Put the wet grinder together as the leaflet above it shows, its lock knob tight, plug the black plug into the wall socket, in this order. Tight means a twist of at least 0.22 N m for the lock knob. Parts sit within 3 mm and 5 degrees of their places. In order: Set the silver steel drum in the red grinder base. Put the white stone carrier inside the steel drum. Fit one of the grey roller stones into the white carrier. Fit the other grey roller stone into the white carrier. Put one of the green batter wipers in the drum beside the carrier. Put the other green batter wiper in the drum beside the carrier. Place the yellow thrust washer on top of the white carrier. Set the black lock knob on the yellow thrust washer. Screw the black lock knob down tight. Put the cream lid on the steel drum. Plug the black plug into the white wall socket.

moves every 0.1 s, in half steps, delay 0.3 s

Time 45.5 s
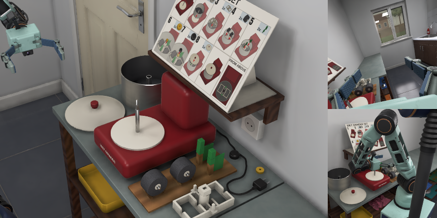C536 R409693571547507412412504453138e341616597

hold
R500494500
R500480500e500482498
R500464500e500464500
R500456500e500456500
R500456500e500456498
R500464500e499462506
R500480500e498476510
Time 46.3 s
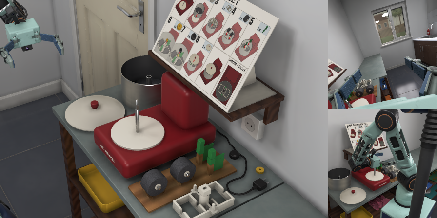C536 R409688571547507412412504453138e341612596

hold
hold
hold
hold
hold
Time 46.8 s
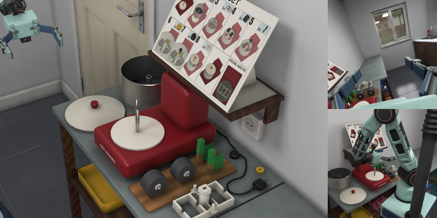C536 R409682571547507412412504453138e341604597

B500499500
B499496502
B498491504
B496486505
B495482507
B495479509
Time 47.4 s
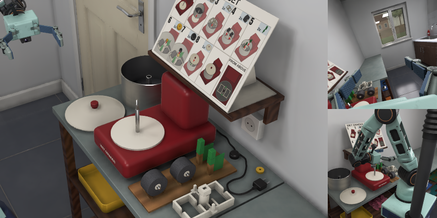C536 R410681570547507412412504453138e341604597

B494476510
B493472511
B492469512
B492467514
B492465514
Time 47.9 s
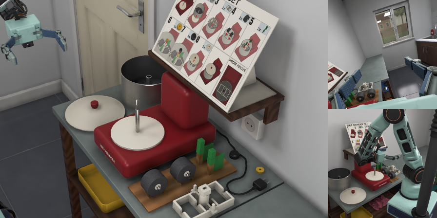C536 R414681562550507414413504450138e345604587

B491463515
B491462516
B491462516
B491462515
B490462515
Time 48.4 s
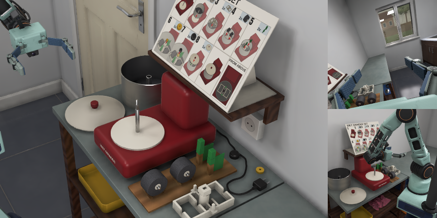C536 R423681549555507416416504446138e352604571

B491464515
B492465514
B492467513
B492470512
B493473511
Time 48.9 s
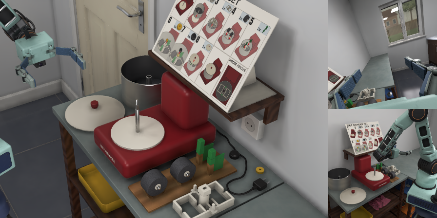C536 R433681536559507420419504441138e361604553

B494476510
B495480509
B496483507
B497488505
B498492503
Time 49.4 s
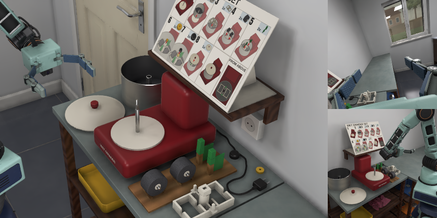C536 R441681526563507422422504437138e368604540

hold
hold
hold
hold
hold
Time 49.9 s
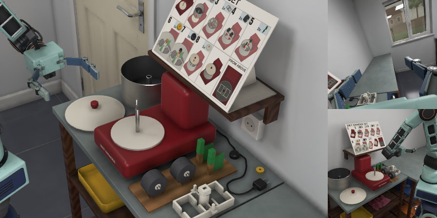C536 R444681523564507423423504436138e371604535

R500502506494498498460
R500504515489496496460
R500506528481494493460
R501510541473492492460
R502516565468490494460
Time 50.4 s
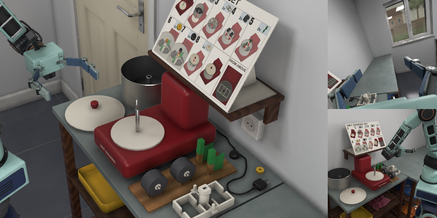C536 R444682524564504424424503436131e371605537

R501522589467488497460
R502526602469486503467
R505528607474486507500
R509528607478486511500
R510528610482486512500
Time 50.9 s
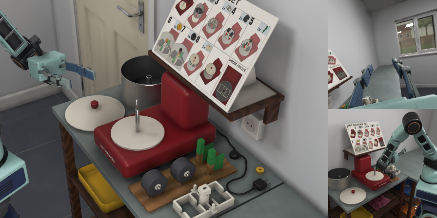C536 R444686541570481432429489430062e363620557

R510528610485484516500
R512528610488484519500
R515528607492484520500
R518528606494482521500e505520515
R519530609495482524500
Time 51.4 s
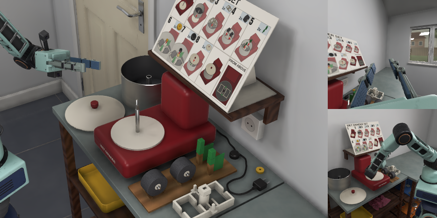C536 R446694570581478445441468426051e362634569

R519530609497480525500
R524530608500478526500
R527530605503478529500
R528532604505476530500
R530534602507476531500
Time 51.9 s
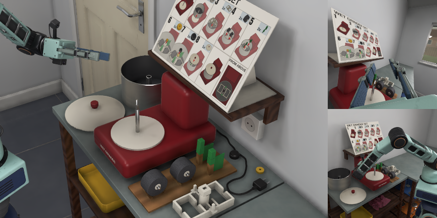C536 R451703599591494458461454421051e365640574

R531534596507474531500
R533534591509474532500
R531532583512474530500
R533532580512474529500
R532534575514474529500
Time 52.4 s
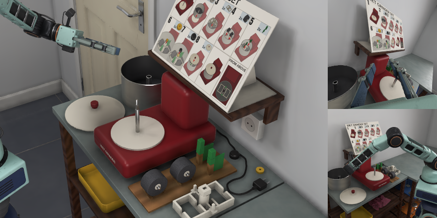C536 R458713626595522478491451413051e373642576

R533534569514474529500
R533534563514474529500
R535534559515474527500
R535534557517472528500
R534536555518472526500
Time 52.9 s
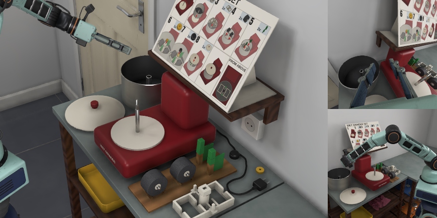C536 R467724646588548501522462410051e384640576

R535538548518474526500
R534540546518474526500
R535540542518474526500
R536542540518474524500
R544550541514484514500
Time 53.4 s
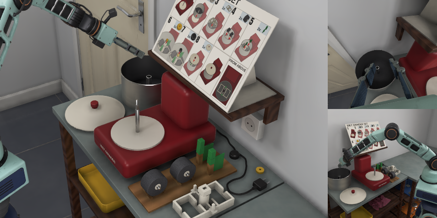C536 R476735660570566528549484415051e399639573

R548556541
R539548533502498501500
R525528519
R512510507
R505502504
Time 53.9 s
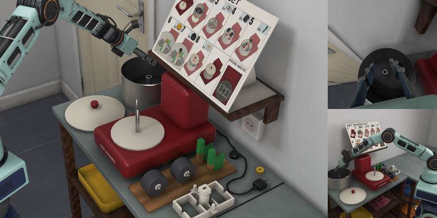C536 R486749671556571543562499421051e415649573

R504500501
hold
hold
hold
R496516499501500503500
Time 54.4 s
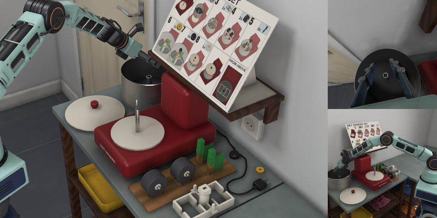C536 R489752673556571544562500421051e419655575

R491536496
R490556494501500503500
R487566495501500503500
R493566495
R498556499
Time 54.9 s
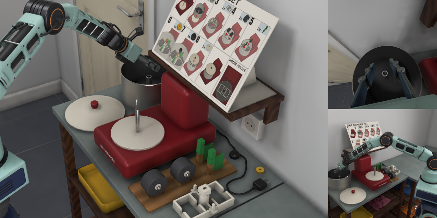C536 R488756672555571544562501421051e418657575

R500548500
R500538500
R500522500
hold
hold
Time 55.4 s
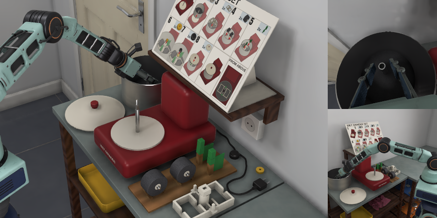C536 R487771671554572544562502421051e416667580

R498500499499498502460
R500502500499498502460
R500500500500500500460
R500500500500502500460
hold
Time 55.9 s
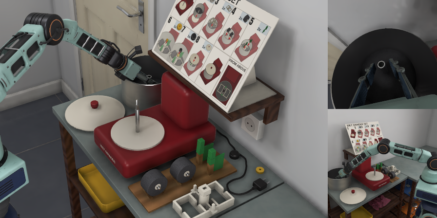C536 R486774671553572544562502422046e416669580

R500500500500500500500
hold
hold
hold
hold
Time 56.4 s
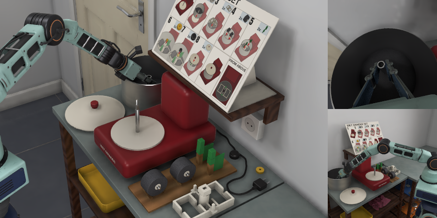C536 R487774671554572544562502422021e416669580

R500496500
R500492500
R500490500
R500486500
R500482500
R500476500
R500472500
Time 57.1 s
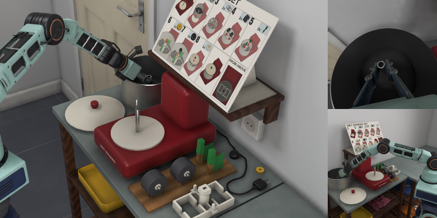C536 R487774671554572544562502422021e416669580

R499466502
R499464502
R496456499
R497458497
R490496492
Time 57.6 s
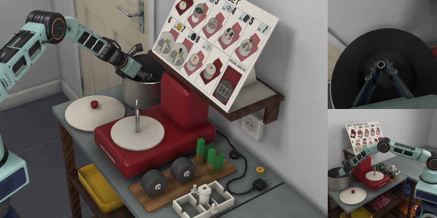C536 R487772672553573544562502421021e417667579

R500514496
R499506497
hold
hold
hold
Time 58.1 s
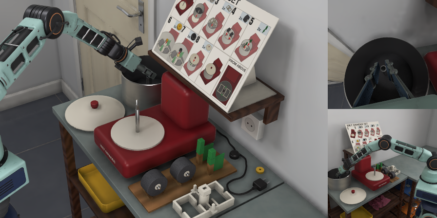C536 R487765672554572544562502422022e417662578

R499498497500500500515
hold
hold
R498502499
hold
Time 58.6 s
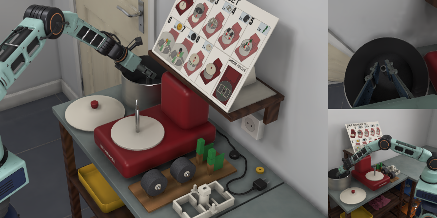C536 R487765672554572544562502421023e417662578

hold
R500494500
R501484503499504502500
R501478498499510504500
R499480491495516507500
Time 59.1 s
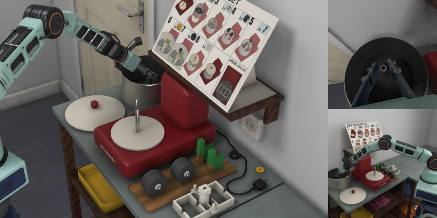C536 R487765671554572544562502422036e417662578

R496482483494524510500
R494482478493530512500
R491480473492534514500
R488480470492536514500
R487480467494536515500
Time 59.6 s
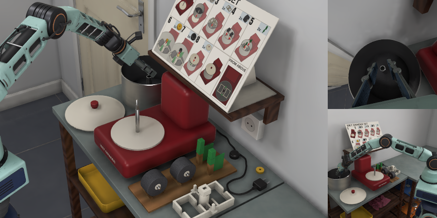C536 R486760669555577534549503413036e419660576

R487480469494536515500
R489480468496536516500
R487482469498536516500
R487484467498534516500
R487484469498534516500
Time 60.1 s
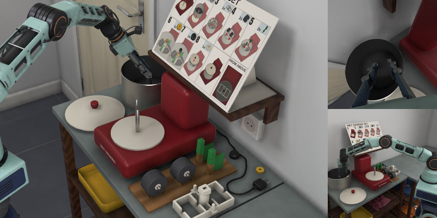C536 R483755662552584513522502402036e420661576

R489486468500536517500
R489490468500536515500
R487494467502534516500
R486496471502534516500
R491494475503530514500
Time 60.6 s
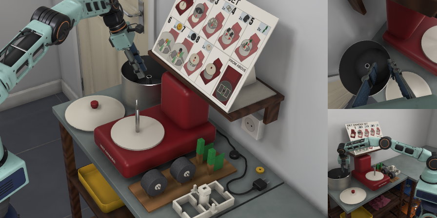C536 R479750653538592495485501401036e422664576

R494498483503524510500
R496502490502516507500
R497510497500510504500
R500512500
hold
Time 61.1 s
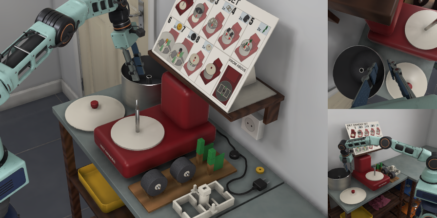C536 R476748647525596489459500409036e425665575

R498502499
hold
hold
hold
R499518502
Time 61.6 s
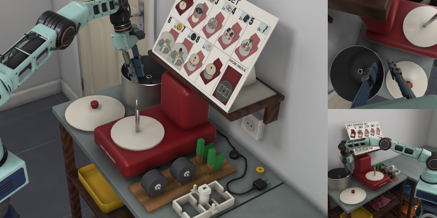C536 R476750646523597488457499410036e425667575

R499540502
R500562504502502501500
R500570504502502501500
R499574502
R499572502
R501558503
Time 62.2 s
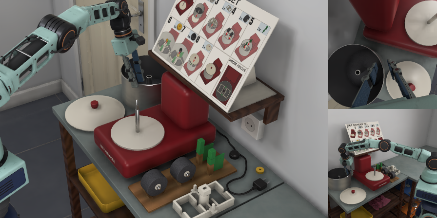C536 R476756647523597488457499410036e425672576

R502542501
R500520500
R500506500
R500500500
R500500500500500500464
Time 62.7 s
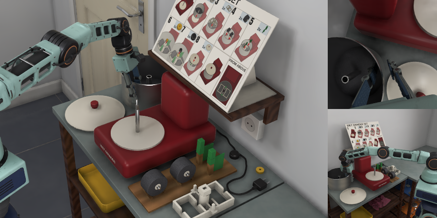C536 R476774647523597488456499410036e425684577

hold
hold
hold
hold
hold
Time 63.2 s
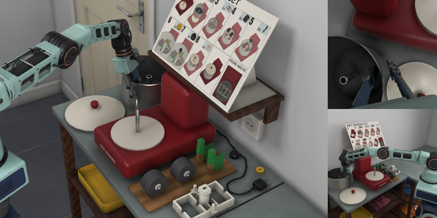C536 R476775647523597489456500410032e425685577

hold
hold
hold
hold
hold
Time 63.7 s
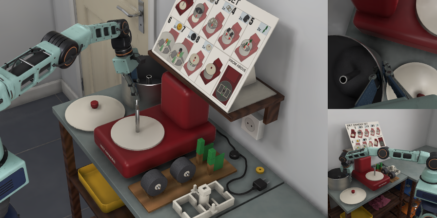C536 R476776647523597489458499409004e425685577

hold
R506494502
R506490502506506496500
R506482502509508495500
R507474505509508495500
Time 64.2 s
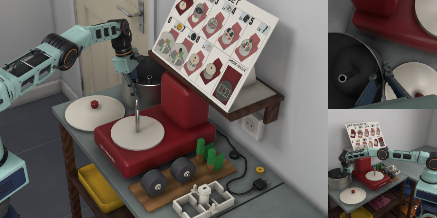C536 R475776647521597487458497409003e425687578

R510464508511508494500
R509458510514508493500
R507458514517506490500
R506448517519504490500
R504452517522502489500
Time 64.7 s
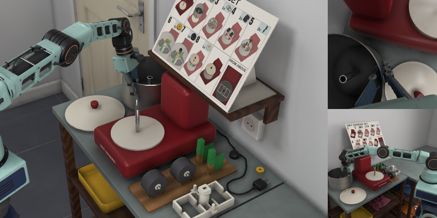C536 R475773645520597485453496412004e426683577

R505466515
R505478509516502491500
hold
R504482510516500491500
R503484510518500492500
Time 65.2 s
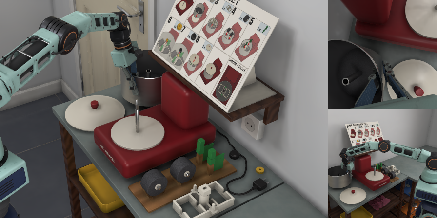C536 R475767646523597490450502413006e426672576

hold
hold
R503484508514500493500
hold
R500476506
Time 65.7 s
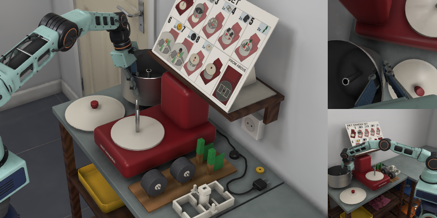C536 R475767646523597492450505414006e426669575

R495462502514502493500
R480448492516504493500
R458438477516506493500
R436432462513508494500
R423430454511508494500
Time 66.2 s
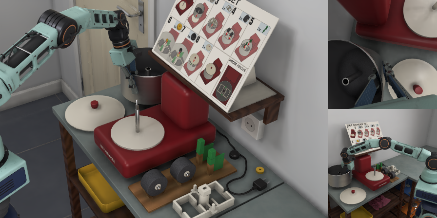C536 R474764645524597492449505414006e426666574

R419430450513508494500
R418430446513508494500
R420426440511510494500
R426426438511510494500
R438424434511508494500
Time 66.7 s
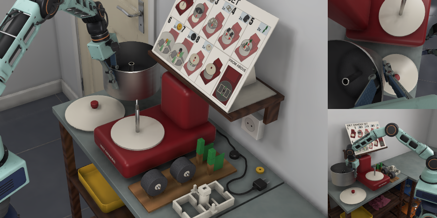C536 R456751633524597492443507418006e418640567

R452418427510508496500
R469414421509510493500
R490412416510512491500
R508414415510512491500
R523416415509510493500
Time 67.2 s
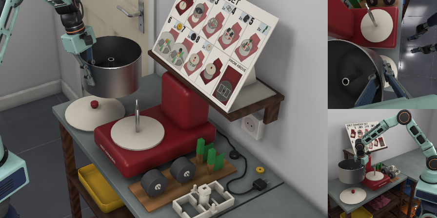C536 R439735614522597490437506423006e407618552

R537422413510510491500
R548432412508510490500
R557448411508510490500
R562468409508510490500
R561484412509512488500
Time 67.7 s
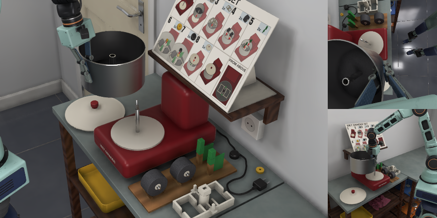C536 R443717591521597488430506429006e401604531

R554492423509512488500
R541498445508508490500
R521504474
R507502494511502489500
R501494503
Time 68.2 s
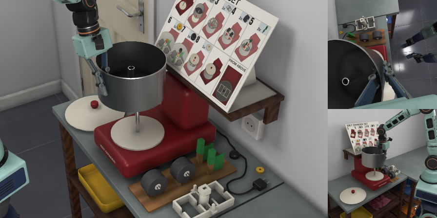C536 R458715568519597485423505436006e399600519

hold
R500486500509500488500
hold
R499486502508500486500
hold
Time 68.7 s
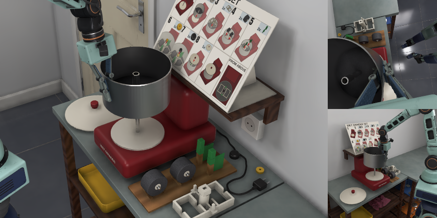C536 R460717566519597485422505437005e401600519

hold
hold
hold
hold
R500484500
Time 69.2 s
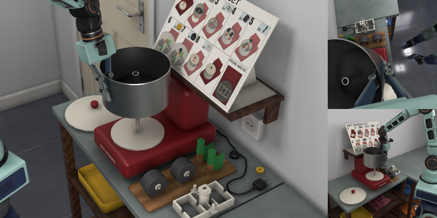C536 R460717566520597484423506437006e401600519

hold
hold
hold
R501498498509500488500
R503512497
R503524499508500490500
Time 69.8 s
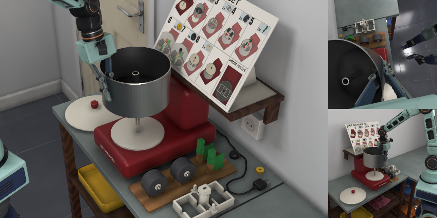C536 R460717566520597484423506437006e400600519

R501528503
R499524502
R498516499
R498510499
R500508500
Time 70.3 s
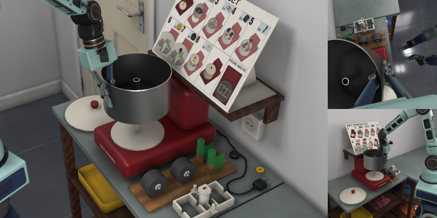C536 R461724566521596483423505437006e403602523

R500500500
hold
hold
hold
hold
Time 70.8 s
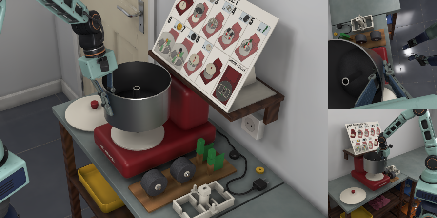C536 R461730566521596483423505437006e406603526

R500504500
R500524500
R500544500
R501554503
R500554500
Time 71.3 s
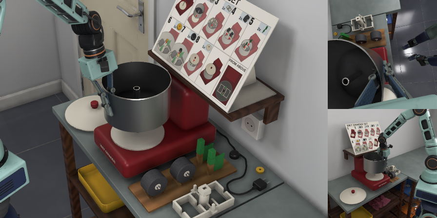C536 R461731566521596483423506437006e406604526

R500548500
R500528500
R500512500
R502496501
hold
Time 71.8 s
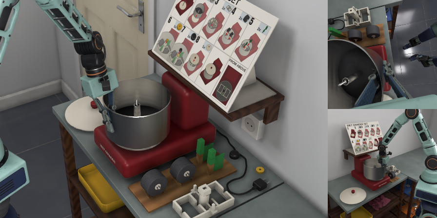C536 R461748565521596482422505437006e413610536

hold
R503500499498500499526
hold
hold
hold
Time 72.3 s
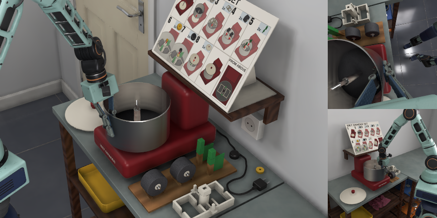C536 R461752565521596483423506437006e415611537

hold
hold
hold
hold
hold
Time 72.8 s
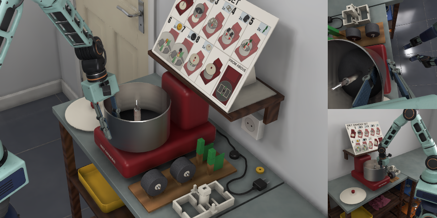C536 R461751565521596482423505437032e415612538

hold
R500502500
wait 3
R500486500
R500468500
R499454497
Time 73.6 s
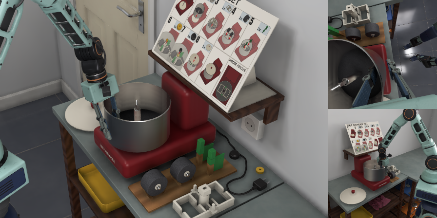C536 R461752565521596482423506437032e415612538

R499446497
R501444498
R502442501499500497500
R503446499499498497500
R503452497498494499500
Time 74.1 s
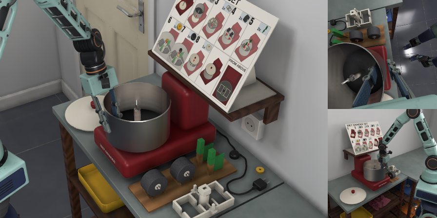C536 R461743565521596483423506437032e411608533

R513468488496486499500
R528482479494478498518
R544488466493470495500
R558486456493466495500
R567486449494464493500
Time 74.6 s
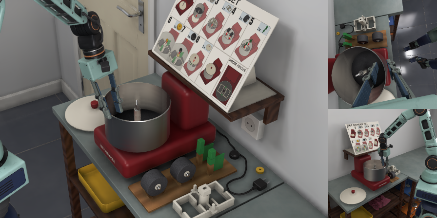C536 R463730564524596483427506432032e406603525

R572492449494464493500
R572500449494464493500
R574510450494464493500
R570522453495464491500
R571532457496464490500
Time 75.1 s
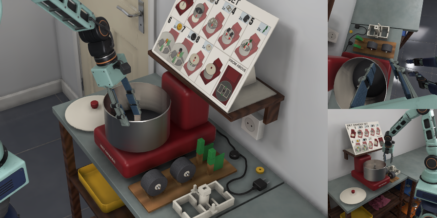C536 R478727553533594487451505413050e407602519

R570538459496464490500
R570542459497462492500
R569546461498462493500
R569546461499464491500
R569546463500464489500
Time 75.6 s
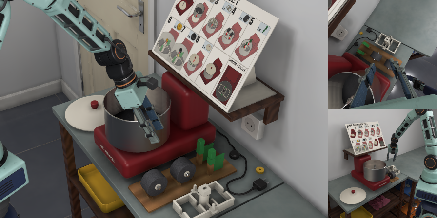C536 R498734541542590496483504401050e416604516

R568546465500464489500
R569548463499464491500
R569548463499464491500
R563546465502464490500
R555544470502466490500e558552441
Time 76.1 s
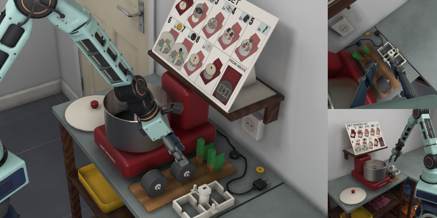C536 R516746531548587511518503402050e433613512

R540536479503472493500e545546451
R525528486502478494500e531534471
R512524496501486496500
R505522498501494498500
R503512499
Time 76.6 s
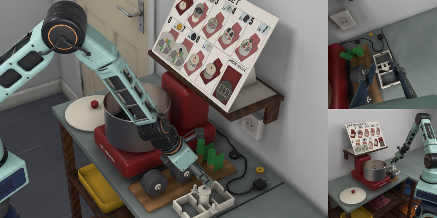C536 R531758523549583526546501411050e450626497

hold
R500500500
hold
hold
hold
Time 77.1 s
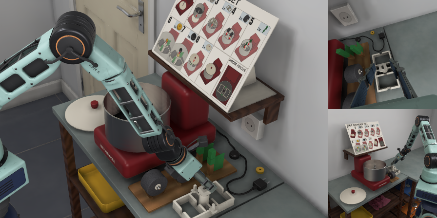C536 R533763522548582532554501416050e453630496

R499516504499500502500
R496532505499500504500
R497540503
R499532502
R499518502
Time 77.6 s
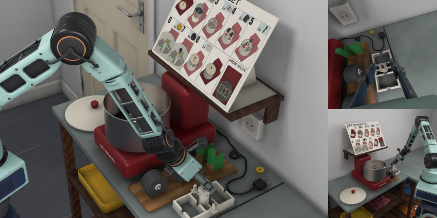C536 R533765522547582531553502416050e454631496

R500506500
hold
R500500500500500500467
hold
hold
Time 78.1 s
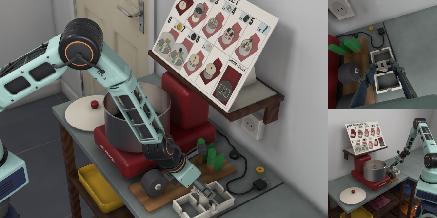C536 R533771522547583531553502415050e457635498

hold
hold
hold
hold
hold
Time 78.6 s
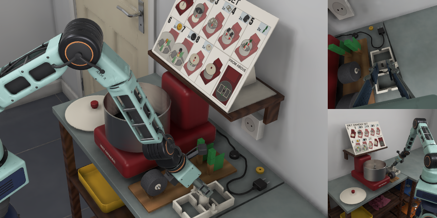C536 R533771522547583531553502415028e457636498

R499486502
R500468504500502500500
R497446507500514500500
R491430512500524500500
R483418521500532500500
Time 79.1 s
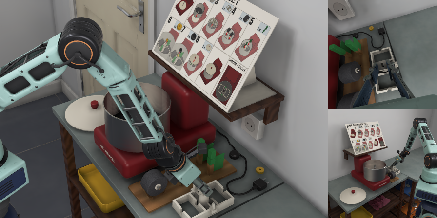C536 R533769523547583531553502415028e457635498

R477414525498536499500
R473412530498536499500
R472410532500536500500
R472414532500538500500
R471414534500538500500
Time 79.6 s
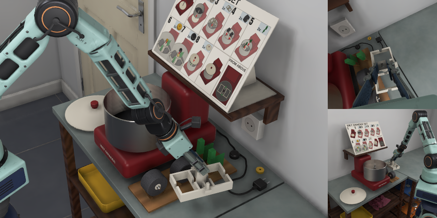C536 R529749527553583517530500404028e443620507

R468414537500538500500
R469418535500536500500
R467422541501536498500
R463428545501536498500
R456442558500536500500
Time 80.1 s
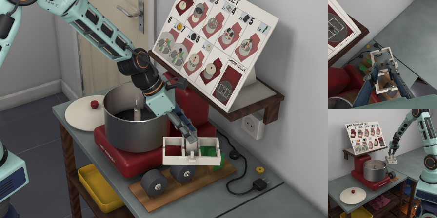C536 R520726536555583497495500400028e423608518

R450458566498538499500
R444472577498536499500
R439484583501534498500
R436494584501534498500
R436498584500534500500
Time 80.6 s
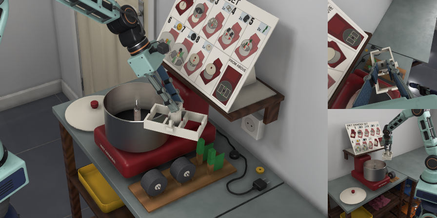C536 R508711551551583478461499408028e411604525

R436502584500534500500e495532567
R436504584500534500500e494538569
R438504581500534500500
R444506570500534500500
R461506549501528498500
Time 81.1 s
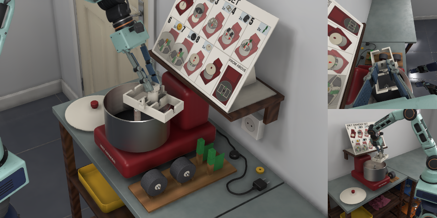C536 R491709573541583462434498425028e409610540

R478508528501520498500
R489510513502514501500
R497514503
R502510501
R500504500500500500500
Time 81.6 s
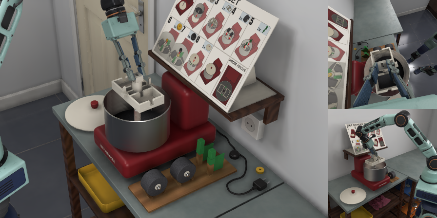C536 R479711587531582452417499444028e409620554

hold
hold
hold
R501516496
R501536496501502498500
R501548496
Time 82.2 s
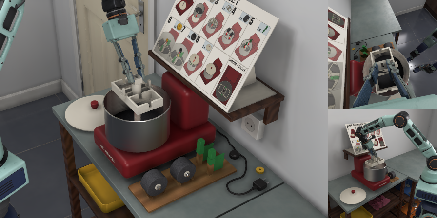C536 R479713588529583452416498446028e410622555

R500548500500500500500
R500538500
R500526500
R500512500
hold
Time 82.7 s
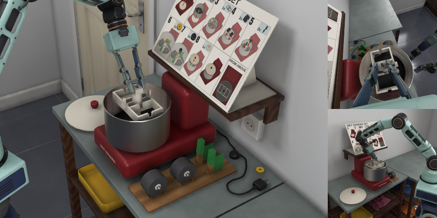C536 R479723587530582452416499446028e411625558

hold
R499506502
R501504503
R499502504
R497504503
R496504500
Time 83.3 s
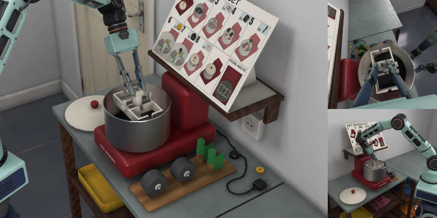C536 R479725587530582452416499446028e412626558

R494504498
R497504497
R500504496
R503504497
R504504500
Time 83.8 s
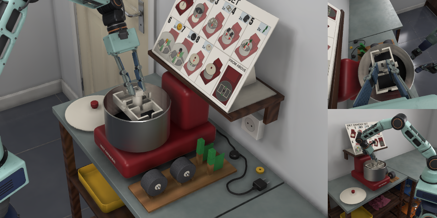C536 R479724587530582452416500446028e411625558

R504504501
R501506503
R499508502
hold
R498510499
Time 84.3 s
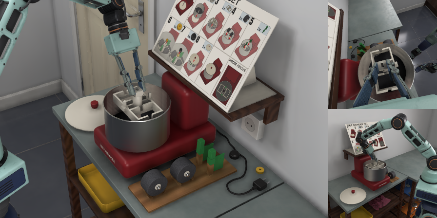C536 R480725587529583452415499447028e412626558

hold
hold
hold
R501506503
R502504505
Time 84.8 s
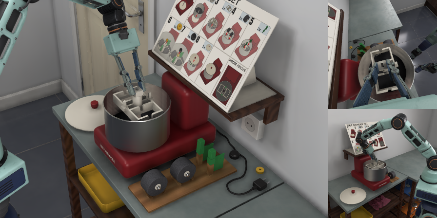C536 R479725587530582452416499447028e412625558

R500502504
R496504505
R494504500
R493504497
R496504494
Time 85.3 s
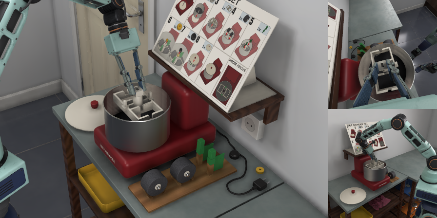C536 R480725587530582452415499447028e412626559

R503502493
R506498496
R508498497
R506500500
R503500503
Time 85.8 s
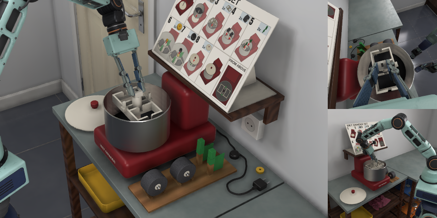C536 R479725587529583453416499446028e411625558

R501502503
R498502499
hold
hold
hold
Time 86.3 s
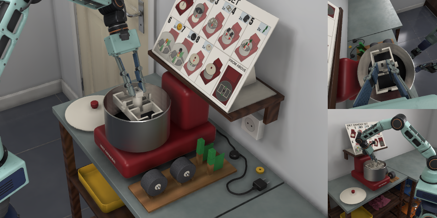C536 R479726587529583452416498447028e412626559

R501518498
R501536498
R501552498
R500556500
R500546500
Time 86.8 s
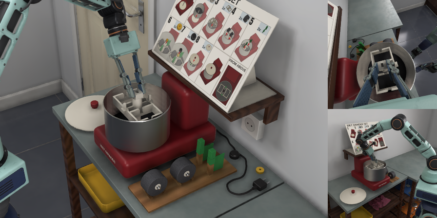C536 R479728587529583452416499446028e412626559

R500532500
R500514500
hold
hold
R502502501500500500518
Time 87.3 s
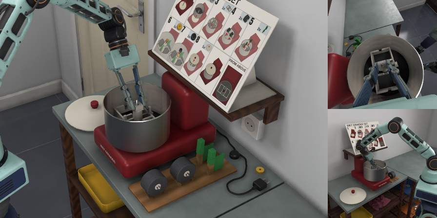C536 R479740587529582452415499447028e414632563

hold
hold
hold
hold
hold
hold
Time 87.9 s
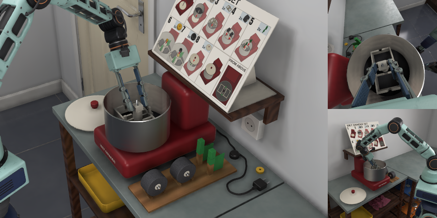C536 R479740587529582452415499447046e414632563

hold
R500486500
R501470496
R507462483506500502500
R515462467510500506540
R528466440515500510540
R540472417518500514540
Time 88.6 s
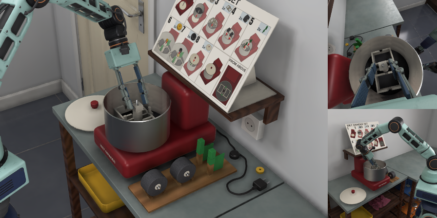C536 R480737587530583452416499446046e414631562

R544480401522500515534
R542488399522500515500
R536510404521500513500
R528536414521500513500
R520562422520500514500
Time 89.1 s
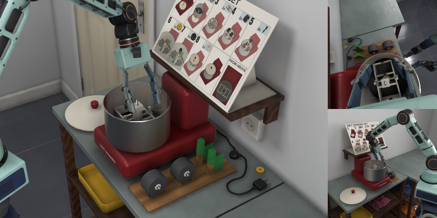C536 R488729570521591465416499446085e418617544

R514580428520500514500
R508592436520500514500
R505594444521500513500
R504586452519500512500
R501574464515500510500
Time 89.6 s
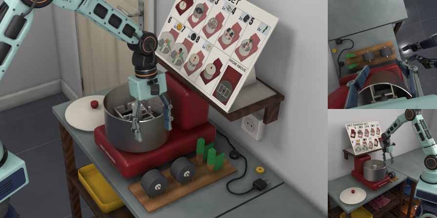C536 R495740547509598484416499446092e428614528

R501554481510500506500
R502534494506500502500
R500516500
hold
hold
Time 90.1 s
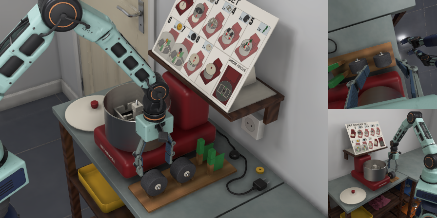C536 R495761536498600500416498446092e444623517

hold
hold
R500520500500502500500
R499540502e519522512
R499546502e521528513
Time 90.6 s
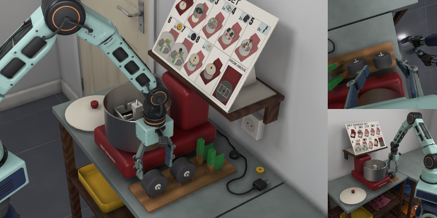C536 R495763536498600500416499446092e445624517

R500540500e518524509
R500524500e511514504
Re504504501
R500500500
R500500500502500501470
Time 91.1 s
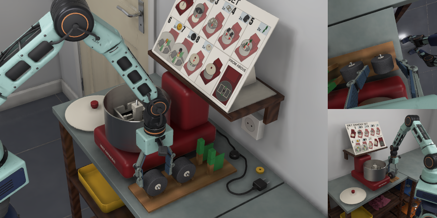C536 R495773536498600500415499447092e449629519

R500500500
R500500500500500500500
hold
hold
hold
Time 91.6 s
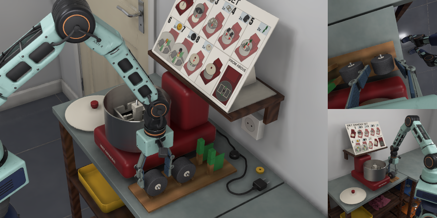C536 R495773536498600501415499447080e450630518

hold
hold
hold
R500500500
hold
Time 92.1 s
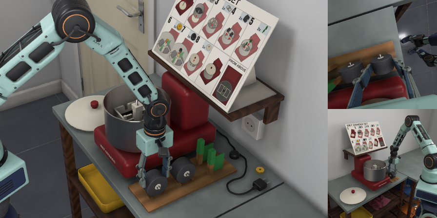C536 R495773536498600501415498447072e450630519

hold
R502484501
R500464500
R494434504
R486410507
R481394514
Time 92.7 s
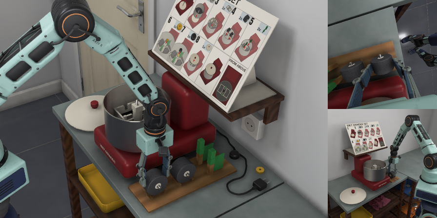C536 R496771536498600501415499447072e449629518

R476392516
R471392519
R470392522
R468394526
R468396532
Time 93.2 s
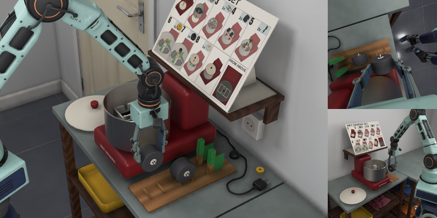C536 R492749539498600501415499447072e436615516

R466406547
R465420561
R464448580
R462472595
R465492604
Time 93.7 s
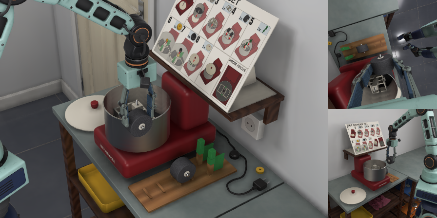C536 R482720549498600501415499447072e418604513

R466502607502500501500
R471512607
R478522603
R493542594
R505560579e533544563
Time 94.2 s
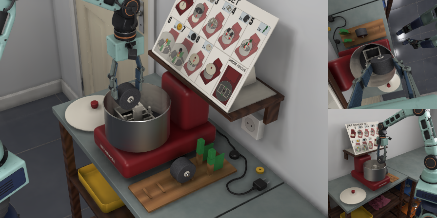C536 R472716575497600500415498447072e416605521

R513570555
R513568531
R511548511
R506530500
R501512498
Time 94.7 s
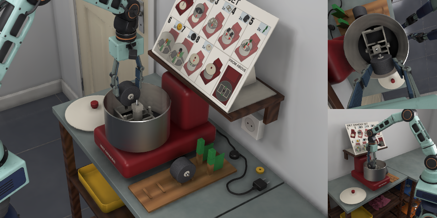C536 R472731596497600500415498447072e424615536

R501502498
hold
hold
hold
R498496499
hold
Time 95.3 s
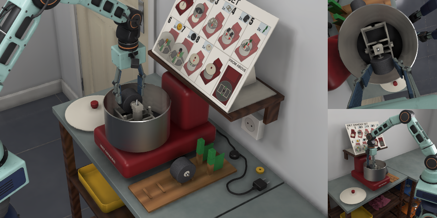C536 R473738597498600501415498447072e427619539

hold
R498512499
R498528499
R498536499
R498532499
R498528499
R498520499
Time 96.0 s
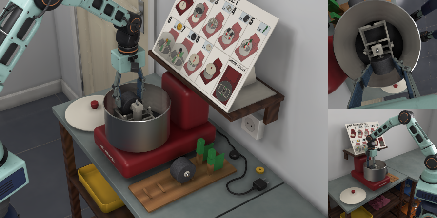C536 R473742597498600501415498447072e428620540

R501510498
R501500498
hold
hold
R500500500500500500514
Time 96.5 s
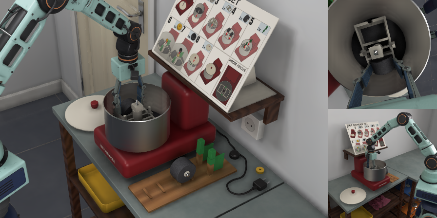C536 R472748597498600501415498447072e430623542

hold
hold
hold
hold
hold
hold
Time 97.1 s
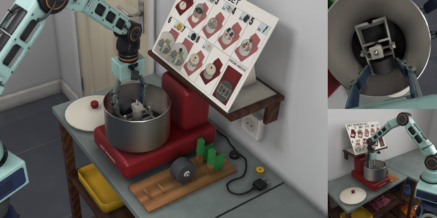C536 R473748597498600501415498447086e430624542

R500484500
R500466500
R502452501500502500500
R503450499500504500500
R503464499500512500500
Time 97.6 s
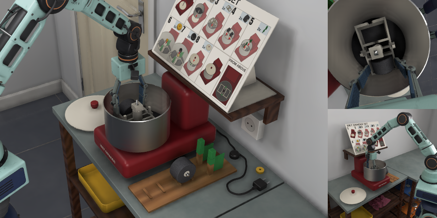C536 R472747597498600501415498447086e430623542

R504480495500520500500
R507490492500526500500
R513488488500532500500
R517486483500536500500
R521484480500538500507
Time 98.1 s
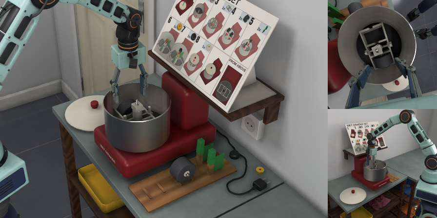C536 R473737596498600501411499454086e426619539

R524484477499538502500
R524484477499538502500
R525486475500540500500
R527486476500538500500
R527486474498538499500
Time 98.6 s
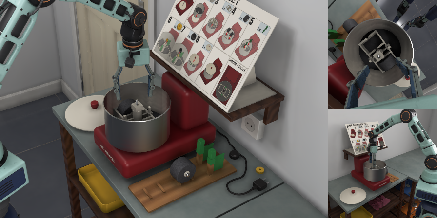C536 R478733592498600501401498486093e425617538

R527488474498538499500
R527488476500538500500
R530490473500540500500
R530492473500540500500
R530494473500538500500
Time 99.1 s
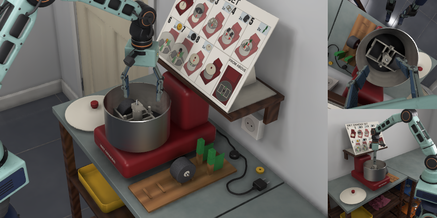C536 R485729585498600501403498522093e426617537

R530494473500538500500
R530496473498538499500
R530498473498540499500
R530498473500540500500
R531498471500538500500
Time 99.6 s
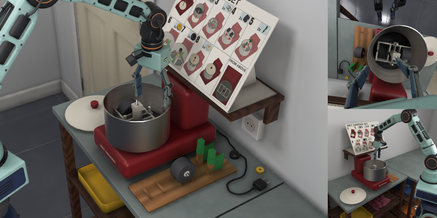C536 R493727579499600501415498553093e427617536

R530500473500538500500
R530502473500538500500
R529502475500538500500
R527504474500538500500
R527506474500538500500
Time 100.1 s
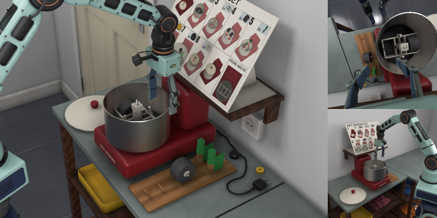C536 R502727571499600501444499583093e430620536

R527510474500538500500
R525512475500538500500
R521516478498536499500
R518520481498536499500
R516526483500536500500
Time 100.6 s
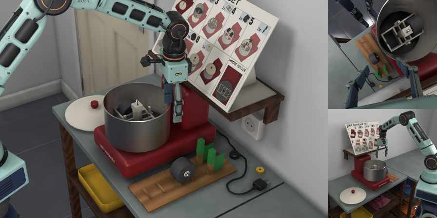C536 R510728564499600501477499597093e434623536

R514532482501538498500e508516512
R512534481501538498500e507518514
R508536486500538500500
R509538484500540500500
R509542484500540500500
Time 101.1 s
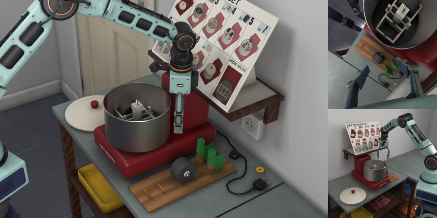C536 R515734559499600500512500599093e438627538

R508542486500538500500
R507542488500538500500
R507542488500538500500
R506544490501538498500
R506544491501538498500
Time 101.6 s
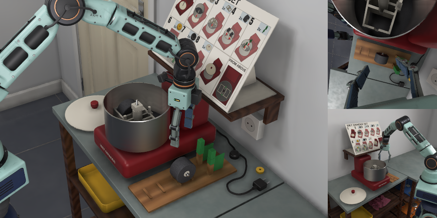C536 R517745555499600501547500588093e441633541

R503542493500538500500
R502540494500534500500
R503534497500528500500
R501528498500518500500
R500520500500508500500
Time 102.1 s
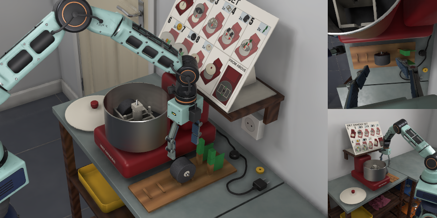C536 R518757552499600501576500565093e445640544

R500512500
hold
R500502500
hold
R500500500500502500500
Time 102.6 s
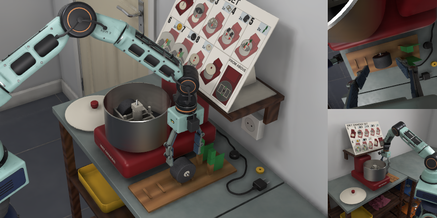C536 R519764551499600501585501553093e447644545

hold
hold
hold
R500520500
R499538502498500499500
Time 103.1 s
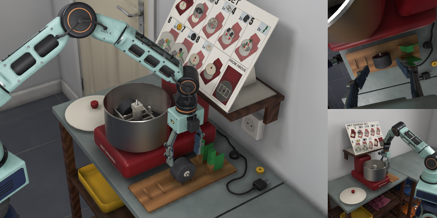C536 R519764551499600501585501553093e447644545

R499546502
R499538502
R498522499
R500508500
hold
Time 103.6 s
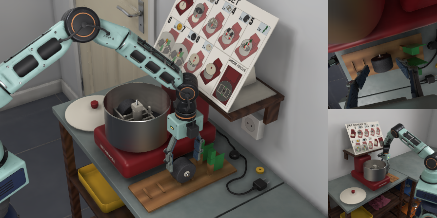C536 R519771551499600500585501553093e448648546

R500500500500500500469
hold
hold
hold
hold
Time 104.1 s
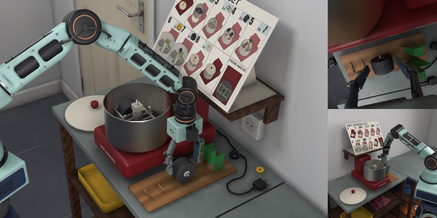C536 R518773551499600500585501553092e449650547

hold
hold
hold
R500484500
R497464501
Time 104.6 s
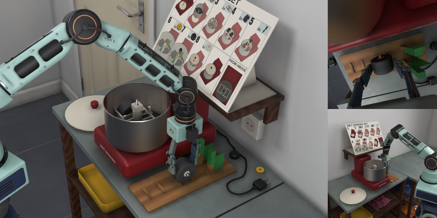C536 R518773551499600500585501553072e449650547

R494432504
R486406507
R480392512
R477388515500498500500
R475390514
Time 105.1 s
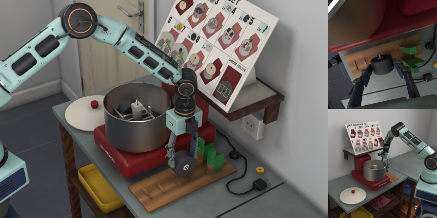C536 R517764552499600500585501553072e447645546

R475390514
R471390519
R468392522
R463406528
R454424535e447466503
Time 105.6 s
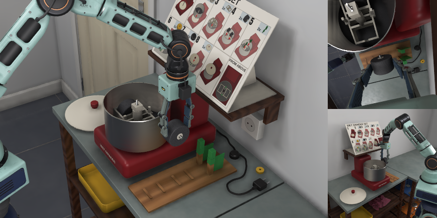C536 R511735556499600500584501554072e434628544

R441462552e446474511
R430496563
R434536558
R447564546
R464578531
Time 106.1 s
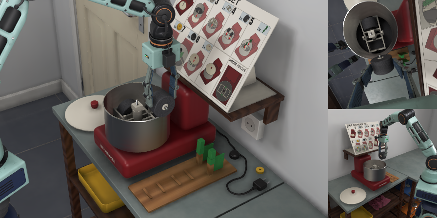C536 R498717566499600500584500554072e420618543

R478574517
R489554506
R496530500
R498512499
hold
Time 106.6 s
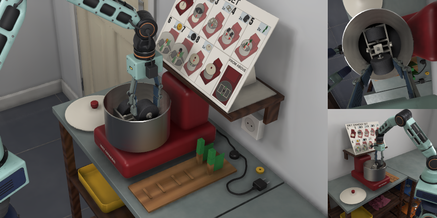C536 R487735575499600499584501554072e416620550

R500498500500498500500
R500496500
hold
hold
R502512501
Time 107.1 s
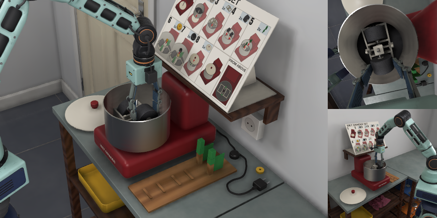C536 R487738575499600500584501554072e417622551

R503526499501502498500
R503534499
R501532498
R499528497
R498520499
R498508499
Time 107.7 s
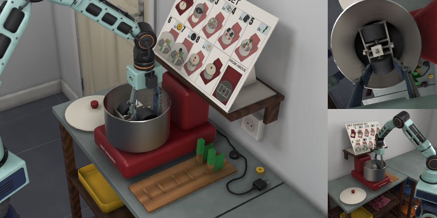C536 R488743575500600500584500554072e418624552

hold
hold
R500500500500500500514
hold
hold
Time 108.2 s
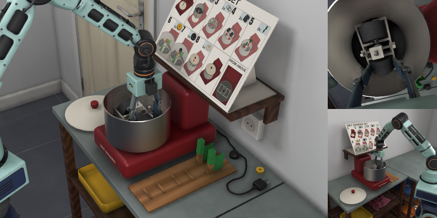C536 R487748575500600500585500553072e420626554

hold
hold
hold
R498484499
R498468499
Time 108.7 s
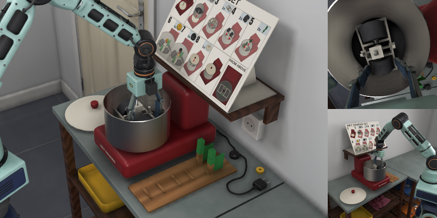C536 R487748575500600500585500553086e420626554

R500452500
R500446500502504501500
R501446498506514502500
R501454498509522506500
R506464500510524506500
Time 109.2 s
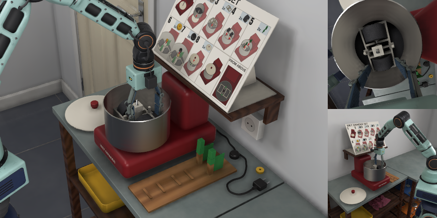C536 R487741575500600500585500553086e418623552

R513470499510524506460
R519474497509524504460
R526478493511526504460
R534486490514530503460
R544490487516532504471
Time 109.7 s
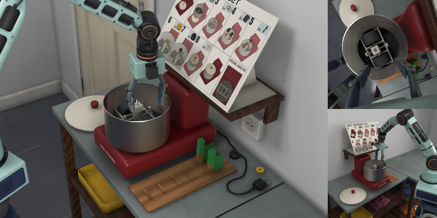C536 R489730575497600509594500535084e417618547

R550492488516534502500
R552496488516534502500
R552498488517534500500
R552500488518534498500
R548506487516534498500
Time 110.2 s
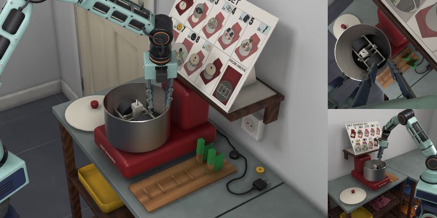C536 R500726572498597523600500506038e423619543

R546510488514534497500
R543518494515534495500
R540526497515534495500
R536532497516534493500e513510501
R535538499516534493500
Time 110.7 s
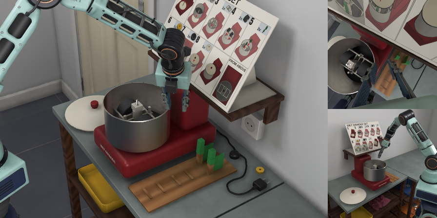C536 R514728570508593536597501475038e430621539

R534540501514534491500
R532544500514534491500
R530544501514534491500
R530544501513534490500
R530544501511536487500
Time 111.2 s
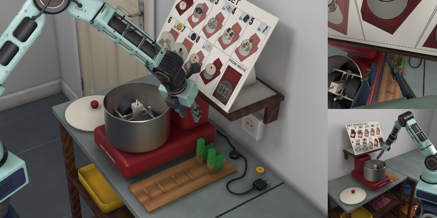C536 R523737569525587542585501448038e434624538

R525544501511534487500e512522513
R517542500508530490500e505526530
R512536503508526490500
R508528501505518493500
R504520500501508496500
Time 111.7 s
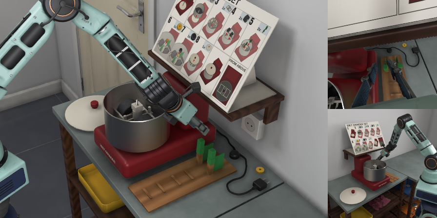C536 R531750569548578540562502422038e439628538

R502510501
R500506500
hold
hold
hold
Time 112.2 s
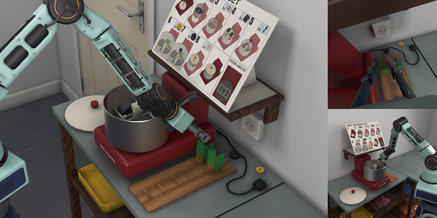C536 R532756569555575536554501416038e439634546

R500518500500502500500
R500536500502502501500
R500544500
R501538498
R498524499
hold
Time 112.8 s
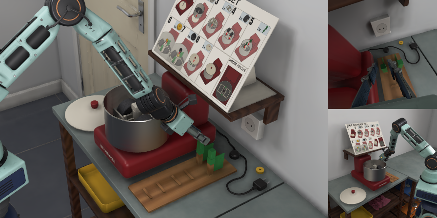C536 R532760569555575536553502415038e440637547

hold
R500500500500500500470
hold
hold
hold
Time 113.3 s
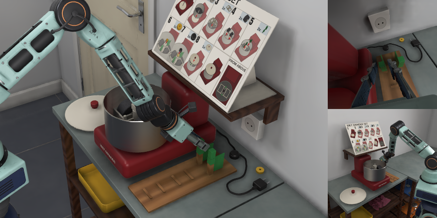C536 R532765568555575536553502415038e442642549

hold
hold
hold
hold
R500484500
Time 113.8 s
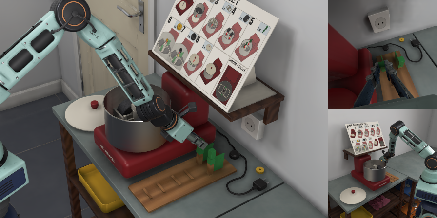C536 R532765569555575536553502415017e442642549

R500466500
R500450500
R498442499
R490432498500502500500
R476420495
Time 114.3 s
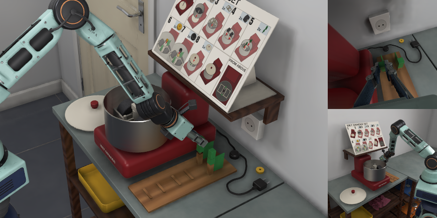C536 R532762569555575536553502415017e441639548

R459412495501500498500
R445408493
R436410494
R434412493
R434412498500500500500
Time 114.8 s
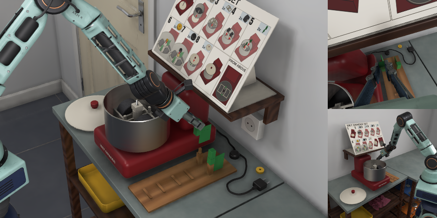C536 R527742568556575536552502415017e431623540

R436414503
R445428513
R453442522
R458462531503500499500
R459482538
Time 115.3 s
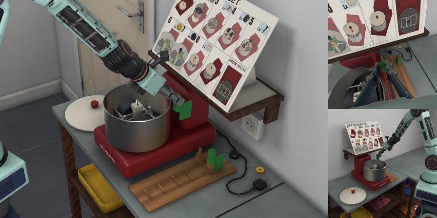C536 R510718567557574536552502415017e411604523

R458498539e488496491
R460506540e502496484
R465518540e521502485
R469534550e539510498
R473546558503498499500
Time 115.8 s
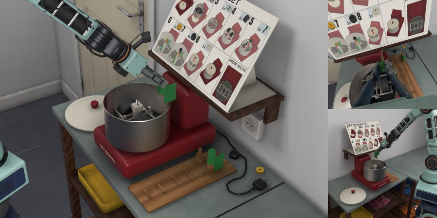C536 R499709574557573537552502415017e401599515

R479554554
R487562544
R495554528
R499538513
R499518502
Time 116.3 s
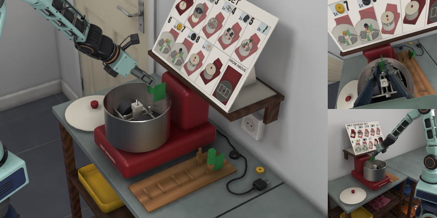C536 R490718586557573537553502415017e412602516

R498506499
hold
R500502500
hold
hold
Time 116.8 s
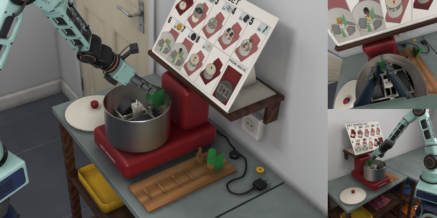C536 R489728591557573538553502415017e421607519

hold
R499514497
R497528497
R499536497
R500534500
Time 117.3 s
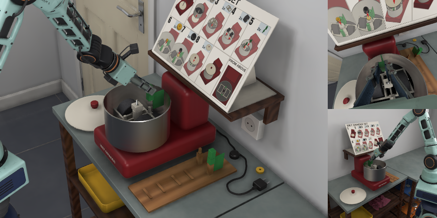C536 R489728591557573538553502415017e421607519

R500530500
R499528502
R499528502500498500500
R500524500
R500516500
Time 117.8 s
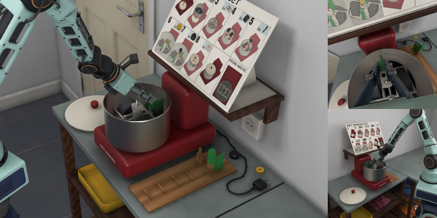C536 R489737591557573538553502415017e428612520

hold
hold
R500504500500500500517
hold
hold
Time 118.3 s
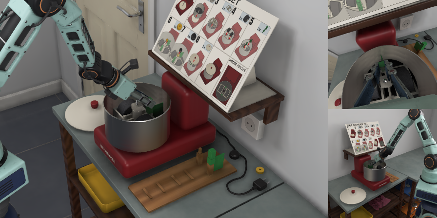C536 R488741591557573538554502416017e433615521

hold
hold
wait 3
R500484500
R502466501
R507454494
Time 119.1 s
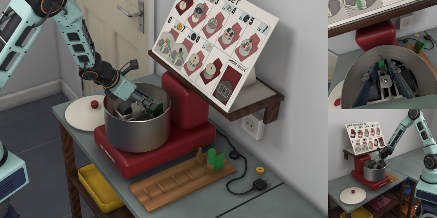C536 R488742591557573538554502416034e433615521

R518450488499502502504
R546454471497502503500
R571464457496500505500
R587476444495500507500
R593486438495500507500
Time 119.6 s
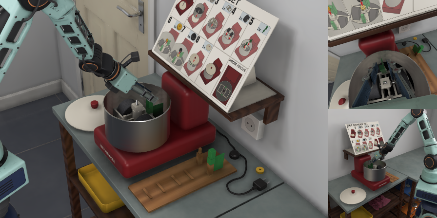C536 R490733590557573538553502415035e426609519

R590508441496500505500
R586534442496502505500
R584554441496502505500
R577562447496500505500
R573566447499500504500
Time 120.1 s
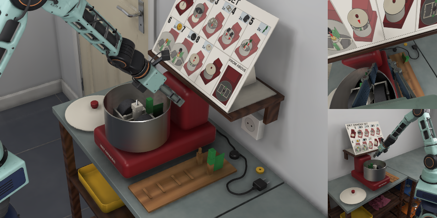C536 R512728576552578535553502415038e427609516

R569568450499500504500
R560564457497500503500
R547560467497502503500
R529546481497502503500
R512532492
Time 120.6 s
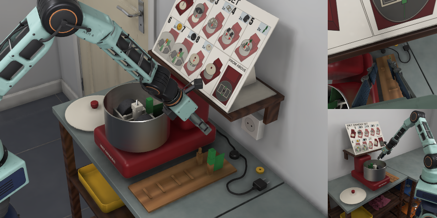C536 R531743563549581533553503415038e446623511

R502514501
R498506499
hold
hold
hold
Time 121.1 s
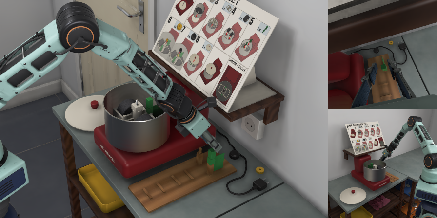C536 R540756557547583531553502415038e453632511

R500520500500498500500
R501540503
R502548501500498500500
R500538500
R501522498
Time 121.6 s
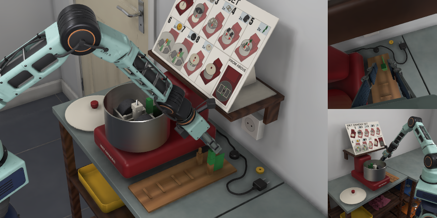C536 R540759557546583531553502415038e454633510

hold
hold
R498500499502500501471
hold
R500500500500500500500
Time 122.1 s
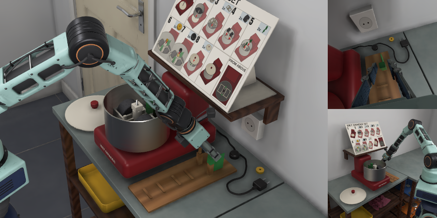C536 R540765557546583531554502416038e459639507

hold
hold
hold
hold
hold
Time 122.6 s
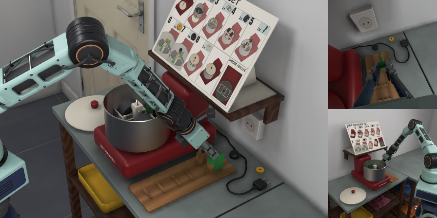C536 R540765557546583532554503416017e459639506

hold
R500484500
R500468500
R500452500
R499446502
R496450500500488500500
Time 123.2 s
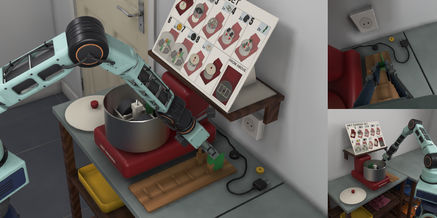C536 R540764557546583532554503416017e458638507

R492458499500476500500e490480466
R488462497500468500500
R486458499501464498500
R480456501501460498500
R478458500502460501500
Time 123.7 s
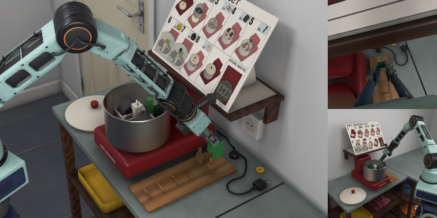C536 R539751558543583536561503421017e453630506

R477458499502462501500
R476458501500462500500
R473458502500462500500
R473458502500462500500
R476458501502462501500
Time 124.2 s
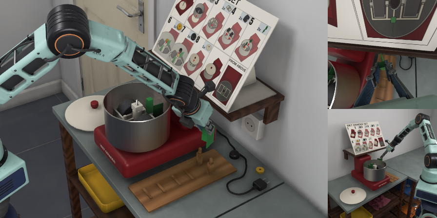C536 R534740558529582550584503447017e450627496

R475458503502460501500
R475460503500462500500
R475460503500462500500e504508489
R476458506502462501500
R479460505502462501500
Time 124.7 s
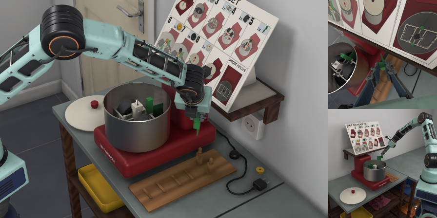C536 R527728558510581558598502480017e449625492

R478464506500462500500
R475466509500462500500
R475466509500464500500
R475470509501464503500
R474476511501464503500
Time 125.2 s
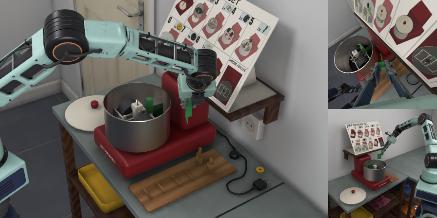C536 R521717560489580558599502516017e451628491

R473482513500466500500
R468488515500466500500
R466490515500464500500
R465496516502462501500
R464502516502462501500
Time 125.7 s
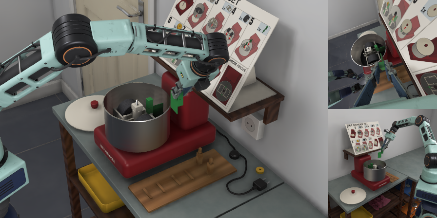C536 R514709562470580552588502548017e454632495

R460506519499462502500
R461508517499462502500
R460510519500460500500
R461512517500462500500
R459514516500462500500e507516524
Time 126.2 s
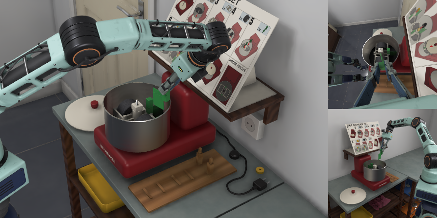C536 R504708566454580539566501575017e457636502

R461514517500462500500
R460516519499462502500
R460516521499462502500
R460516519500462500500
R461516517500462500500
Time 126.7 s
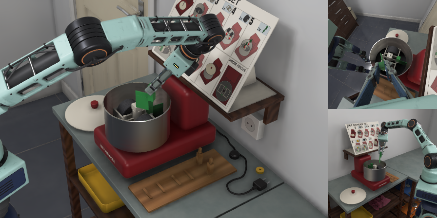C536 R493712571443580520534500594017e459640510

R464518516500462500500
R463518518500462500500
R465518516499462502500
R465518516500462500500
R470520516500464500500
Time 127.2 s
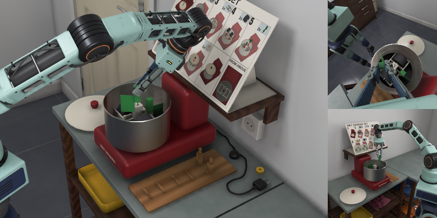C536 R482716576439579499499500600017e459643520

R473518513500466500500
R481516510500470500500
R488514508500474500500
R493514506500478500500
R496516505500480500500
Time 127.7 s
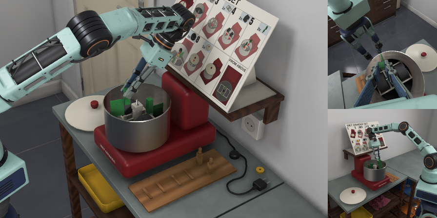C536 R473721580443579479465500594017e457646530

R497518503500486500500
R500518500500494500500
R500510500500498500500
R500504500e507508498
hold
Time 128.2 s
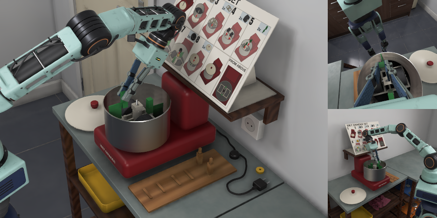C536 R471726581448579468447500585017e455649535

hold
hold
hold
R500502500498498499500
R501506498496496499500
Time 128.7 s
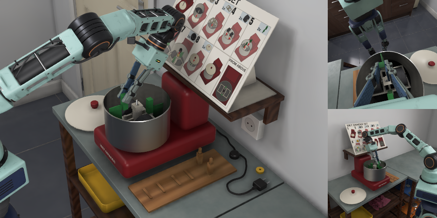C536 R471727581449579467446500584017e456650535

R500520500
R500534500500498500500
R500536500
R500528500
R500526500
R500526500
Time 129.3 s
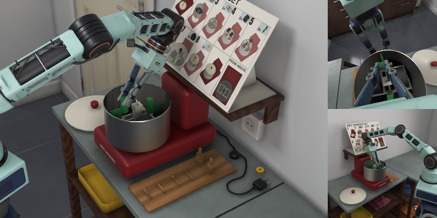C536 R471731581450579465444501583017e456652537

R500524500
R500522500
R500514500
hold
hold
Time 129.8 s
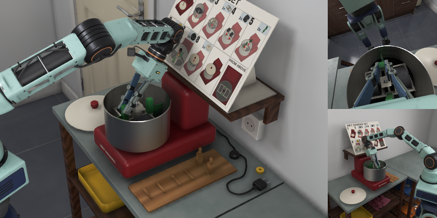C536 R471739581450579465444501583017e457655537

R500502500500500500517
hold
hold
R500500500
hold
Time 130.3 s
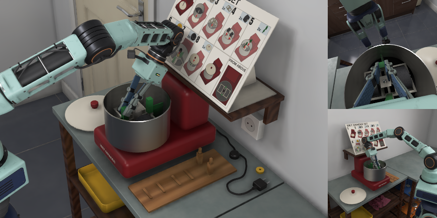C536 R471740581450579465444501583017e458656538

hold
R500484500
R500468500
R500460500500504500500
R501464498499510502500
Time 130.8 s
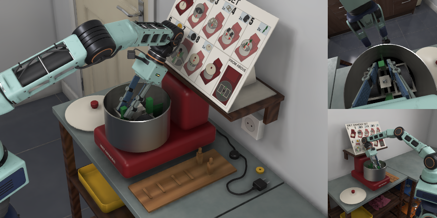C536 R471740581450579465444501583034e458656537

R507472494499518502500
R513482488499524502500
R523486481499532504500
R533484477499536504500
R540486471499538504500
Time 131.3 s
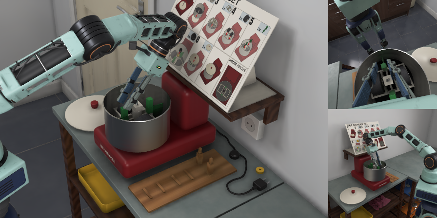C536 R472731580446579470452501588034e457652535

R540488469499538504510
R546490466500540504500
R546490465500540504500e521512448
R546494465501538503500
R548496465501538503500
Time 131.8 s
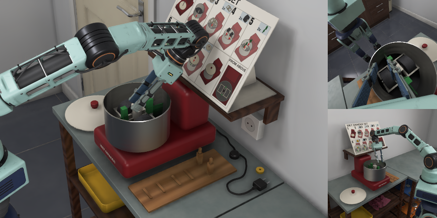C536 R482728573436576489485502599039e461652526

R548500465500538504500
R548504465500538504500
R547508467501538503500
R547512467501538503500
R545518468501538503500
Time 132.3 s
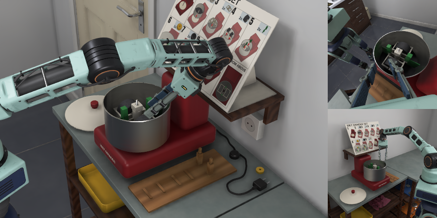C536 R495726564434574513521501598044e466656513

R543524472501538503500
R543526472501538503500
R543528474503538503500
R545530475504540501500
R544532477502540501500
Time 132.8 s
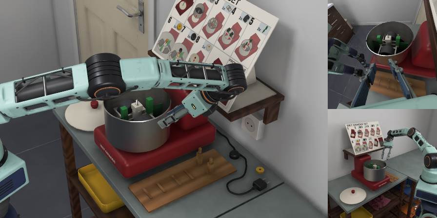C536 R508731556440571537554502584044e468660502

R546532477502538501500
R549534481504538501500
R550534483504538501500
R551534486502538501500
R558534491502540501500
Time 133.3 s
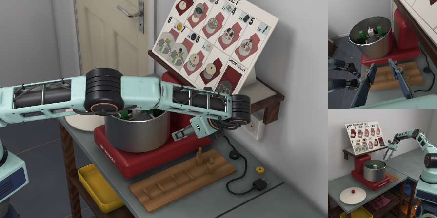C536 R520739550456569557581502559044e469663491

R562534497504540500500
R564534502504540500500e503526477
R566534507503538499500
R568534512503538499500
R569534517503540499500
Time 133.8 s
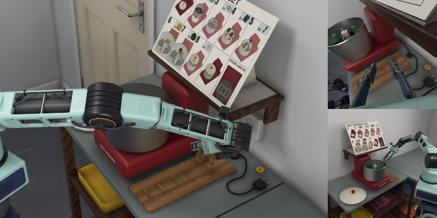C536 R535749547478567571596503526044e470668484

R570536519503540499500
R568536523503540499500
R567538527503540497500
R569538527503540497500
R566538528503540497500
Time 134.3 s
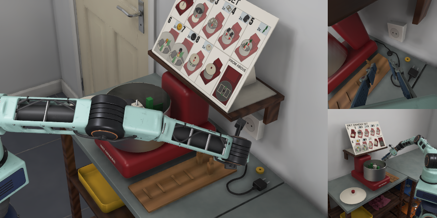C536 R553759551504565576600504491044e471676483

R564536530503540497500
R560536528503540497500
R556538527503538497500
R549536524501536496500
R539532520501534498500
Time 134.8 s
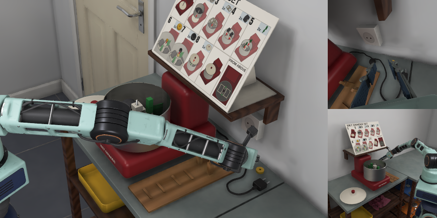C536 R571769558532563571590504456044e472684489

R526526515501530498500
R515524510501524498500
R509522506501516498500
R503518503501508498500
R501512503
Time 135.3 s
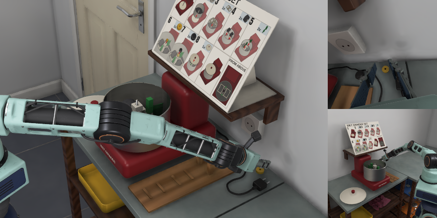C536 R581777562551562560574504433044e472690497

R500506500
hold
hold
hold
R502510501
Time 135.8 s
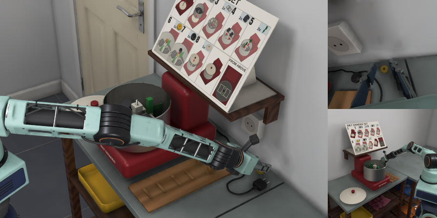C536 R582781563556561556568504427044e472692497

R502522501498500499500
R501528503
R500522500
R501514498
hold
hold
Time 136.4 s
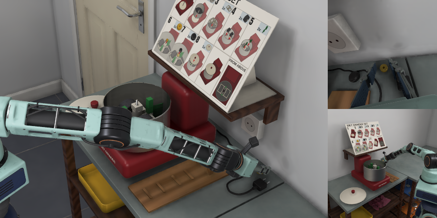C536 R582785563556561555568503427044e472696499

R500502500500500500473
hold
hold
hold
R500500500
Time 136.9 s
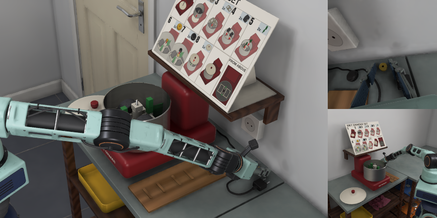C536 R582787563556561555568503427042e472698499

hold
hold
hold
R499484502
R495470502500502500500
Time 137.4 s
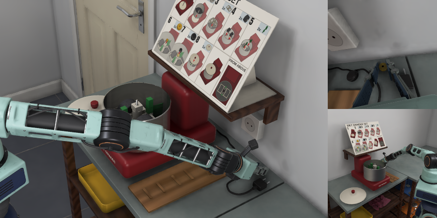C536 R582787563557561555568503427027e472698499

R471462497500508500500
R443464497500512500500
R420462496500512500500
R404460498499512502500e481464396
R400454501500512500500e478464414
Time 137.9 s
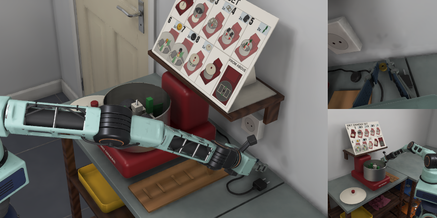C536 R581783563558561554567503426026e472690494

R402446504502512501500e479464434
R408440509502512501500e482460454
R415434514499512502500
R420428518499512502500
R425426520501514503500
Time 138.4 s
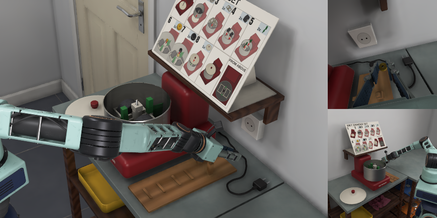C536 R555769563565561545556502417026e467679469

R426424524502514501500
R424424528500512500500
R424426530500512500500
R423428532499514502500
R419432535499514502500
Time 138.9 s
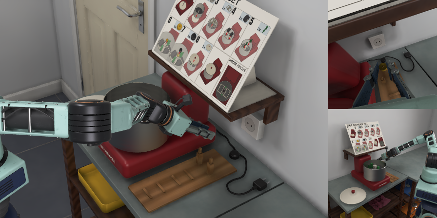C536 R533749566570561537545502411026e463663466

R414438537502514501500e493454549
R408454537502514501500e499468558
R400468540501516503500e503474574
R397484543499516502500e507484591
R397498543500516500500e508494604
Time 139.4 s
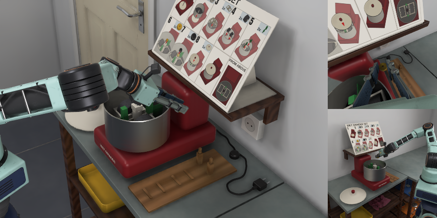C536 R514731573573562529536501407026e460647475

R405506538502516501500e507504606
R418512532501516503500e503510600
R449518521499512502500e503514572
R478520511499508502500
R496516505
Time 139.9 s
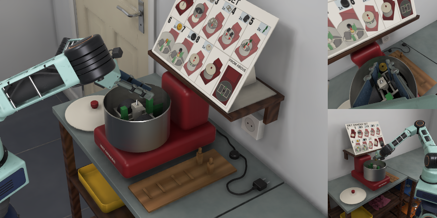C536 R485725583577561517521500402026e462644498

hold
R500502500
hold
hold
R500506500
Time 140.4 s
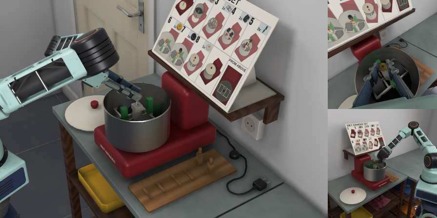C536 R478729586577562511515500401026e463646508

R498510499
R500514500
R501512498
R500508500
hold
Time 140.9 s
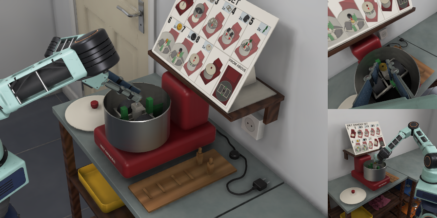C536 R478730585577562512515500401026e463647508

hold
hold
R500506500
R500514500
R500518500
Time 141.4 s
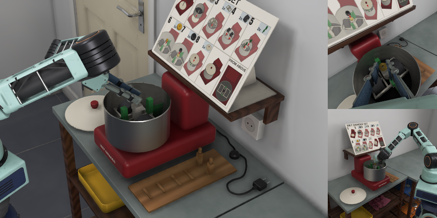C536 R478732585577562512515500401026e463648509

R500518500
hold
hold
R501502498499500502500
hold
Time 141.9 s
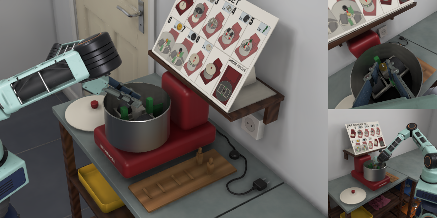C536 R478735585577562512515500401026e464650510

R500502500500500500516
R500502500
hold
hold
hold
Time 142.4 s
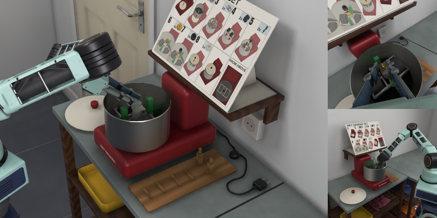C536 R478735585577562512515500401029e464650510

hold
R500484500
R503470499
R523466490500496500500e495480459
R551472479498490499510e496482429
R579478469500488500500e494482407
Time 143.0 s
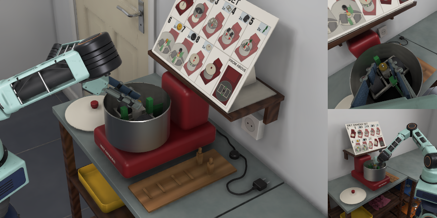C536 R478734585577562512515500401043e464649510

R595484462500488500500e492488402
R602490461501488498500e490496406
R600502460501488498500e490506416
R600518460500490500500e497520428
R597536461500490500500
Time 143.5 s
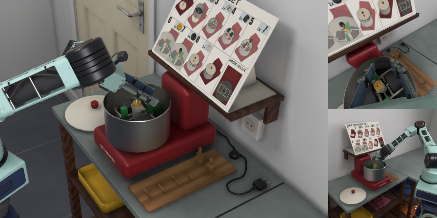C536 R493727580576563517522500403053e462644491

R592554468500488500500
R586564472500488500500
R580572478503490499500
R576580483503490499500
R568586492500488500500e520576493
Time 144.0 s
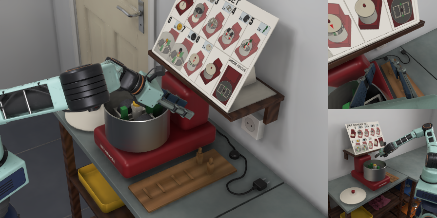C536 R520734570574563525532500405053e461650474

R561592503500488500500
R556596516500488500500
R554592528500488500500
R560580543502488501500
R567564553502488501500
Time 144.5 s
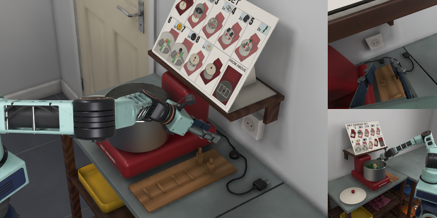C536 R538753567571562533541501409053e466668470

R567546553500488500500
R559530547500490500500
R537520532502492501500
R513520516
R502514505
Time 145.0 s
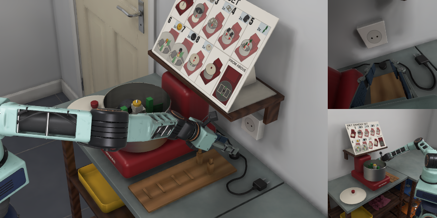C536 R555773576567562541551502414053e471684484

R500506504
hold
hold
hold
hold
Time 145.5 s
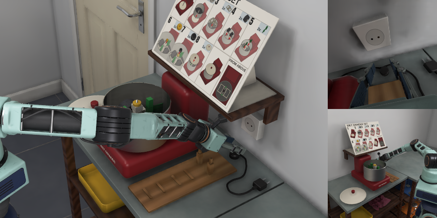C536 R562778582565562544555503416053e472687491

R497516501
R497532501501500498500
R499536502
R501530498
R500516500
hold
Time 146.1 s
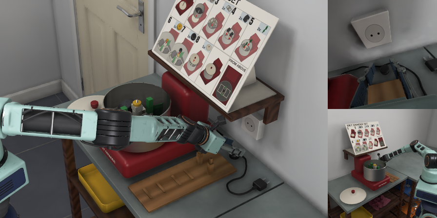C536 R562781582565562545555503416053e472690491

hold
R500500500500500500472
hold
hold
hold
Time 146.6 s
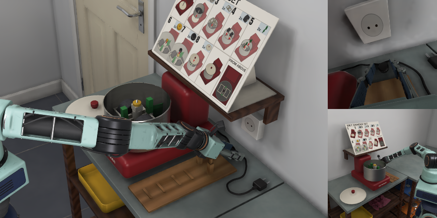C536 R562785582565561545555503416053e472695491

hold
hold
hold
hold
R499484502
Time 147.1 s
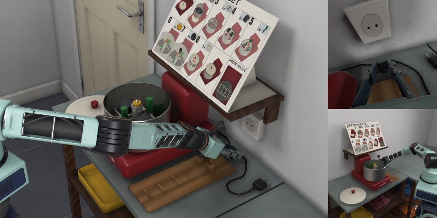C536 R562785582565561545555503416034e472695491

R496470500500496500500
R477460493500488500500
R455458482500480500500
R433452473500474500500
R419448470500470500500
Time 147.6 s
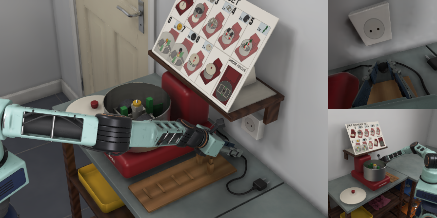C536 R561782583565561545555503417034e472692490

R414438472500470500500
R421430477499470502500
R429420485499468502500
R435412491499468502500
R441406496499468502500
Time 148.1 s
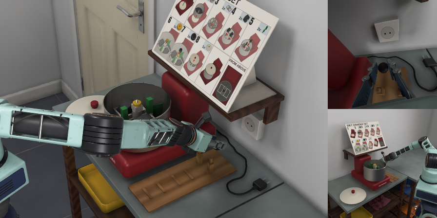C536 R544768576554560559573502431034e468677471

R442402500499466502500
R440404504499466502500
R438406505500466500500
R428418512502466501500
R416434521502466501500
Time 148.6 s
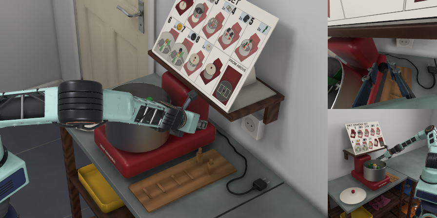C536 R529747573537561570588502452034e459650466

R405456529500466500500
R396474534499466502500e483478500
R393488535501468503500e492490499
R399496533501468503500e497494503
R414500526500470500500
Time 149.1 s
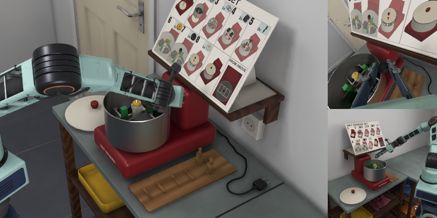C536 R509726576515560578598502480034e448633467

R434506521500474500500
R463510511502482501500
R488514504
R500510500
hold
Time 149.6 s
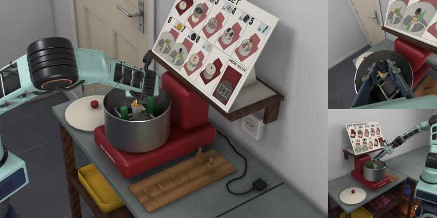C536 R483723584492560579600502508034e447631469

hold
hold
hold
R500510500
R501520498498500499500
R501522498
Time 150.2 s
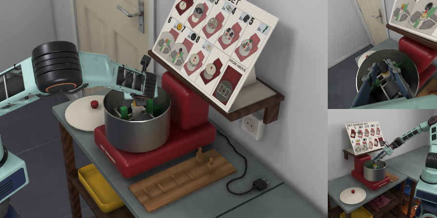C536 R480725585487560579599503514034e449633469

R500518500
R500510500500504500500
R500504500500510500500
R500504500500518500500
R499504502500524500500
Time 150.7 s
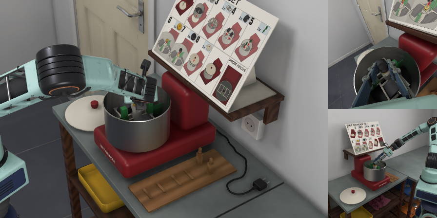C536 R480729585487560579599503514034e451635469

R499504502500530500500
R499504502498530499500
R499504502498530499500
R499504502500526500500
R500504500499520502500
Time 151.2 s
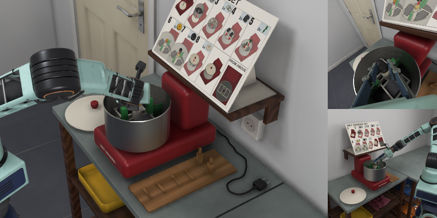C536 R480730585500560580600503499034e448635464

R500504500499514502500
hold
hold
R500504500500502500500
hold
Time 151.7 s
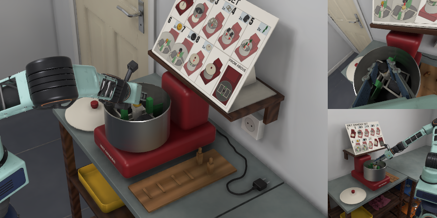C536 R479730585519561577597502475034e448637460

R502504501499500502500
hold
hold
R500504500499500502512
hold
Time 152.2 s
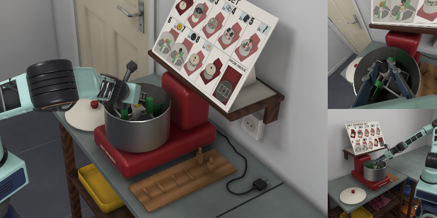C536 R479730585520561577596502473034e448637460

hold
R500500500500500500500
hold
R499500502497496501500
R500498504493492502500
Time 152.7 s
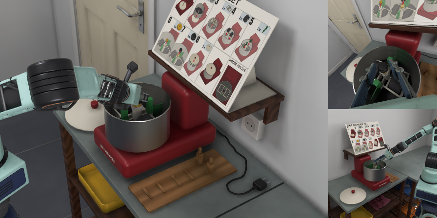C536 R479730585520561576596503473046e448637460

R500494506486486503500
R502492505481482505500
R502492505477478504500
R502494505475476503500
R501496503473474502500
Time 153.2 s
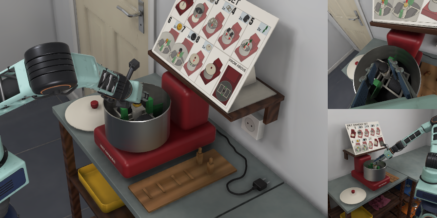C536 R479730585515565574598503478046e446629468

R502498501472474500500
R502500501472476500500
R500500500473476498500
R500502500474476496500
R500502500472476495500
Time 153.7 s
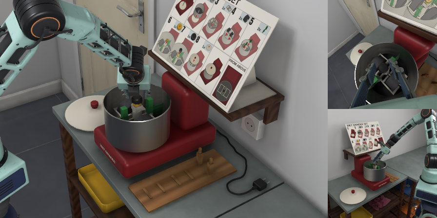C536 R480729586497581559600503501046e437614495

R499504502473476493500
R499504502475476492500
R500504500475476492500
R502504501475476492500
R500506500474476490500
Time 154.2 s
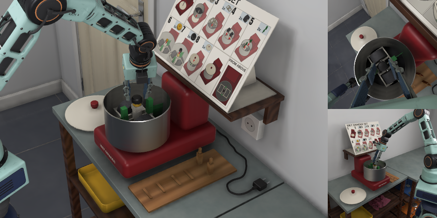C536 R480729586490592538598502521046e435614511

R500506500475476488500e497508535
R499502502479476487500
R499502502483480489500
R499502502486486492500
R499502502491490494500
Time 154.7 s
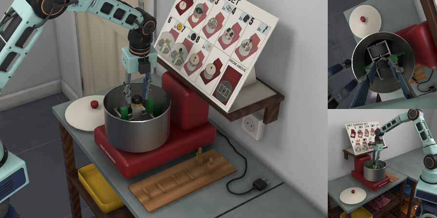C536 R480731586492599511589502545046e434616522

R500502500494494498500
hold
hold
hold
hold
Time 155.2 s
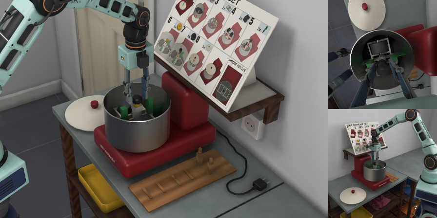C536 R480731586498600500583502556046e433617527

R500502500
R500506500500500500485
hold
R498502499
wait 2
R500500500503500499493
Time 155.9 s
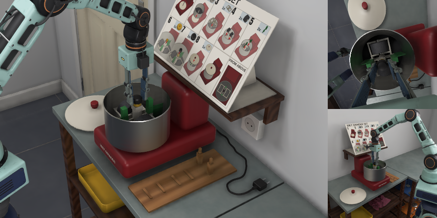C536 R480732586498600499583502556036e433618527

R500500500503500499504
hold
hold
hold
hold
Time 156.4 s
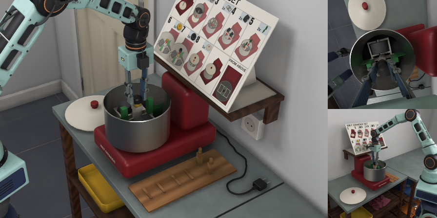C536 R480732586498600499583502556035e433617527

R500500500500532500500
R500500500501564498500
R499500502501574498500
R499500502500576500500
R499500502500576500500
R499500502499572497510
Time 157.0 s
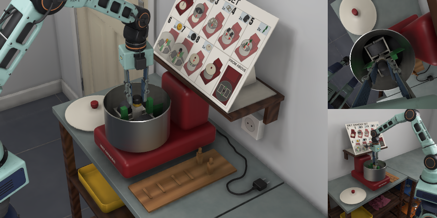C536 R480732586498600500596502529035e432617528

R499500502499552497509e493498508
R499500502500524500500
R501500496500470500500
R501500498500420500500
R500500500500394500500
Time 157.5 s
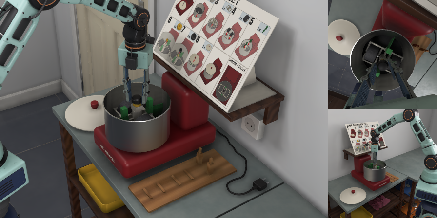C536 R479732587498600499596501473041e428616532

R502500501500390500500
R501500498500392500500e525506475
R500500500499390502500
R501500498499390502500
R500500500500390500500
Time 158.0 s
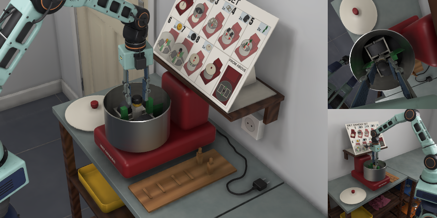C536 R480732586499600499588501547044e431617529

R500502500500392500500e523510475
R500502500499392502500
R502500501499392502500
R500500500500390500500
R500500500500392500500e526516474
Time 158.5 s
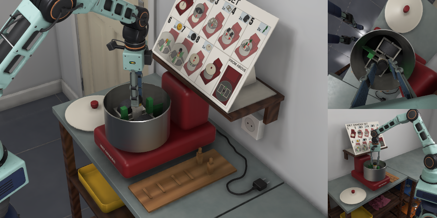C536 R479732586499600499506501600044e438619522

R500500500499390502500
R503502499499390502500
R500502500500392500500
R498500499500392500500e527522476
R500500500499392502500
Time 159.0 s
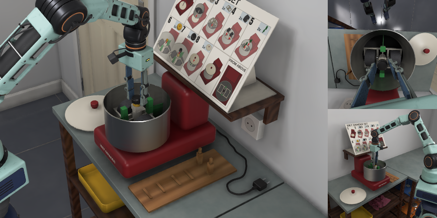C536 R480732586498600499417499556044e444623516

R502502501499390502500
R500502500500392500500
R500500500500390500500e526528478
R500500500499390502500
R500502500499392502500
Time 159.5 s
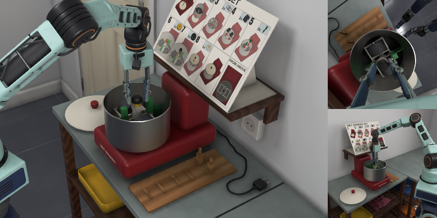C536 R480732586498600499409498459044e451629510

R500502500500392500500e522530483
R500500500500390500500
R501500498500396500486
R500500500500428500500
R498500499500464500500e510514496
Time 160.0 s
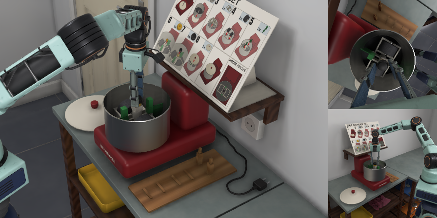C536 R480732586498600499477499403044e457636505

R500500500500486500500
hold
hold
R500500500499502502494
hold
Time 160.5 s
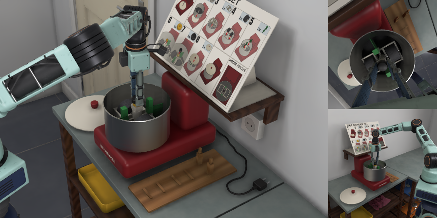C536 R480732586499600500533500406035e460641503

R500500500500500500500
hold
hold
R498500499500546500500
R498500499500590500500
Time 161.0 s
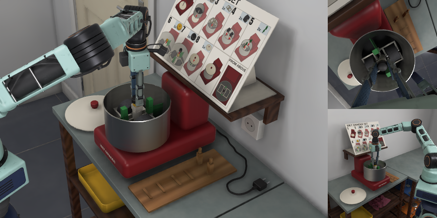C536 R480732586498600500533500406034e460641503

R498500499498608499500
R500500500498608499500e479472515
R500500500501608498500
R499500502501610498500
R499500502498610499500e477474521
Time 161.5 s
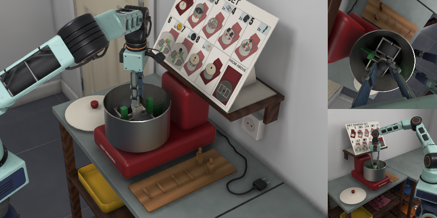C536 R480732586498600499480499402034e457636505

R499500502500608500500
R501500503501608498500
R501500503501608498500e477478521
R501500503501610498500
R501500503501608498500
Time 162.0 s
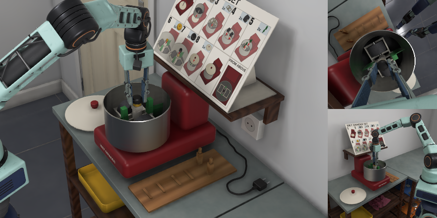C536 R480732586498600499406498466034e451629510

R503498503499610497500
R503498503499608497500e478484523
R503498503499610497500
R503498503499608497500
R504498501499608497500
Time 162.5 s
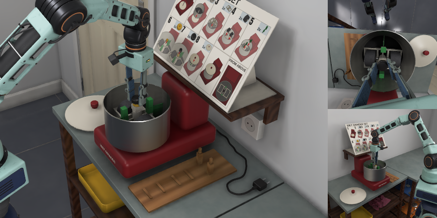C536 R479732586497600499428499570034e444623516

R504498501499608497500
R504498501499608497500e479490522
R504498501499608497500
R502498501499610497500
R503498499499608497500
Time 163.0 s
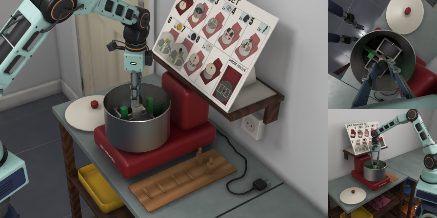C536 R479732586497600500521501598034e438619522

R503498499498608499500e481494520
R501498498498608499500
R501498498498610499500
R501498498498604499510
R499498497498572499500
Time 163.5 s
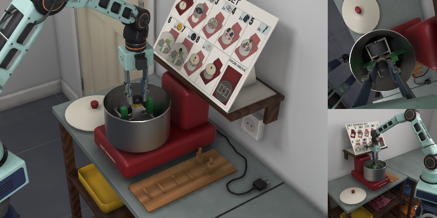C536 R479733586498600500591502542034e432617528

R498498499500532500500
R500500500500472500500e508502490
R500500500500418500500
R501500498500394500500
R500500500500390500500e522504477
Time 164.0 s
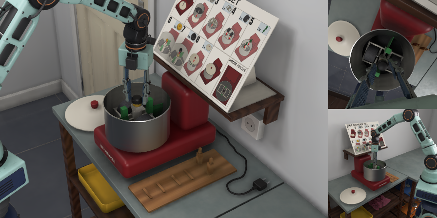C536 R480732586498600500596502472045e428616533

R500502500500392500500
R500502500500390500500
R500500500499392502500
R500500500499390502500e525512475
R500500500500392500500
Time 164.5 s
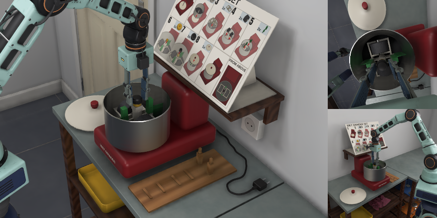C536 R480732586498600499577502564045e433617527

R500502500500392500500
R500500500500390500500e527512476
R502500501499392502500
R501500498499392502500
R500500500500392500500
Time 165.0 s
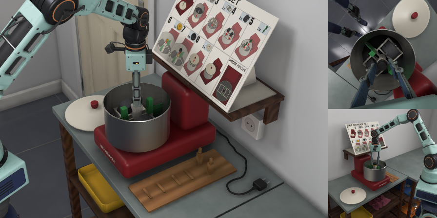C536 R479732586499600499495501600045e439620521

R500502500500390500500e527520474
R500502500499392502500
R502502501499392502500
R500500500500390500500e524524477
R500500500500392500500
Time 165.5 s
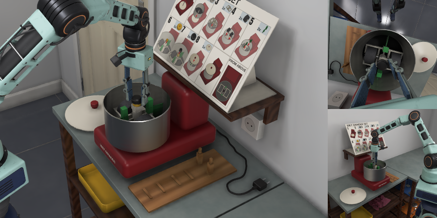C536 R480732586499600499408499538045e446624515

R501500498499392502500
R500500500499392502500e525528480
R500502500500392500500
R500502500500392500500
R500500500499392502500e524530484
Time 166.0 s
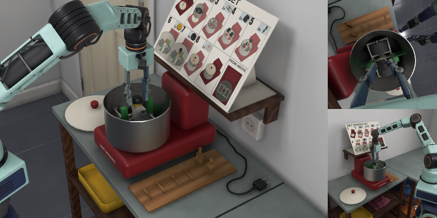C536 R480732586498600499419498441045e452630509

R500500500499390502500
R500502500500396500486e521530485
R498502499500430500500
R498500499500464500500
R500500500500486500500
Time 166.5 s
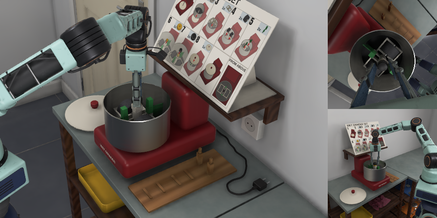C536 R480732586498600499508499400045e458638505

hold
hold
hold
hold
R500500500500500500494
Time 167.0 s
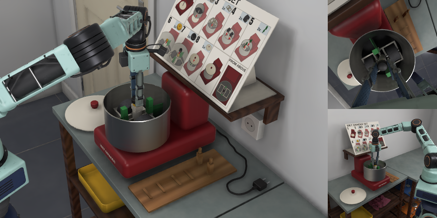C536 R480732586498600499533500406034e460641503

hold
hold
R500500500500546500500
R500500500500592500500
R500500500500608500500e481474514
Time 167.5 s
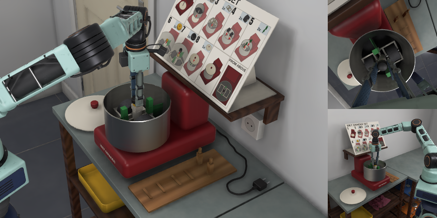C536 R480732586498600499533500406034e460641503

R500500500500608500500
R500500500501608498500
R500500500499610497500e478472517
R500500500500610500500
R501500503500610500500
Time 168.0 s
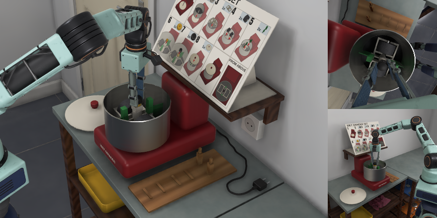C536 R480732586498600500452499412034e456635506

R501498503499608497500
R501498503499608497500
R501498503501610498500e477480519
R501498503501608498500
R501498503501610498500
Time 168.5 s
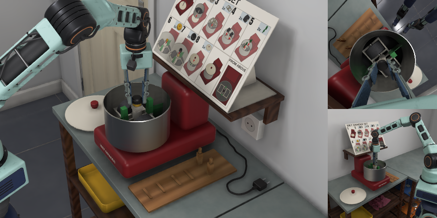C536 R479733586498600499400498495034e450628511

R501498503501608498500
R501498503499608497500
R502498501499608497500e477484521
R502498501499610497500
R502498501499608497500
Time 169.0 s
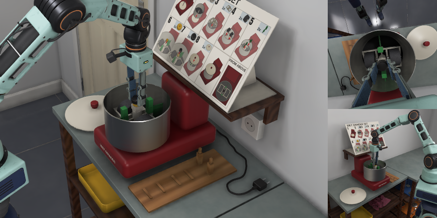C536 R479733586497600500443499582034e443622517

R502498501499608497500
R502498501499608497500e478490523
R502496501499610497500
R502496501498608499500
R500496500498608499500
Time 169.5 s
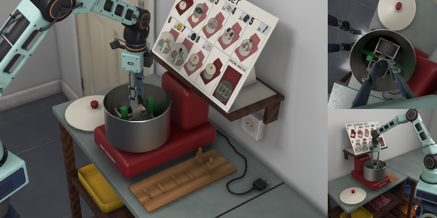C536 R479733586498600500541501591034e437619523

R500496500498610499500e480496522
R500496500498608499500
R500496500498604499510
R500496500498572499500
R498496499498532499500
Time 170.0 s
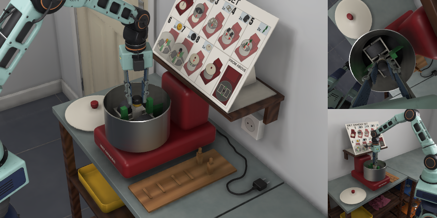C536 R480733586498600500599502512034e431617529

R499502497499470502500
R501502498499418502500e521506480
R501502498500394500500
R500502500500390500500
R499502502499392502500
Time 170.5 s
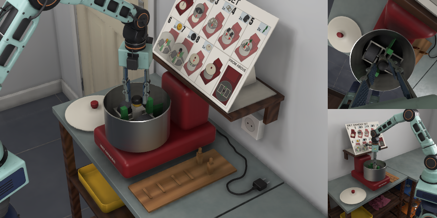C536 R480732586498600500599502488044e429616532

R500500500499392502500e524508477
R501500498500392500500
R501500498500392500500
R499502502500390500500e525510475
R500502500499390502500
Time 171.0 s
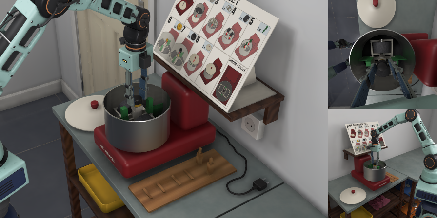C536 R480732586498600499562502579044e434618526

R501500498499392502500
R500500500499392502500
R500500500500392500500e525516475
R502500501500392500500
R500502500499390502500
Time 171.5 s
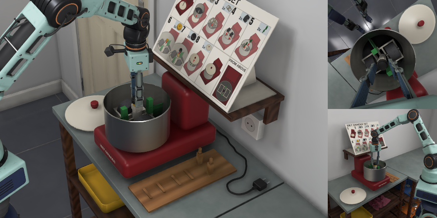C536 R480732586498600499465500594044e440620520

R499500502499390502500e527522476
R500500500499392502500
R501500498500390500500
R500502500500392500500e524524477
R500502500499392502500
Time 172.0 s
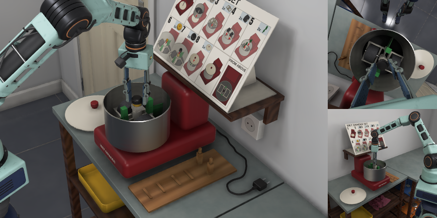C536 R480732586498600499402498519044e447625514

R503500499499390502500
R500500500500390500500e525528480
R497502501500390500500
R500502500499392502500
R500500500499390502500
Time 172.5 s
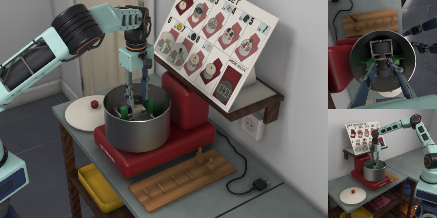C536 R480732586498600499433498426044e454632508

R500500500500398500486e519530484
R500502500500430500500
R500502500500464500500
R500500500500486500500
hold
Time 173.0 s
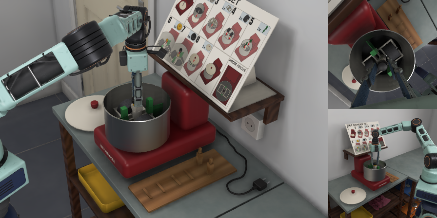C536 R480732586498600499523500403036e459640504

R500500500500500500494
hold
R501500498500508500500
R500500500500546500500
R500500500500586500500
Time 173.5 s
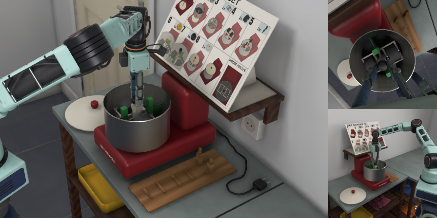C536 R480732586498600499533500406034e460641503

R500500500500606500500e482474512
R500500500500608500500
R500500500501610498500
R500500500501608498500e478472517
R500500500501608498500
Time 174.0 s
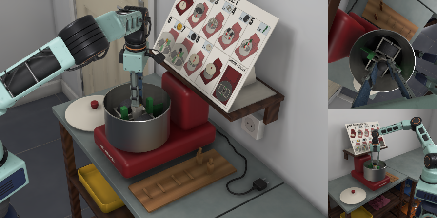C536 R480733586498600499471499404034e457637505

R501498503500608500500
R501498503501608498500e477476519
R501498503501608498500
R501498503501608498500
R501498503501608498500
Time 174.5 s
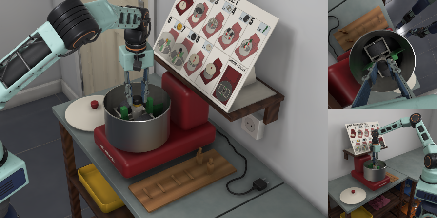C536 R479733586498600499406498466034e451629510

R501498503501608498500e477480521
R501498503499608497500
R501498503499608497500
R501498503499610497500
R502498501499610497500e477486521
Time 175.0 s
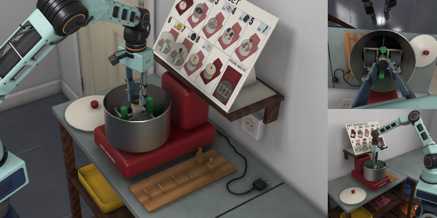C536 R479733586497600500428498569034e445624516

R502498501499608497500
R502498501499608497500
R502496501499610497500
R502496501499608497500
R502496501498608499500e479492520
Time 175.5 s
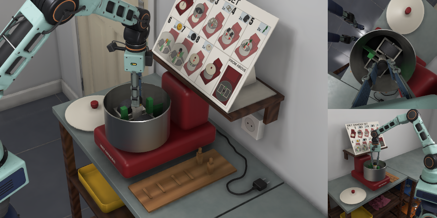C536 R479733586497600500522501598034e439620522

R500496500498610499500
R500496500498608499500
R500496500498608499500
R500496500498602499510
R500496500500572500500e489498511
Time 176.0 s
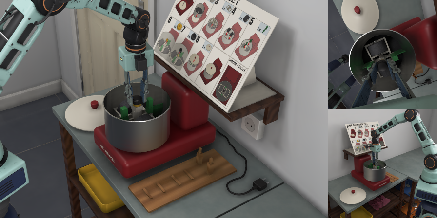C536 R480733586498600500591502542034e433617528

R498496499500532500500
R499502497498470499500
R500502500498418499500
R500502500499394502500e522506477
R501502498499392502500
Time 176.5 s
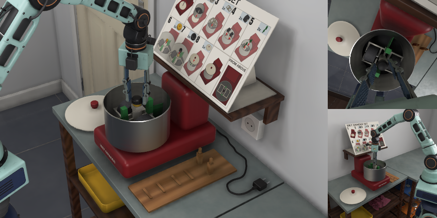C536 R480732586498600500595502470044e429616532

R501502498500390500500
R497500501502390501500
R500500500501392503500e526508474
R503500499499392502500
R503500499500390500500
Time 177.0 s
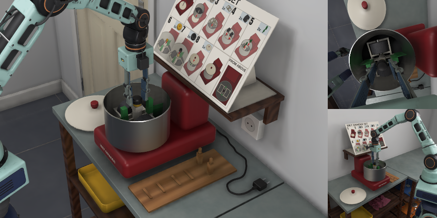C536 R480733586499600499583502556044e433618527

R497500501500392500500e525512475
R498500499500392500500
R503502499499392502500
R500502500499390502500
R499500502500390500500e527518476
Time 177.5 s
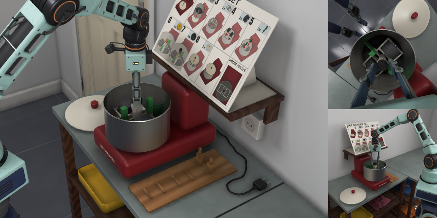C536 R479733586499600499485500599044e439620521

R500500500500390500500
R501500498499392502500
R500502500499392502500
R500502500500390500500e527526476
R500500500500390500500
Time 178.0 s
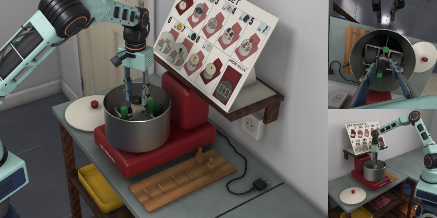C536 R480733586498600499408499539044e446624515

R500500500499392502500
R500500500499390502500e525528480
R500502500500390500500
R501502498500392500500
R500500500500392500500e524532484
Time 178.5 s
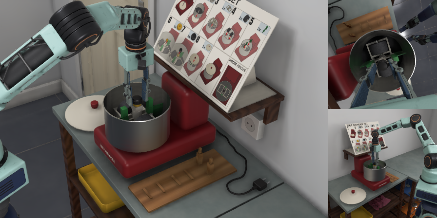C536 R479733586498600499419498441044e452630509

R501500503499392502500
R500502500499396502486
R500500500500428500500
R500500500500464500500
R500500500500486500500
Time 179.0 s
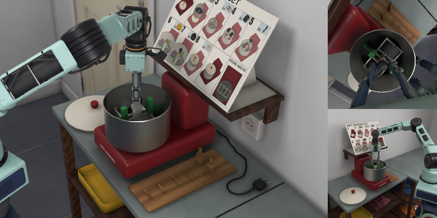C536 R480733586498600499508499400044e459639504

hold
R500500500500500500494
hold
R501500498500508500500e501502496
R500500500500546500500e496492500
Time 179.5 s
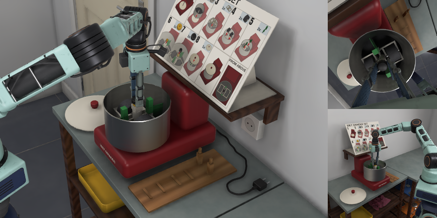C536 R480733586498600499533500406035e460641503

R500500500500586500500
R500498500501606498500
R500498500501610498500e480470513
R500498500501610498500
R500498500500608500500
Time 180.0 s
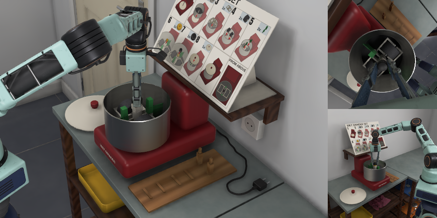C536 R480733586498600499491499400034e459639504

R499498502500608500500
R499498502501610498500e477474519
R501498503501608498500
R501498503501608498500
R501498503501610498500
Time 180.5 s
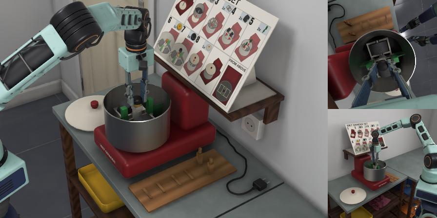C536 R479733586498600499410498456034e453631509

R501498503499610497500e474480522
R501498503499608497500
R501498503501610498500
R501498503501608498500
R501496503499608497500
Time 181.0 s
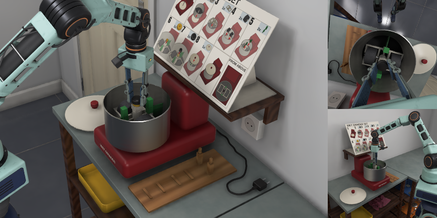C536 R479733586497600499416498554034e447625515

R502496501499610497500e477484521
R502496501499610497500
R502496501499608497500
R502496501499608497500
R502496501499608497500e479492522
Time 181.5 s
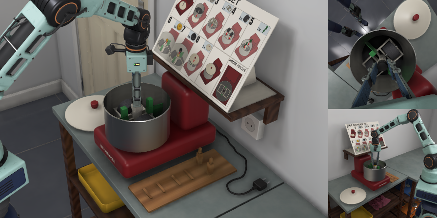C536 R479733586497600500502500600034e440620520

R502496501498610499500
R500496500498610499500
R500496500498610499500
R500496500498608499500
R500496500498602499510e482496519
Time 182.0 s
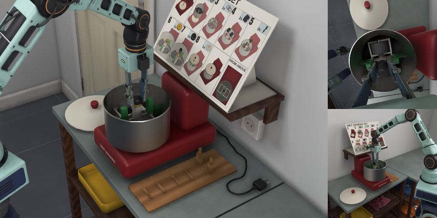C536 R480733586498600500586502551034e434618526

R500496500500574500500
R498496499500534500500
R499500497498470499500
R498502499498418499500
R500502500499394502500
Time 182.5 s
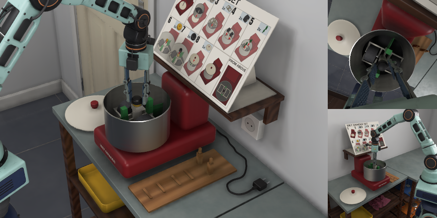C536 R480733587498600500596502473040e429617532

R501502498499390502500e526506474
R501502498500390500500
R500500500500392500500
R500500500499390502500
R500500500499390502500e526512474
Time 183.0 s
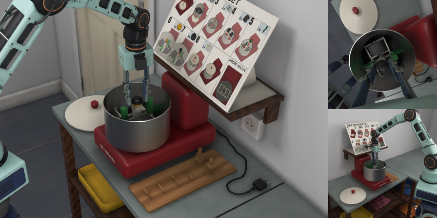C536 R480733586498600499588502547045e433617528

R500500500501392503500
R500500500502392501500
R502500501500390500500
R500502500500390500500e527516476
R500502500499392502500
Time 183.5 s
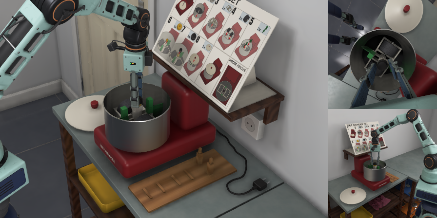C536 R480733586498600499506501600045e439620522

R501500498499390502500
R500500500500392500500e526518478
R500500500500392500500
R501502498500392500500
R500502500499392502500e526526478
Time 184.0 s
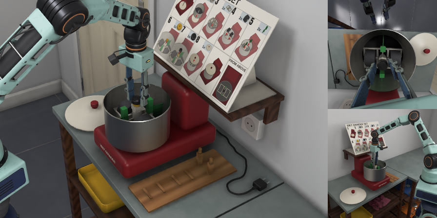C536 R480733586498600499417499556045e445623516

R499500502499390502500
R502500501500390500500
R500500500500390500500e525528480
R498500499500392500500
R501502498499392502500
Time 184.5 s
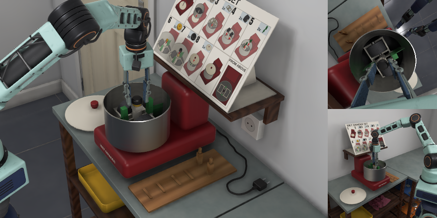C536 R480733586498600499409498459045e452629510

R500502500499390502500e524532484
R499502502500390500500
R500500500500396500486
R500500500500430500500e513522490
R500500500500464500500
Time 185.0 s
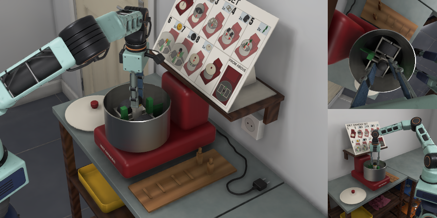C536 R480733586498600499488499401045e458637505

R500500500500486500500
hold
R500500500500500500493
R500500500500502500504
hold
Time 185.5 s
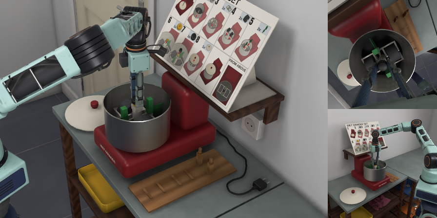C536 R480733586498600499533500406035e461642503

R500500500500500500500
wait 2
R500500500500542500500
R500500500500586500500
R500500500500602500500e485474511
R500500500500604500500
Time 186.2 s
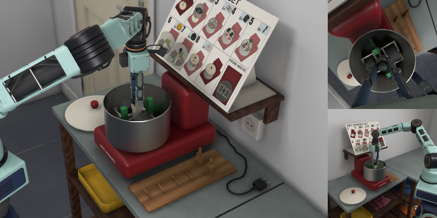C536 R480733586498600499533500406035e461642503

R500500500501604498500
R500500500501604498500
R499500502501604498500e478476517
R499500502501604498500
R501500503501602498500
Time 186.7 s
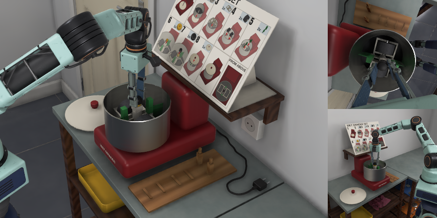C536 R480733586498600499447498415035e456634506

R501500503501602498500
R501500503501604498500e479478520
R501500503501604498500
R501498503501604498500
R501498503499604497500
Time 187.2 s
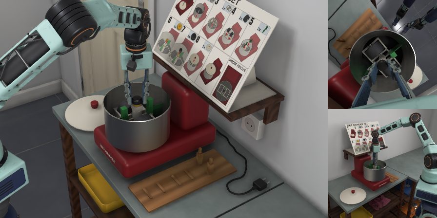C536 R479733586498600499400498495035e450628512

R501498503499602497500e477484521
R501498503499604497500
R502498501499604497500
R502498501499602497500
R502498501499604497500
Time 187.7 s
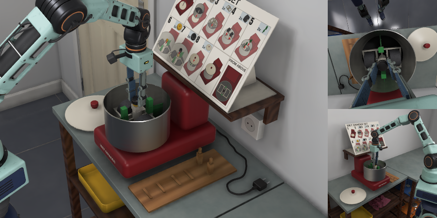C536 R479733586497600500440499580035e444623517

R502498501499604497500e479490522
R502498501498604499500
R499498502500598500500
R499498502500564500500
R499498502500526500500
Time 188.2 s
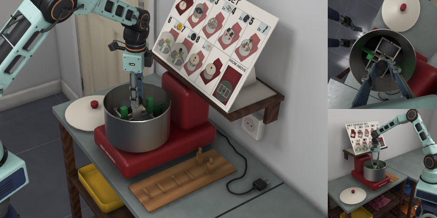C536 R479733586498600500522501598035e437619523

hold
hold
R500498500500504500510
hold
hold
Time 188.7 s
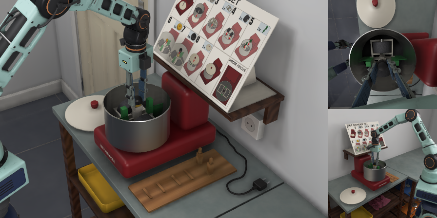C536 R480733586498600499570502571035e435618526

hold
hold
hold
R500484500
R499470502
R497470507503506503500
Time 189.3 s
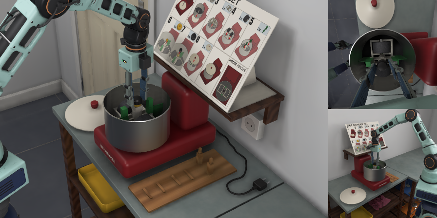C536 R480733586498600499571502570045e435618526

R490480513508512507500
R481488527513520511500
R466492542516526513511e504498491
R456494558518528514500e501498492
R451496562521530513500
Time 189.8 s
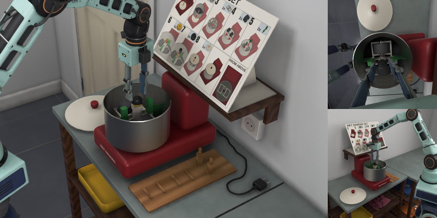C536 R479727588495600502574502567045e433617525

R451500564521530513500
R449504564523530511500
R451512564524530510500
R452522561525530508500
R453536554525528508500
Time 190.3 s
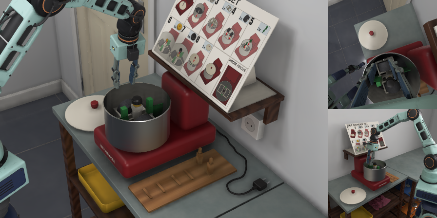C536 R467726602487597521589502545045e433616524

R454548551526530506500
R458556546526530506500
R459560544526530504500
R460562542525530501500
R460562542524530499500
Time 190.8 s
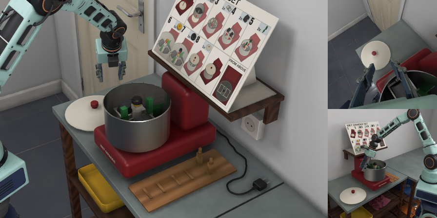C536 R454733618489589545598502519056e432616524

R460564540524530499500e566574518
R461564538527530498500e566590528
R463562539527530496500e558604543
R462562536526530495500e547614555
R472556528522526494500e532608554
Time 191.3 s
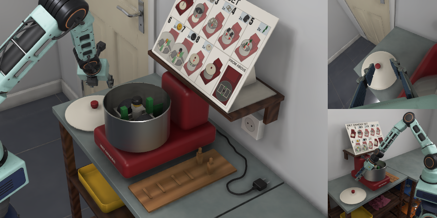C536 R445748628502578563600502493056e445628528

R479548520517522494500e519598549
R490536509512514496500e508566533
R497526503505506498500e504540517
R502514501
R500506500500502500500
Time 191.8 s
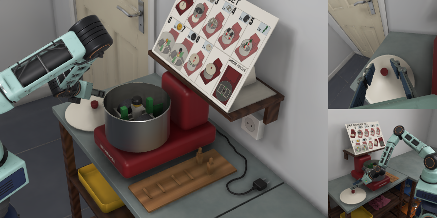C536 R436766637526562574594502466056e456656541

hold
hold
hold
R501516498500498500500
R501530498
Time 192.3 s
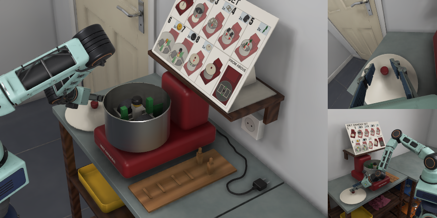C536 R435769637529559575593502462056e456662543

R500536500
R500530500502500501500
R498518499
hold
hold
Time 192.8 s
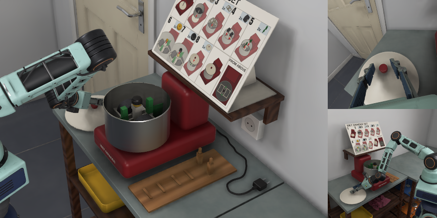C536 R435775637529559575593502463056e457666544

R500500500500500500462
hold
hold
hold
hold
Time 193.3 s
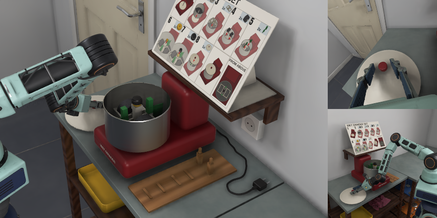C536 R435777637528559576593503463053e458669544

hold
hold
hold
hold
hold
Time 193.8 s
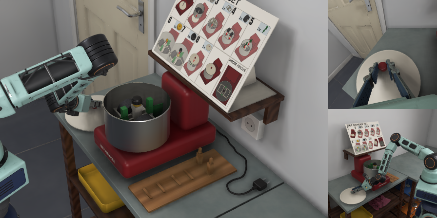C536 R435777637529559576593503463029e458669544

R499484502
R499464502
R502436501500508500500
R503414497500516500500
R504400495500522500500
R507392494500524500500
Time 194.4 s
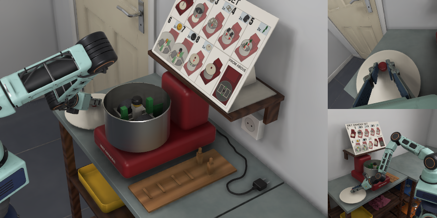C536 R435775637528559576593503463028e458666543

R509388493501526498500
R511388489503524499500
R514390486502524501500
R518392481500526500500
R527400470501528498500
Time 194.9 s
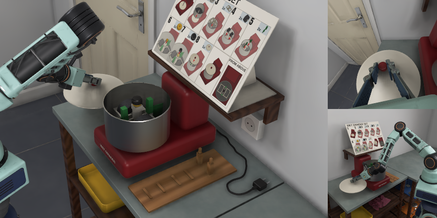C536 R437747636543560568584502446028e449643541

R539410455501528498500
R555432438500528500500
R564456424500528500500
R569478420501528498500
R570488416501528498500e489478457
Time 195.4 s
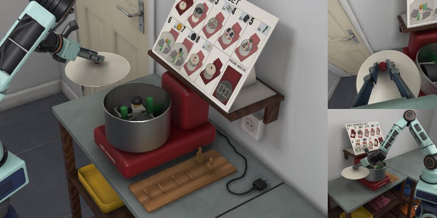C536 R443720628558559556569502427028e436621530

R573494413500526500500e494482457
R571498414500526500500e493484458
R571502414498526499500e492488465
R570502416498526499500
R559504427500526500500
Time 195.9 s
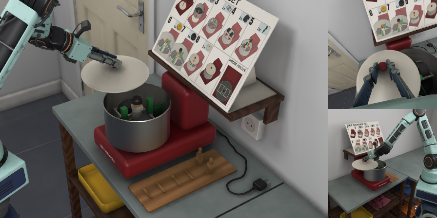C536 R461713607570559540548502412028e431612516

R544504444500524500500
R525510469498516499500
R508514490
R501510498501502498500
hold
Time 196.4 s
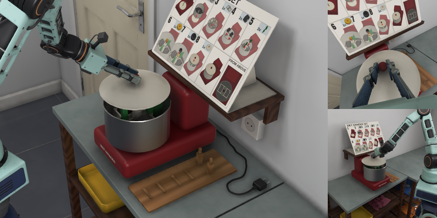C536 R478714587577560523527502404028e429610509

hold
hold
hold
R498510499499500502500
R496522499
R496528499
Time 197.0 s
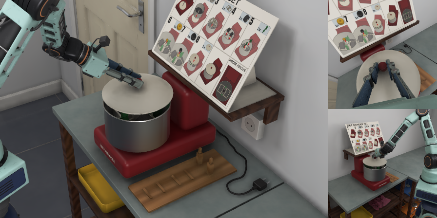C536 R479716585578559520524502403028e431611510

R498528499
R500524500
R500518500
hold
R498502499
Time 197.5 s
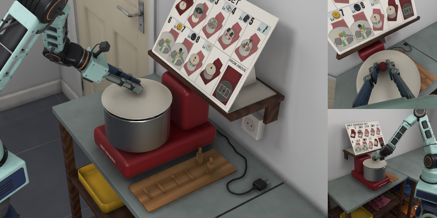C536 R478722585578560520524501403028e435614513

R500502500499500502500
Re506504496
hold
hold
R500502500500500500522
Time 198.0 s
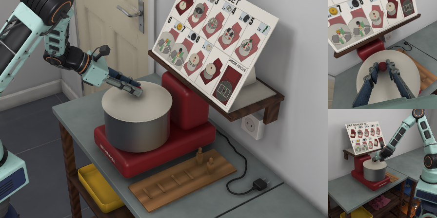C536 R478724585578560520524501403028e437616514

hold
hold
hold
hold
hold
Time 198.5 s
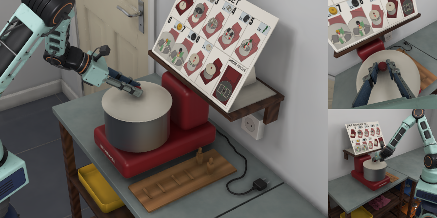C536 R478724585578560520524501403035e438617513

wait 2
R499484502
R504470501500498500500
R523468496501496498500
R549478489500494494504
R577498479501492492500
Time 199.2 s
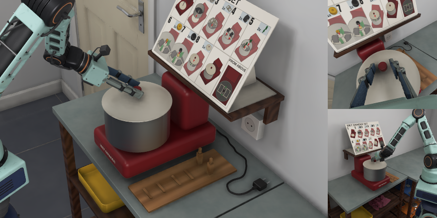C536 R479723585578560520524501403051e437616513

R596516469504490491500e537524455
R602528459504492491500e552538450
R599534457503492493500
R597540457503492493500
R595544456504492491500
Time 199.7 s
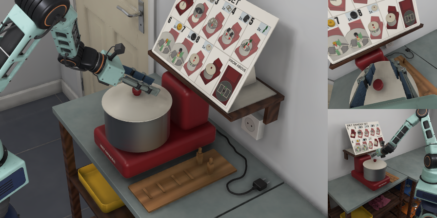C536 R491719582579556524529501404055e438615505

R595550456504492491500
R592554457503492493500
R590556458505490493500
R587558459505492493500
R590562458503492493500
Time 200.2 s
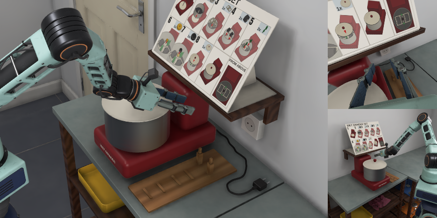C536 R517730571581549532536502407055e452629491

R588564462504492491500
R586564463506492491500
R585564460505492493500
R585566460503492493500
R583566464505492493500
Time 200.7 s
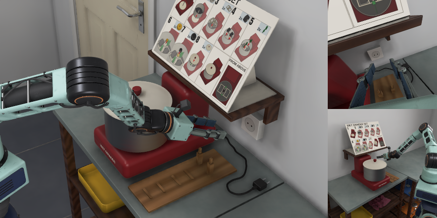C536 R544746560581542540544502410055e463651478

R583568464505492493500
R581568465505492493500
R568568471505492493500e485650477
R553564476505494493500e471660482
R530552480e468628489
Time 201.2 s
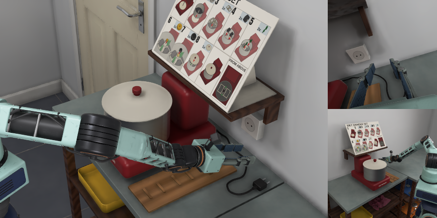C536 R567763551580535548550503414055e467680467

R510540487501500498500
R501520496501500498500
hold
R502502501
hold
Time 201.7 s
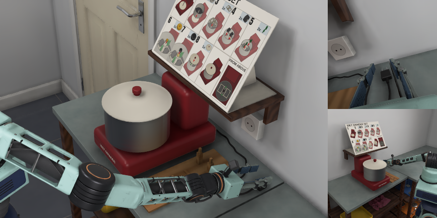C536 R579777546579530553555504416055e461713464

hold
hold
R498514499
R497528497501500498500e493528508
R496534499e497522514
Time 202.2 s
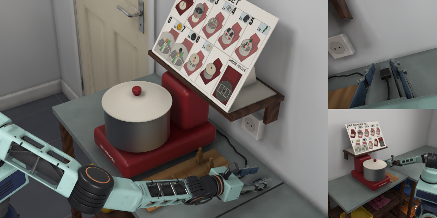C536 R579779546579529553555503416055e461715464

R500528500e500514515
R500518500500498500500
hold
hold
R500498500500500500471
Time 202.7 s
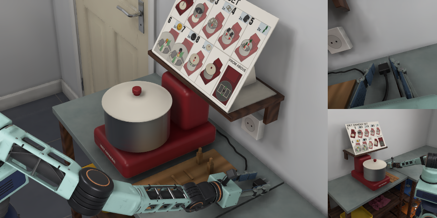C536 R579786546580528554555503417055e460720466

hold
hold
hold
hold
hold
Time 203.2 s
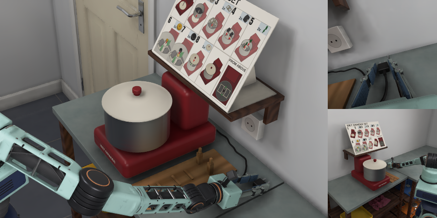C536 R579786545579528554556503417037e460720467

hold
hold
R500488500
R499472502
R495460513
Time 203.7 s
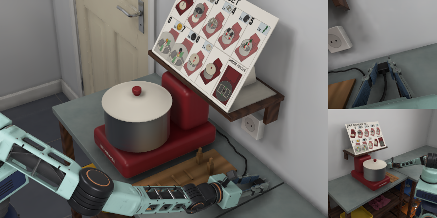C536 R579786545579528554556503417035e460720467

R486456529
R475452552501500498500
R466450568
R461452577e529422529
R460452579e525426534
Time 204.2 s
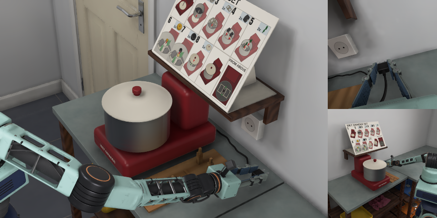C536 R577777549579528554555503417035e461714464

R461452577e524434542
R463452576
R468456569
R476466555
R492480538
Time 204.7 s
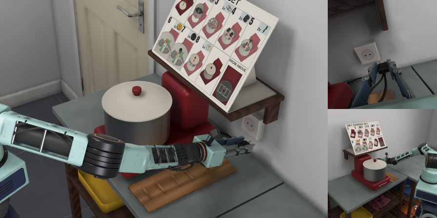C536 R566764570580528554555503417035e468695472

R505492521
R510498508
hold
hold
hold
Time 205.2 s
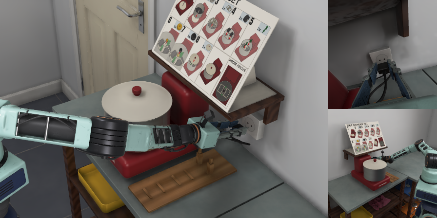C536 R563758580579528554555503417035e471687480

R500500500
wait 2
R507500505502502501500
R513500510
R517502511
R516500509
hold
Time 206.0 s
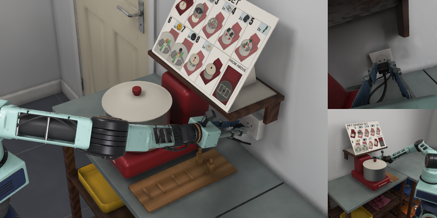C536 R564758581580528554555504416035e471688481

hold
hold
R509500506
R517500511
R522500515
R526500517
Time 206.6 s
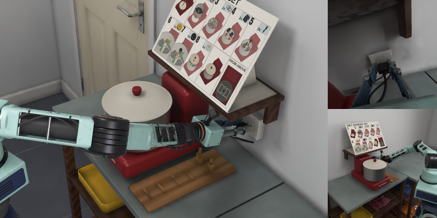C536 R566758583580528553555504416035e471689483

R526500517
R531500521
R531502521
hold
hold
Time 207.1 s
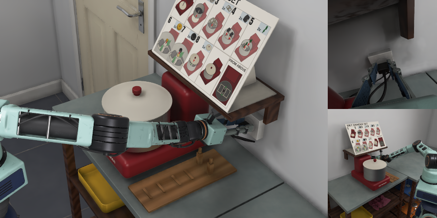C536 R568758584579529553555504416035e471689486

R517502511
R510502506
R504502501
R496502499
R496502499
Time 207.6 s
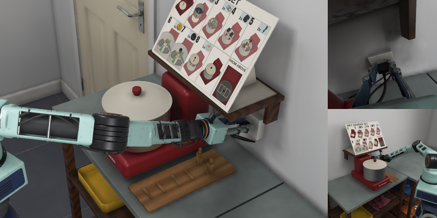C536 R569758585579529553555504416035e472689487

hold
hold
R496502499501500498515
hold
hold
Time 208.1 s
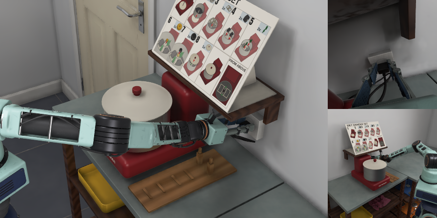C536 R569758585580528554555504416035e472690486

hold
hold
hold
hold
hold
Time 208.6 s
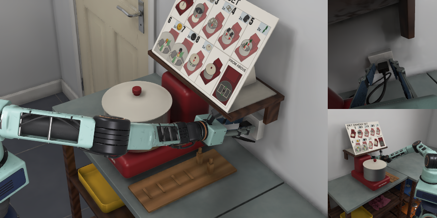C536 R569758584580528554555504417050e471690485

R488500491
R473498481e497480480
R456496470e495474464
R442494462
R432490454
R427480451
R425482451
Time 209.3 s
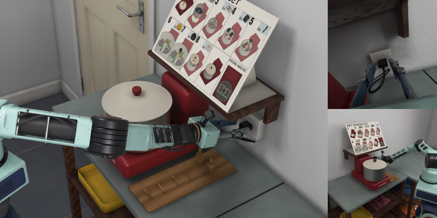C536 R561758579580528553555504416050e471687480

R433484456
R449486465
R468492479
R485496490
hold
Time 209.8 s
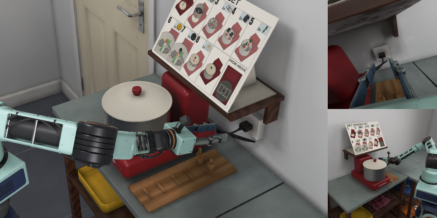C536 R543753567580528553555504416050e466679464

R500500500
hold
hold
hold
hold
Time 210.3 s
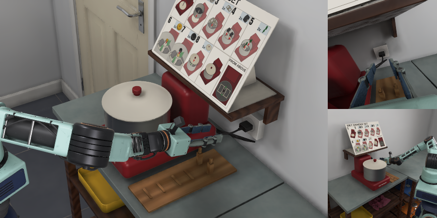C536 R540752565580528554555504416050e464678461

hold
hold
hold
hold
hold
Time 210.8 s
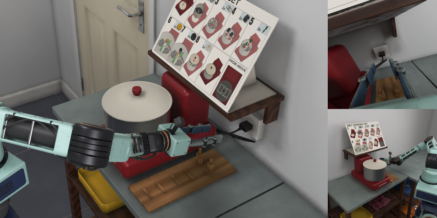C536 R540752565580528554555504416050e464678461

done
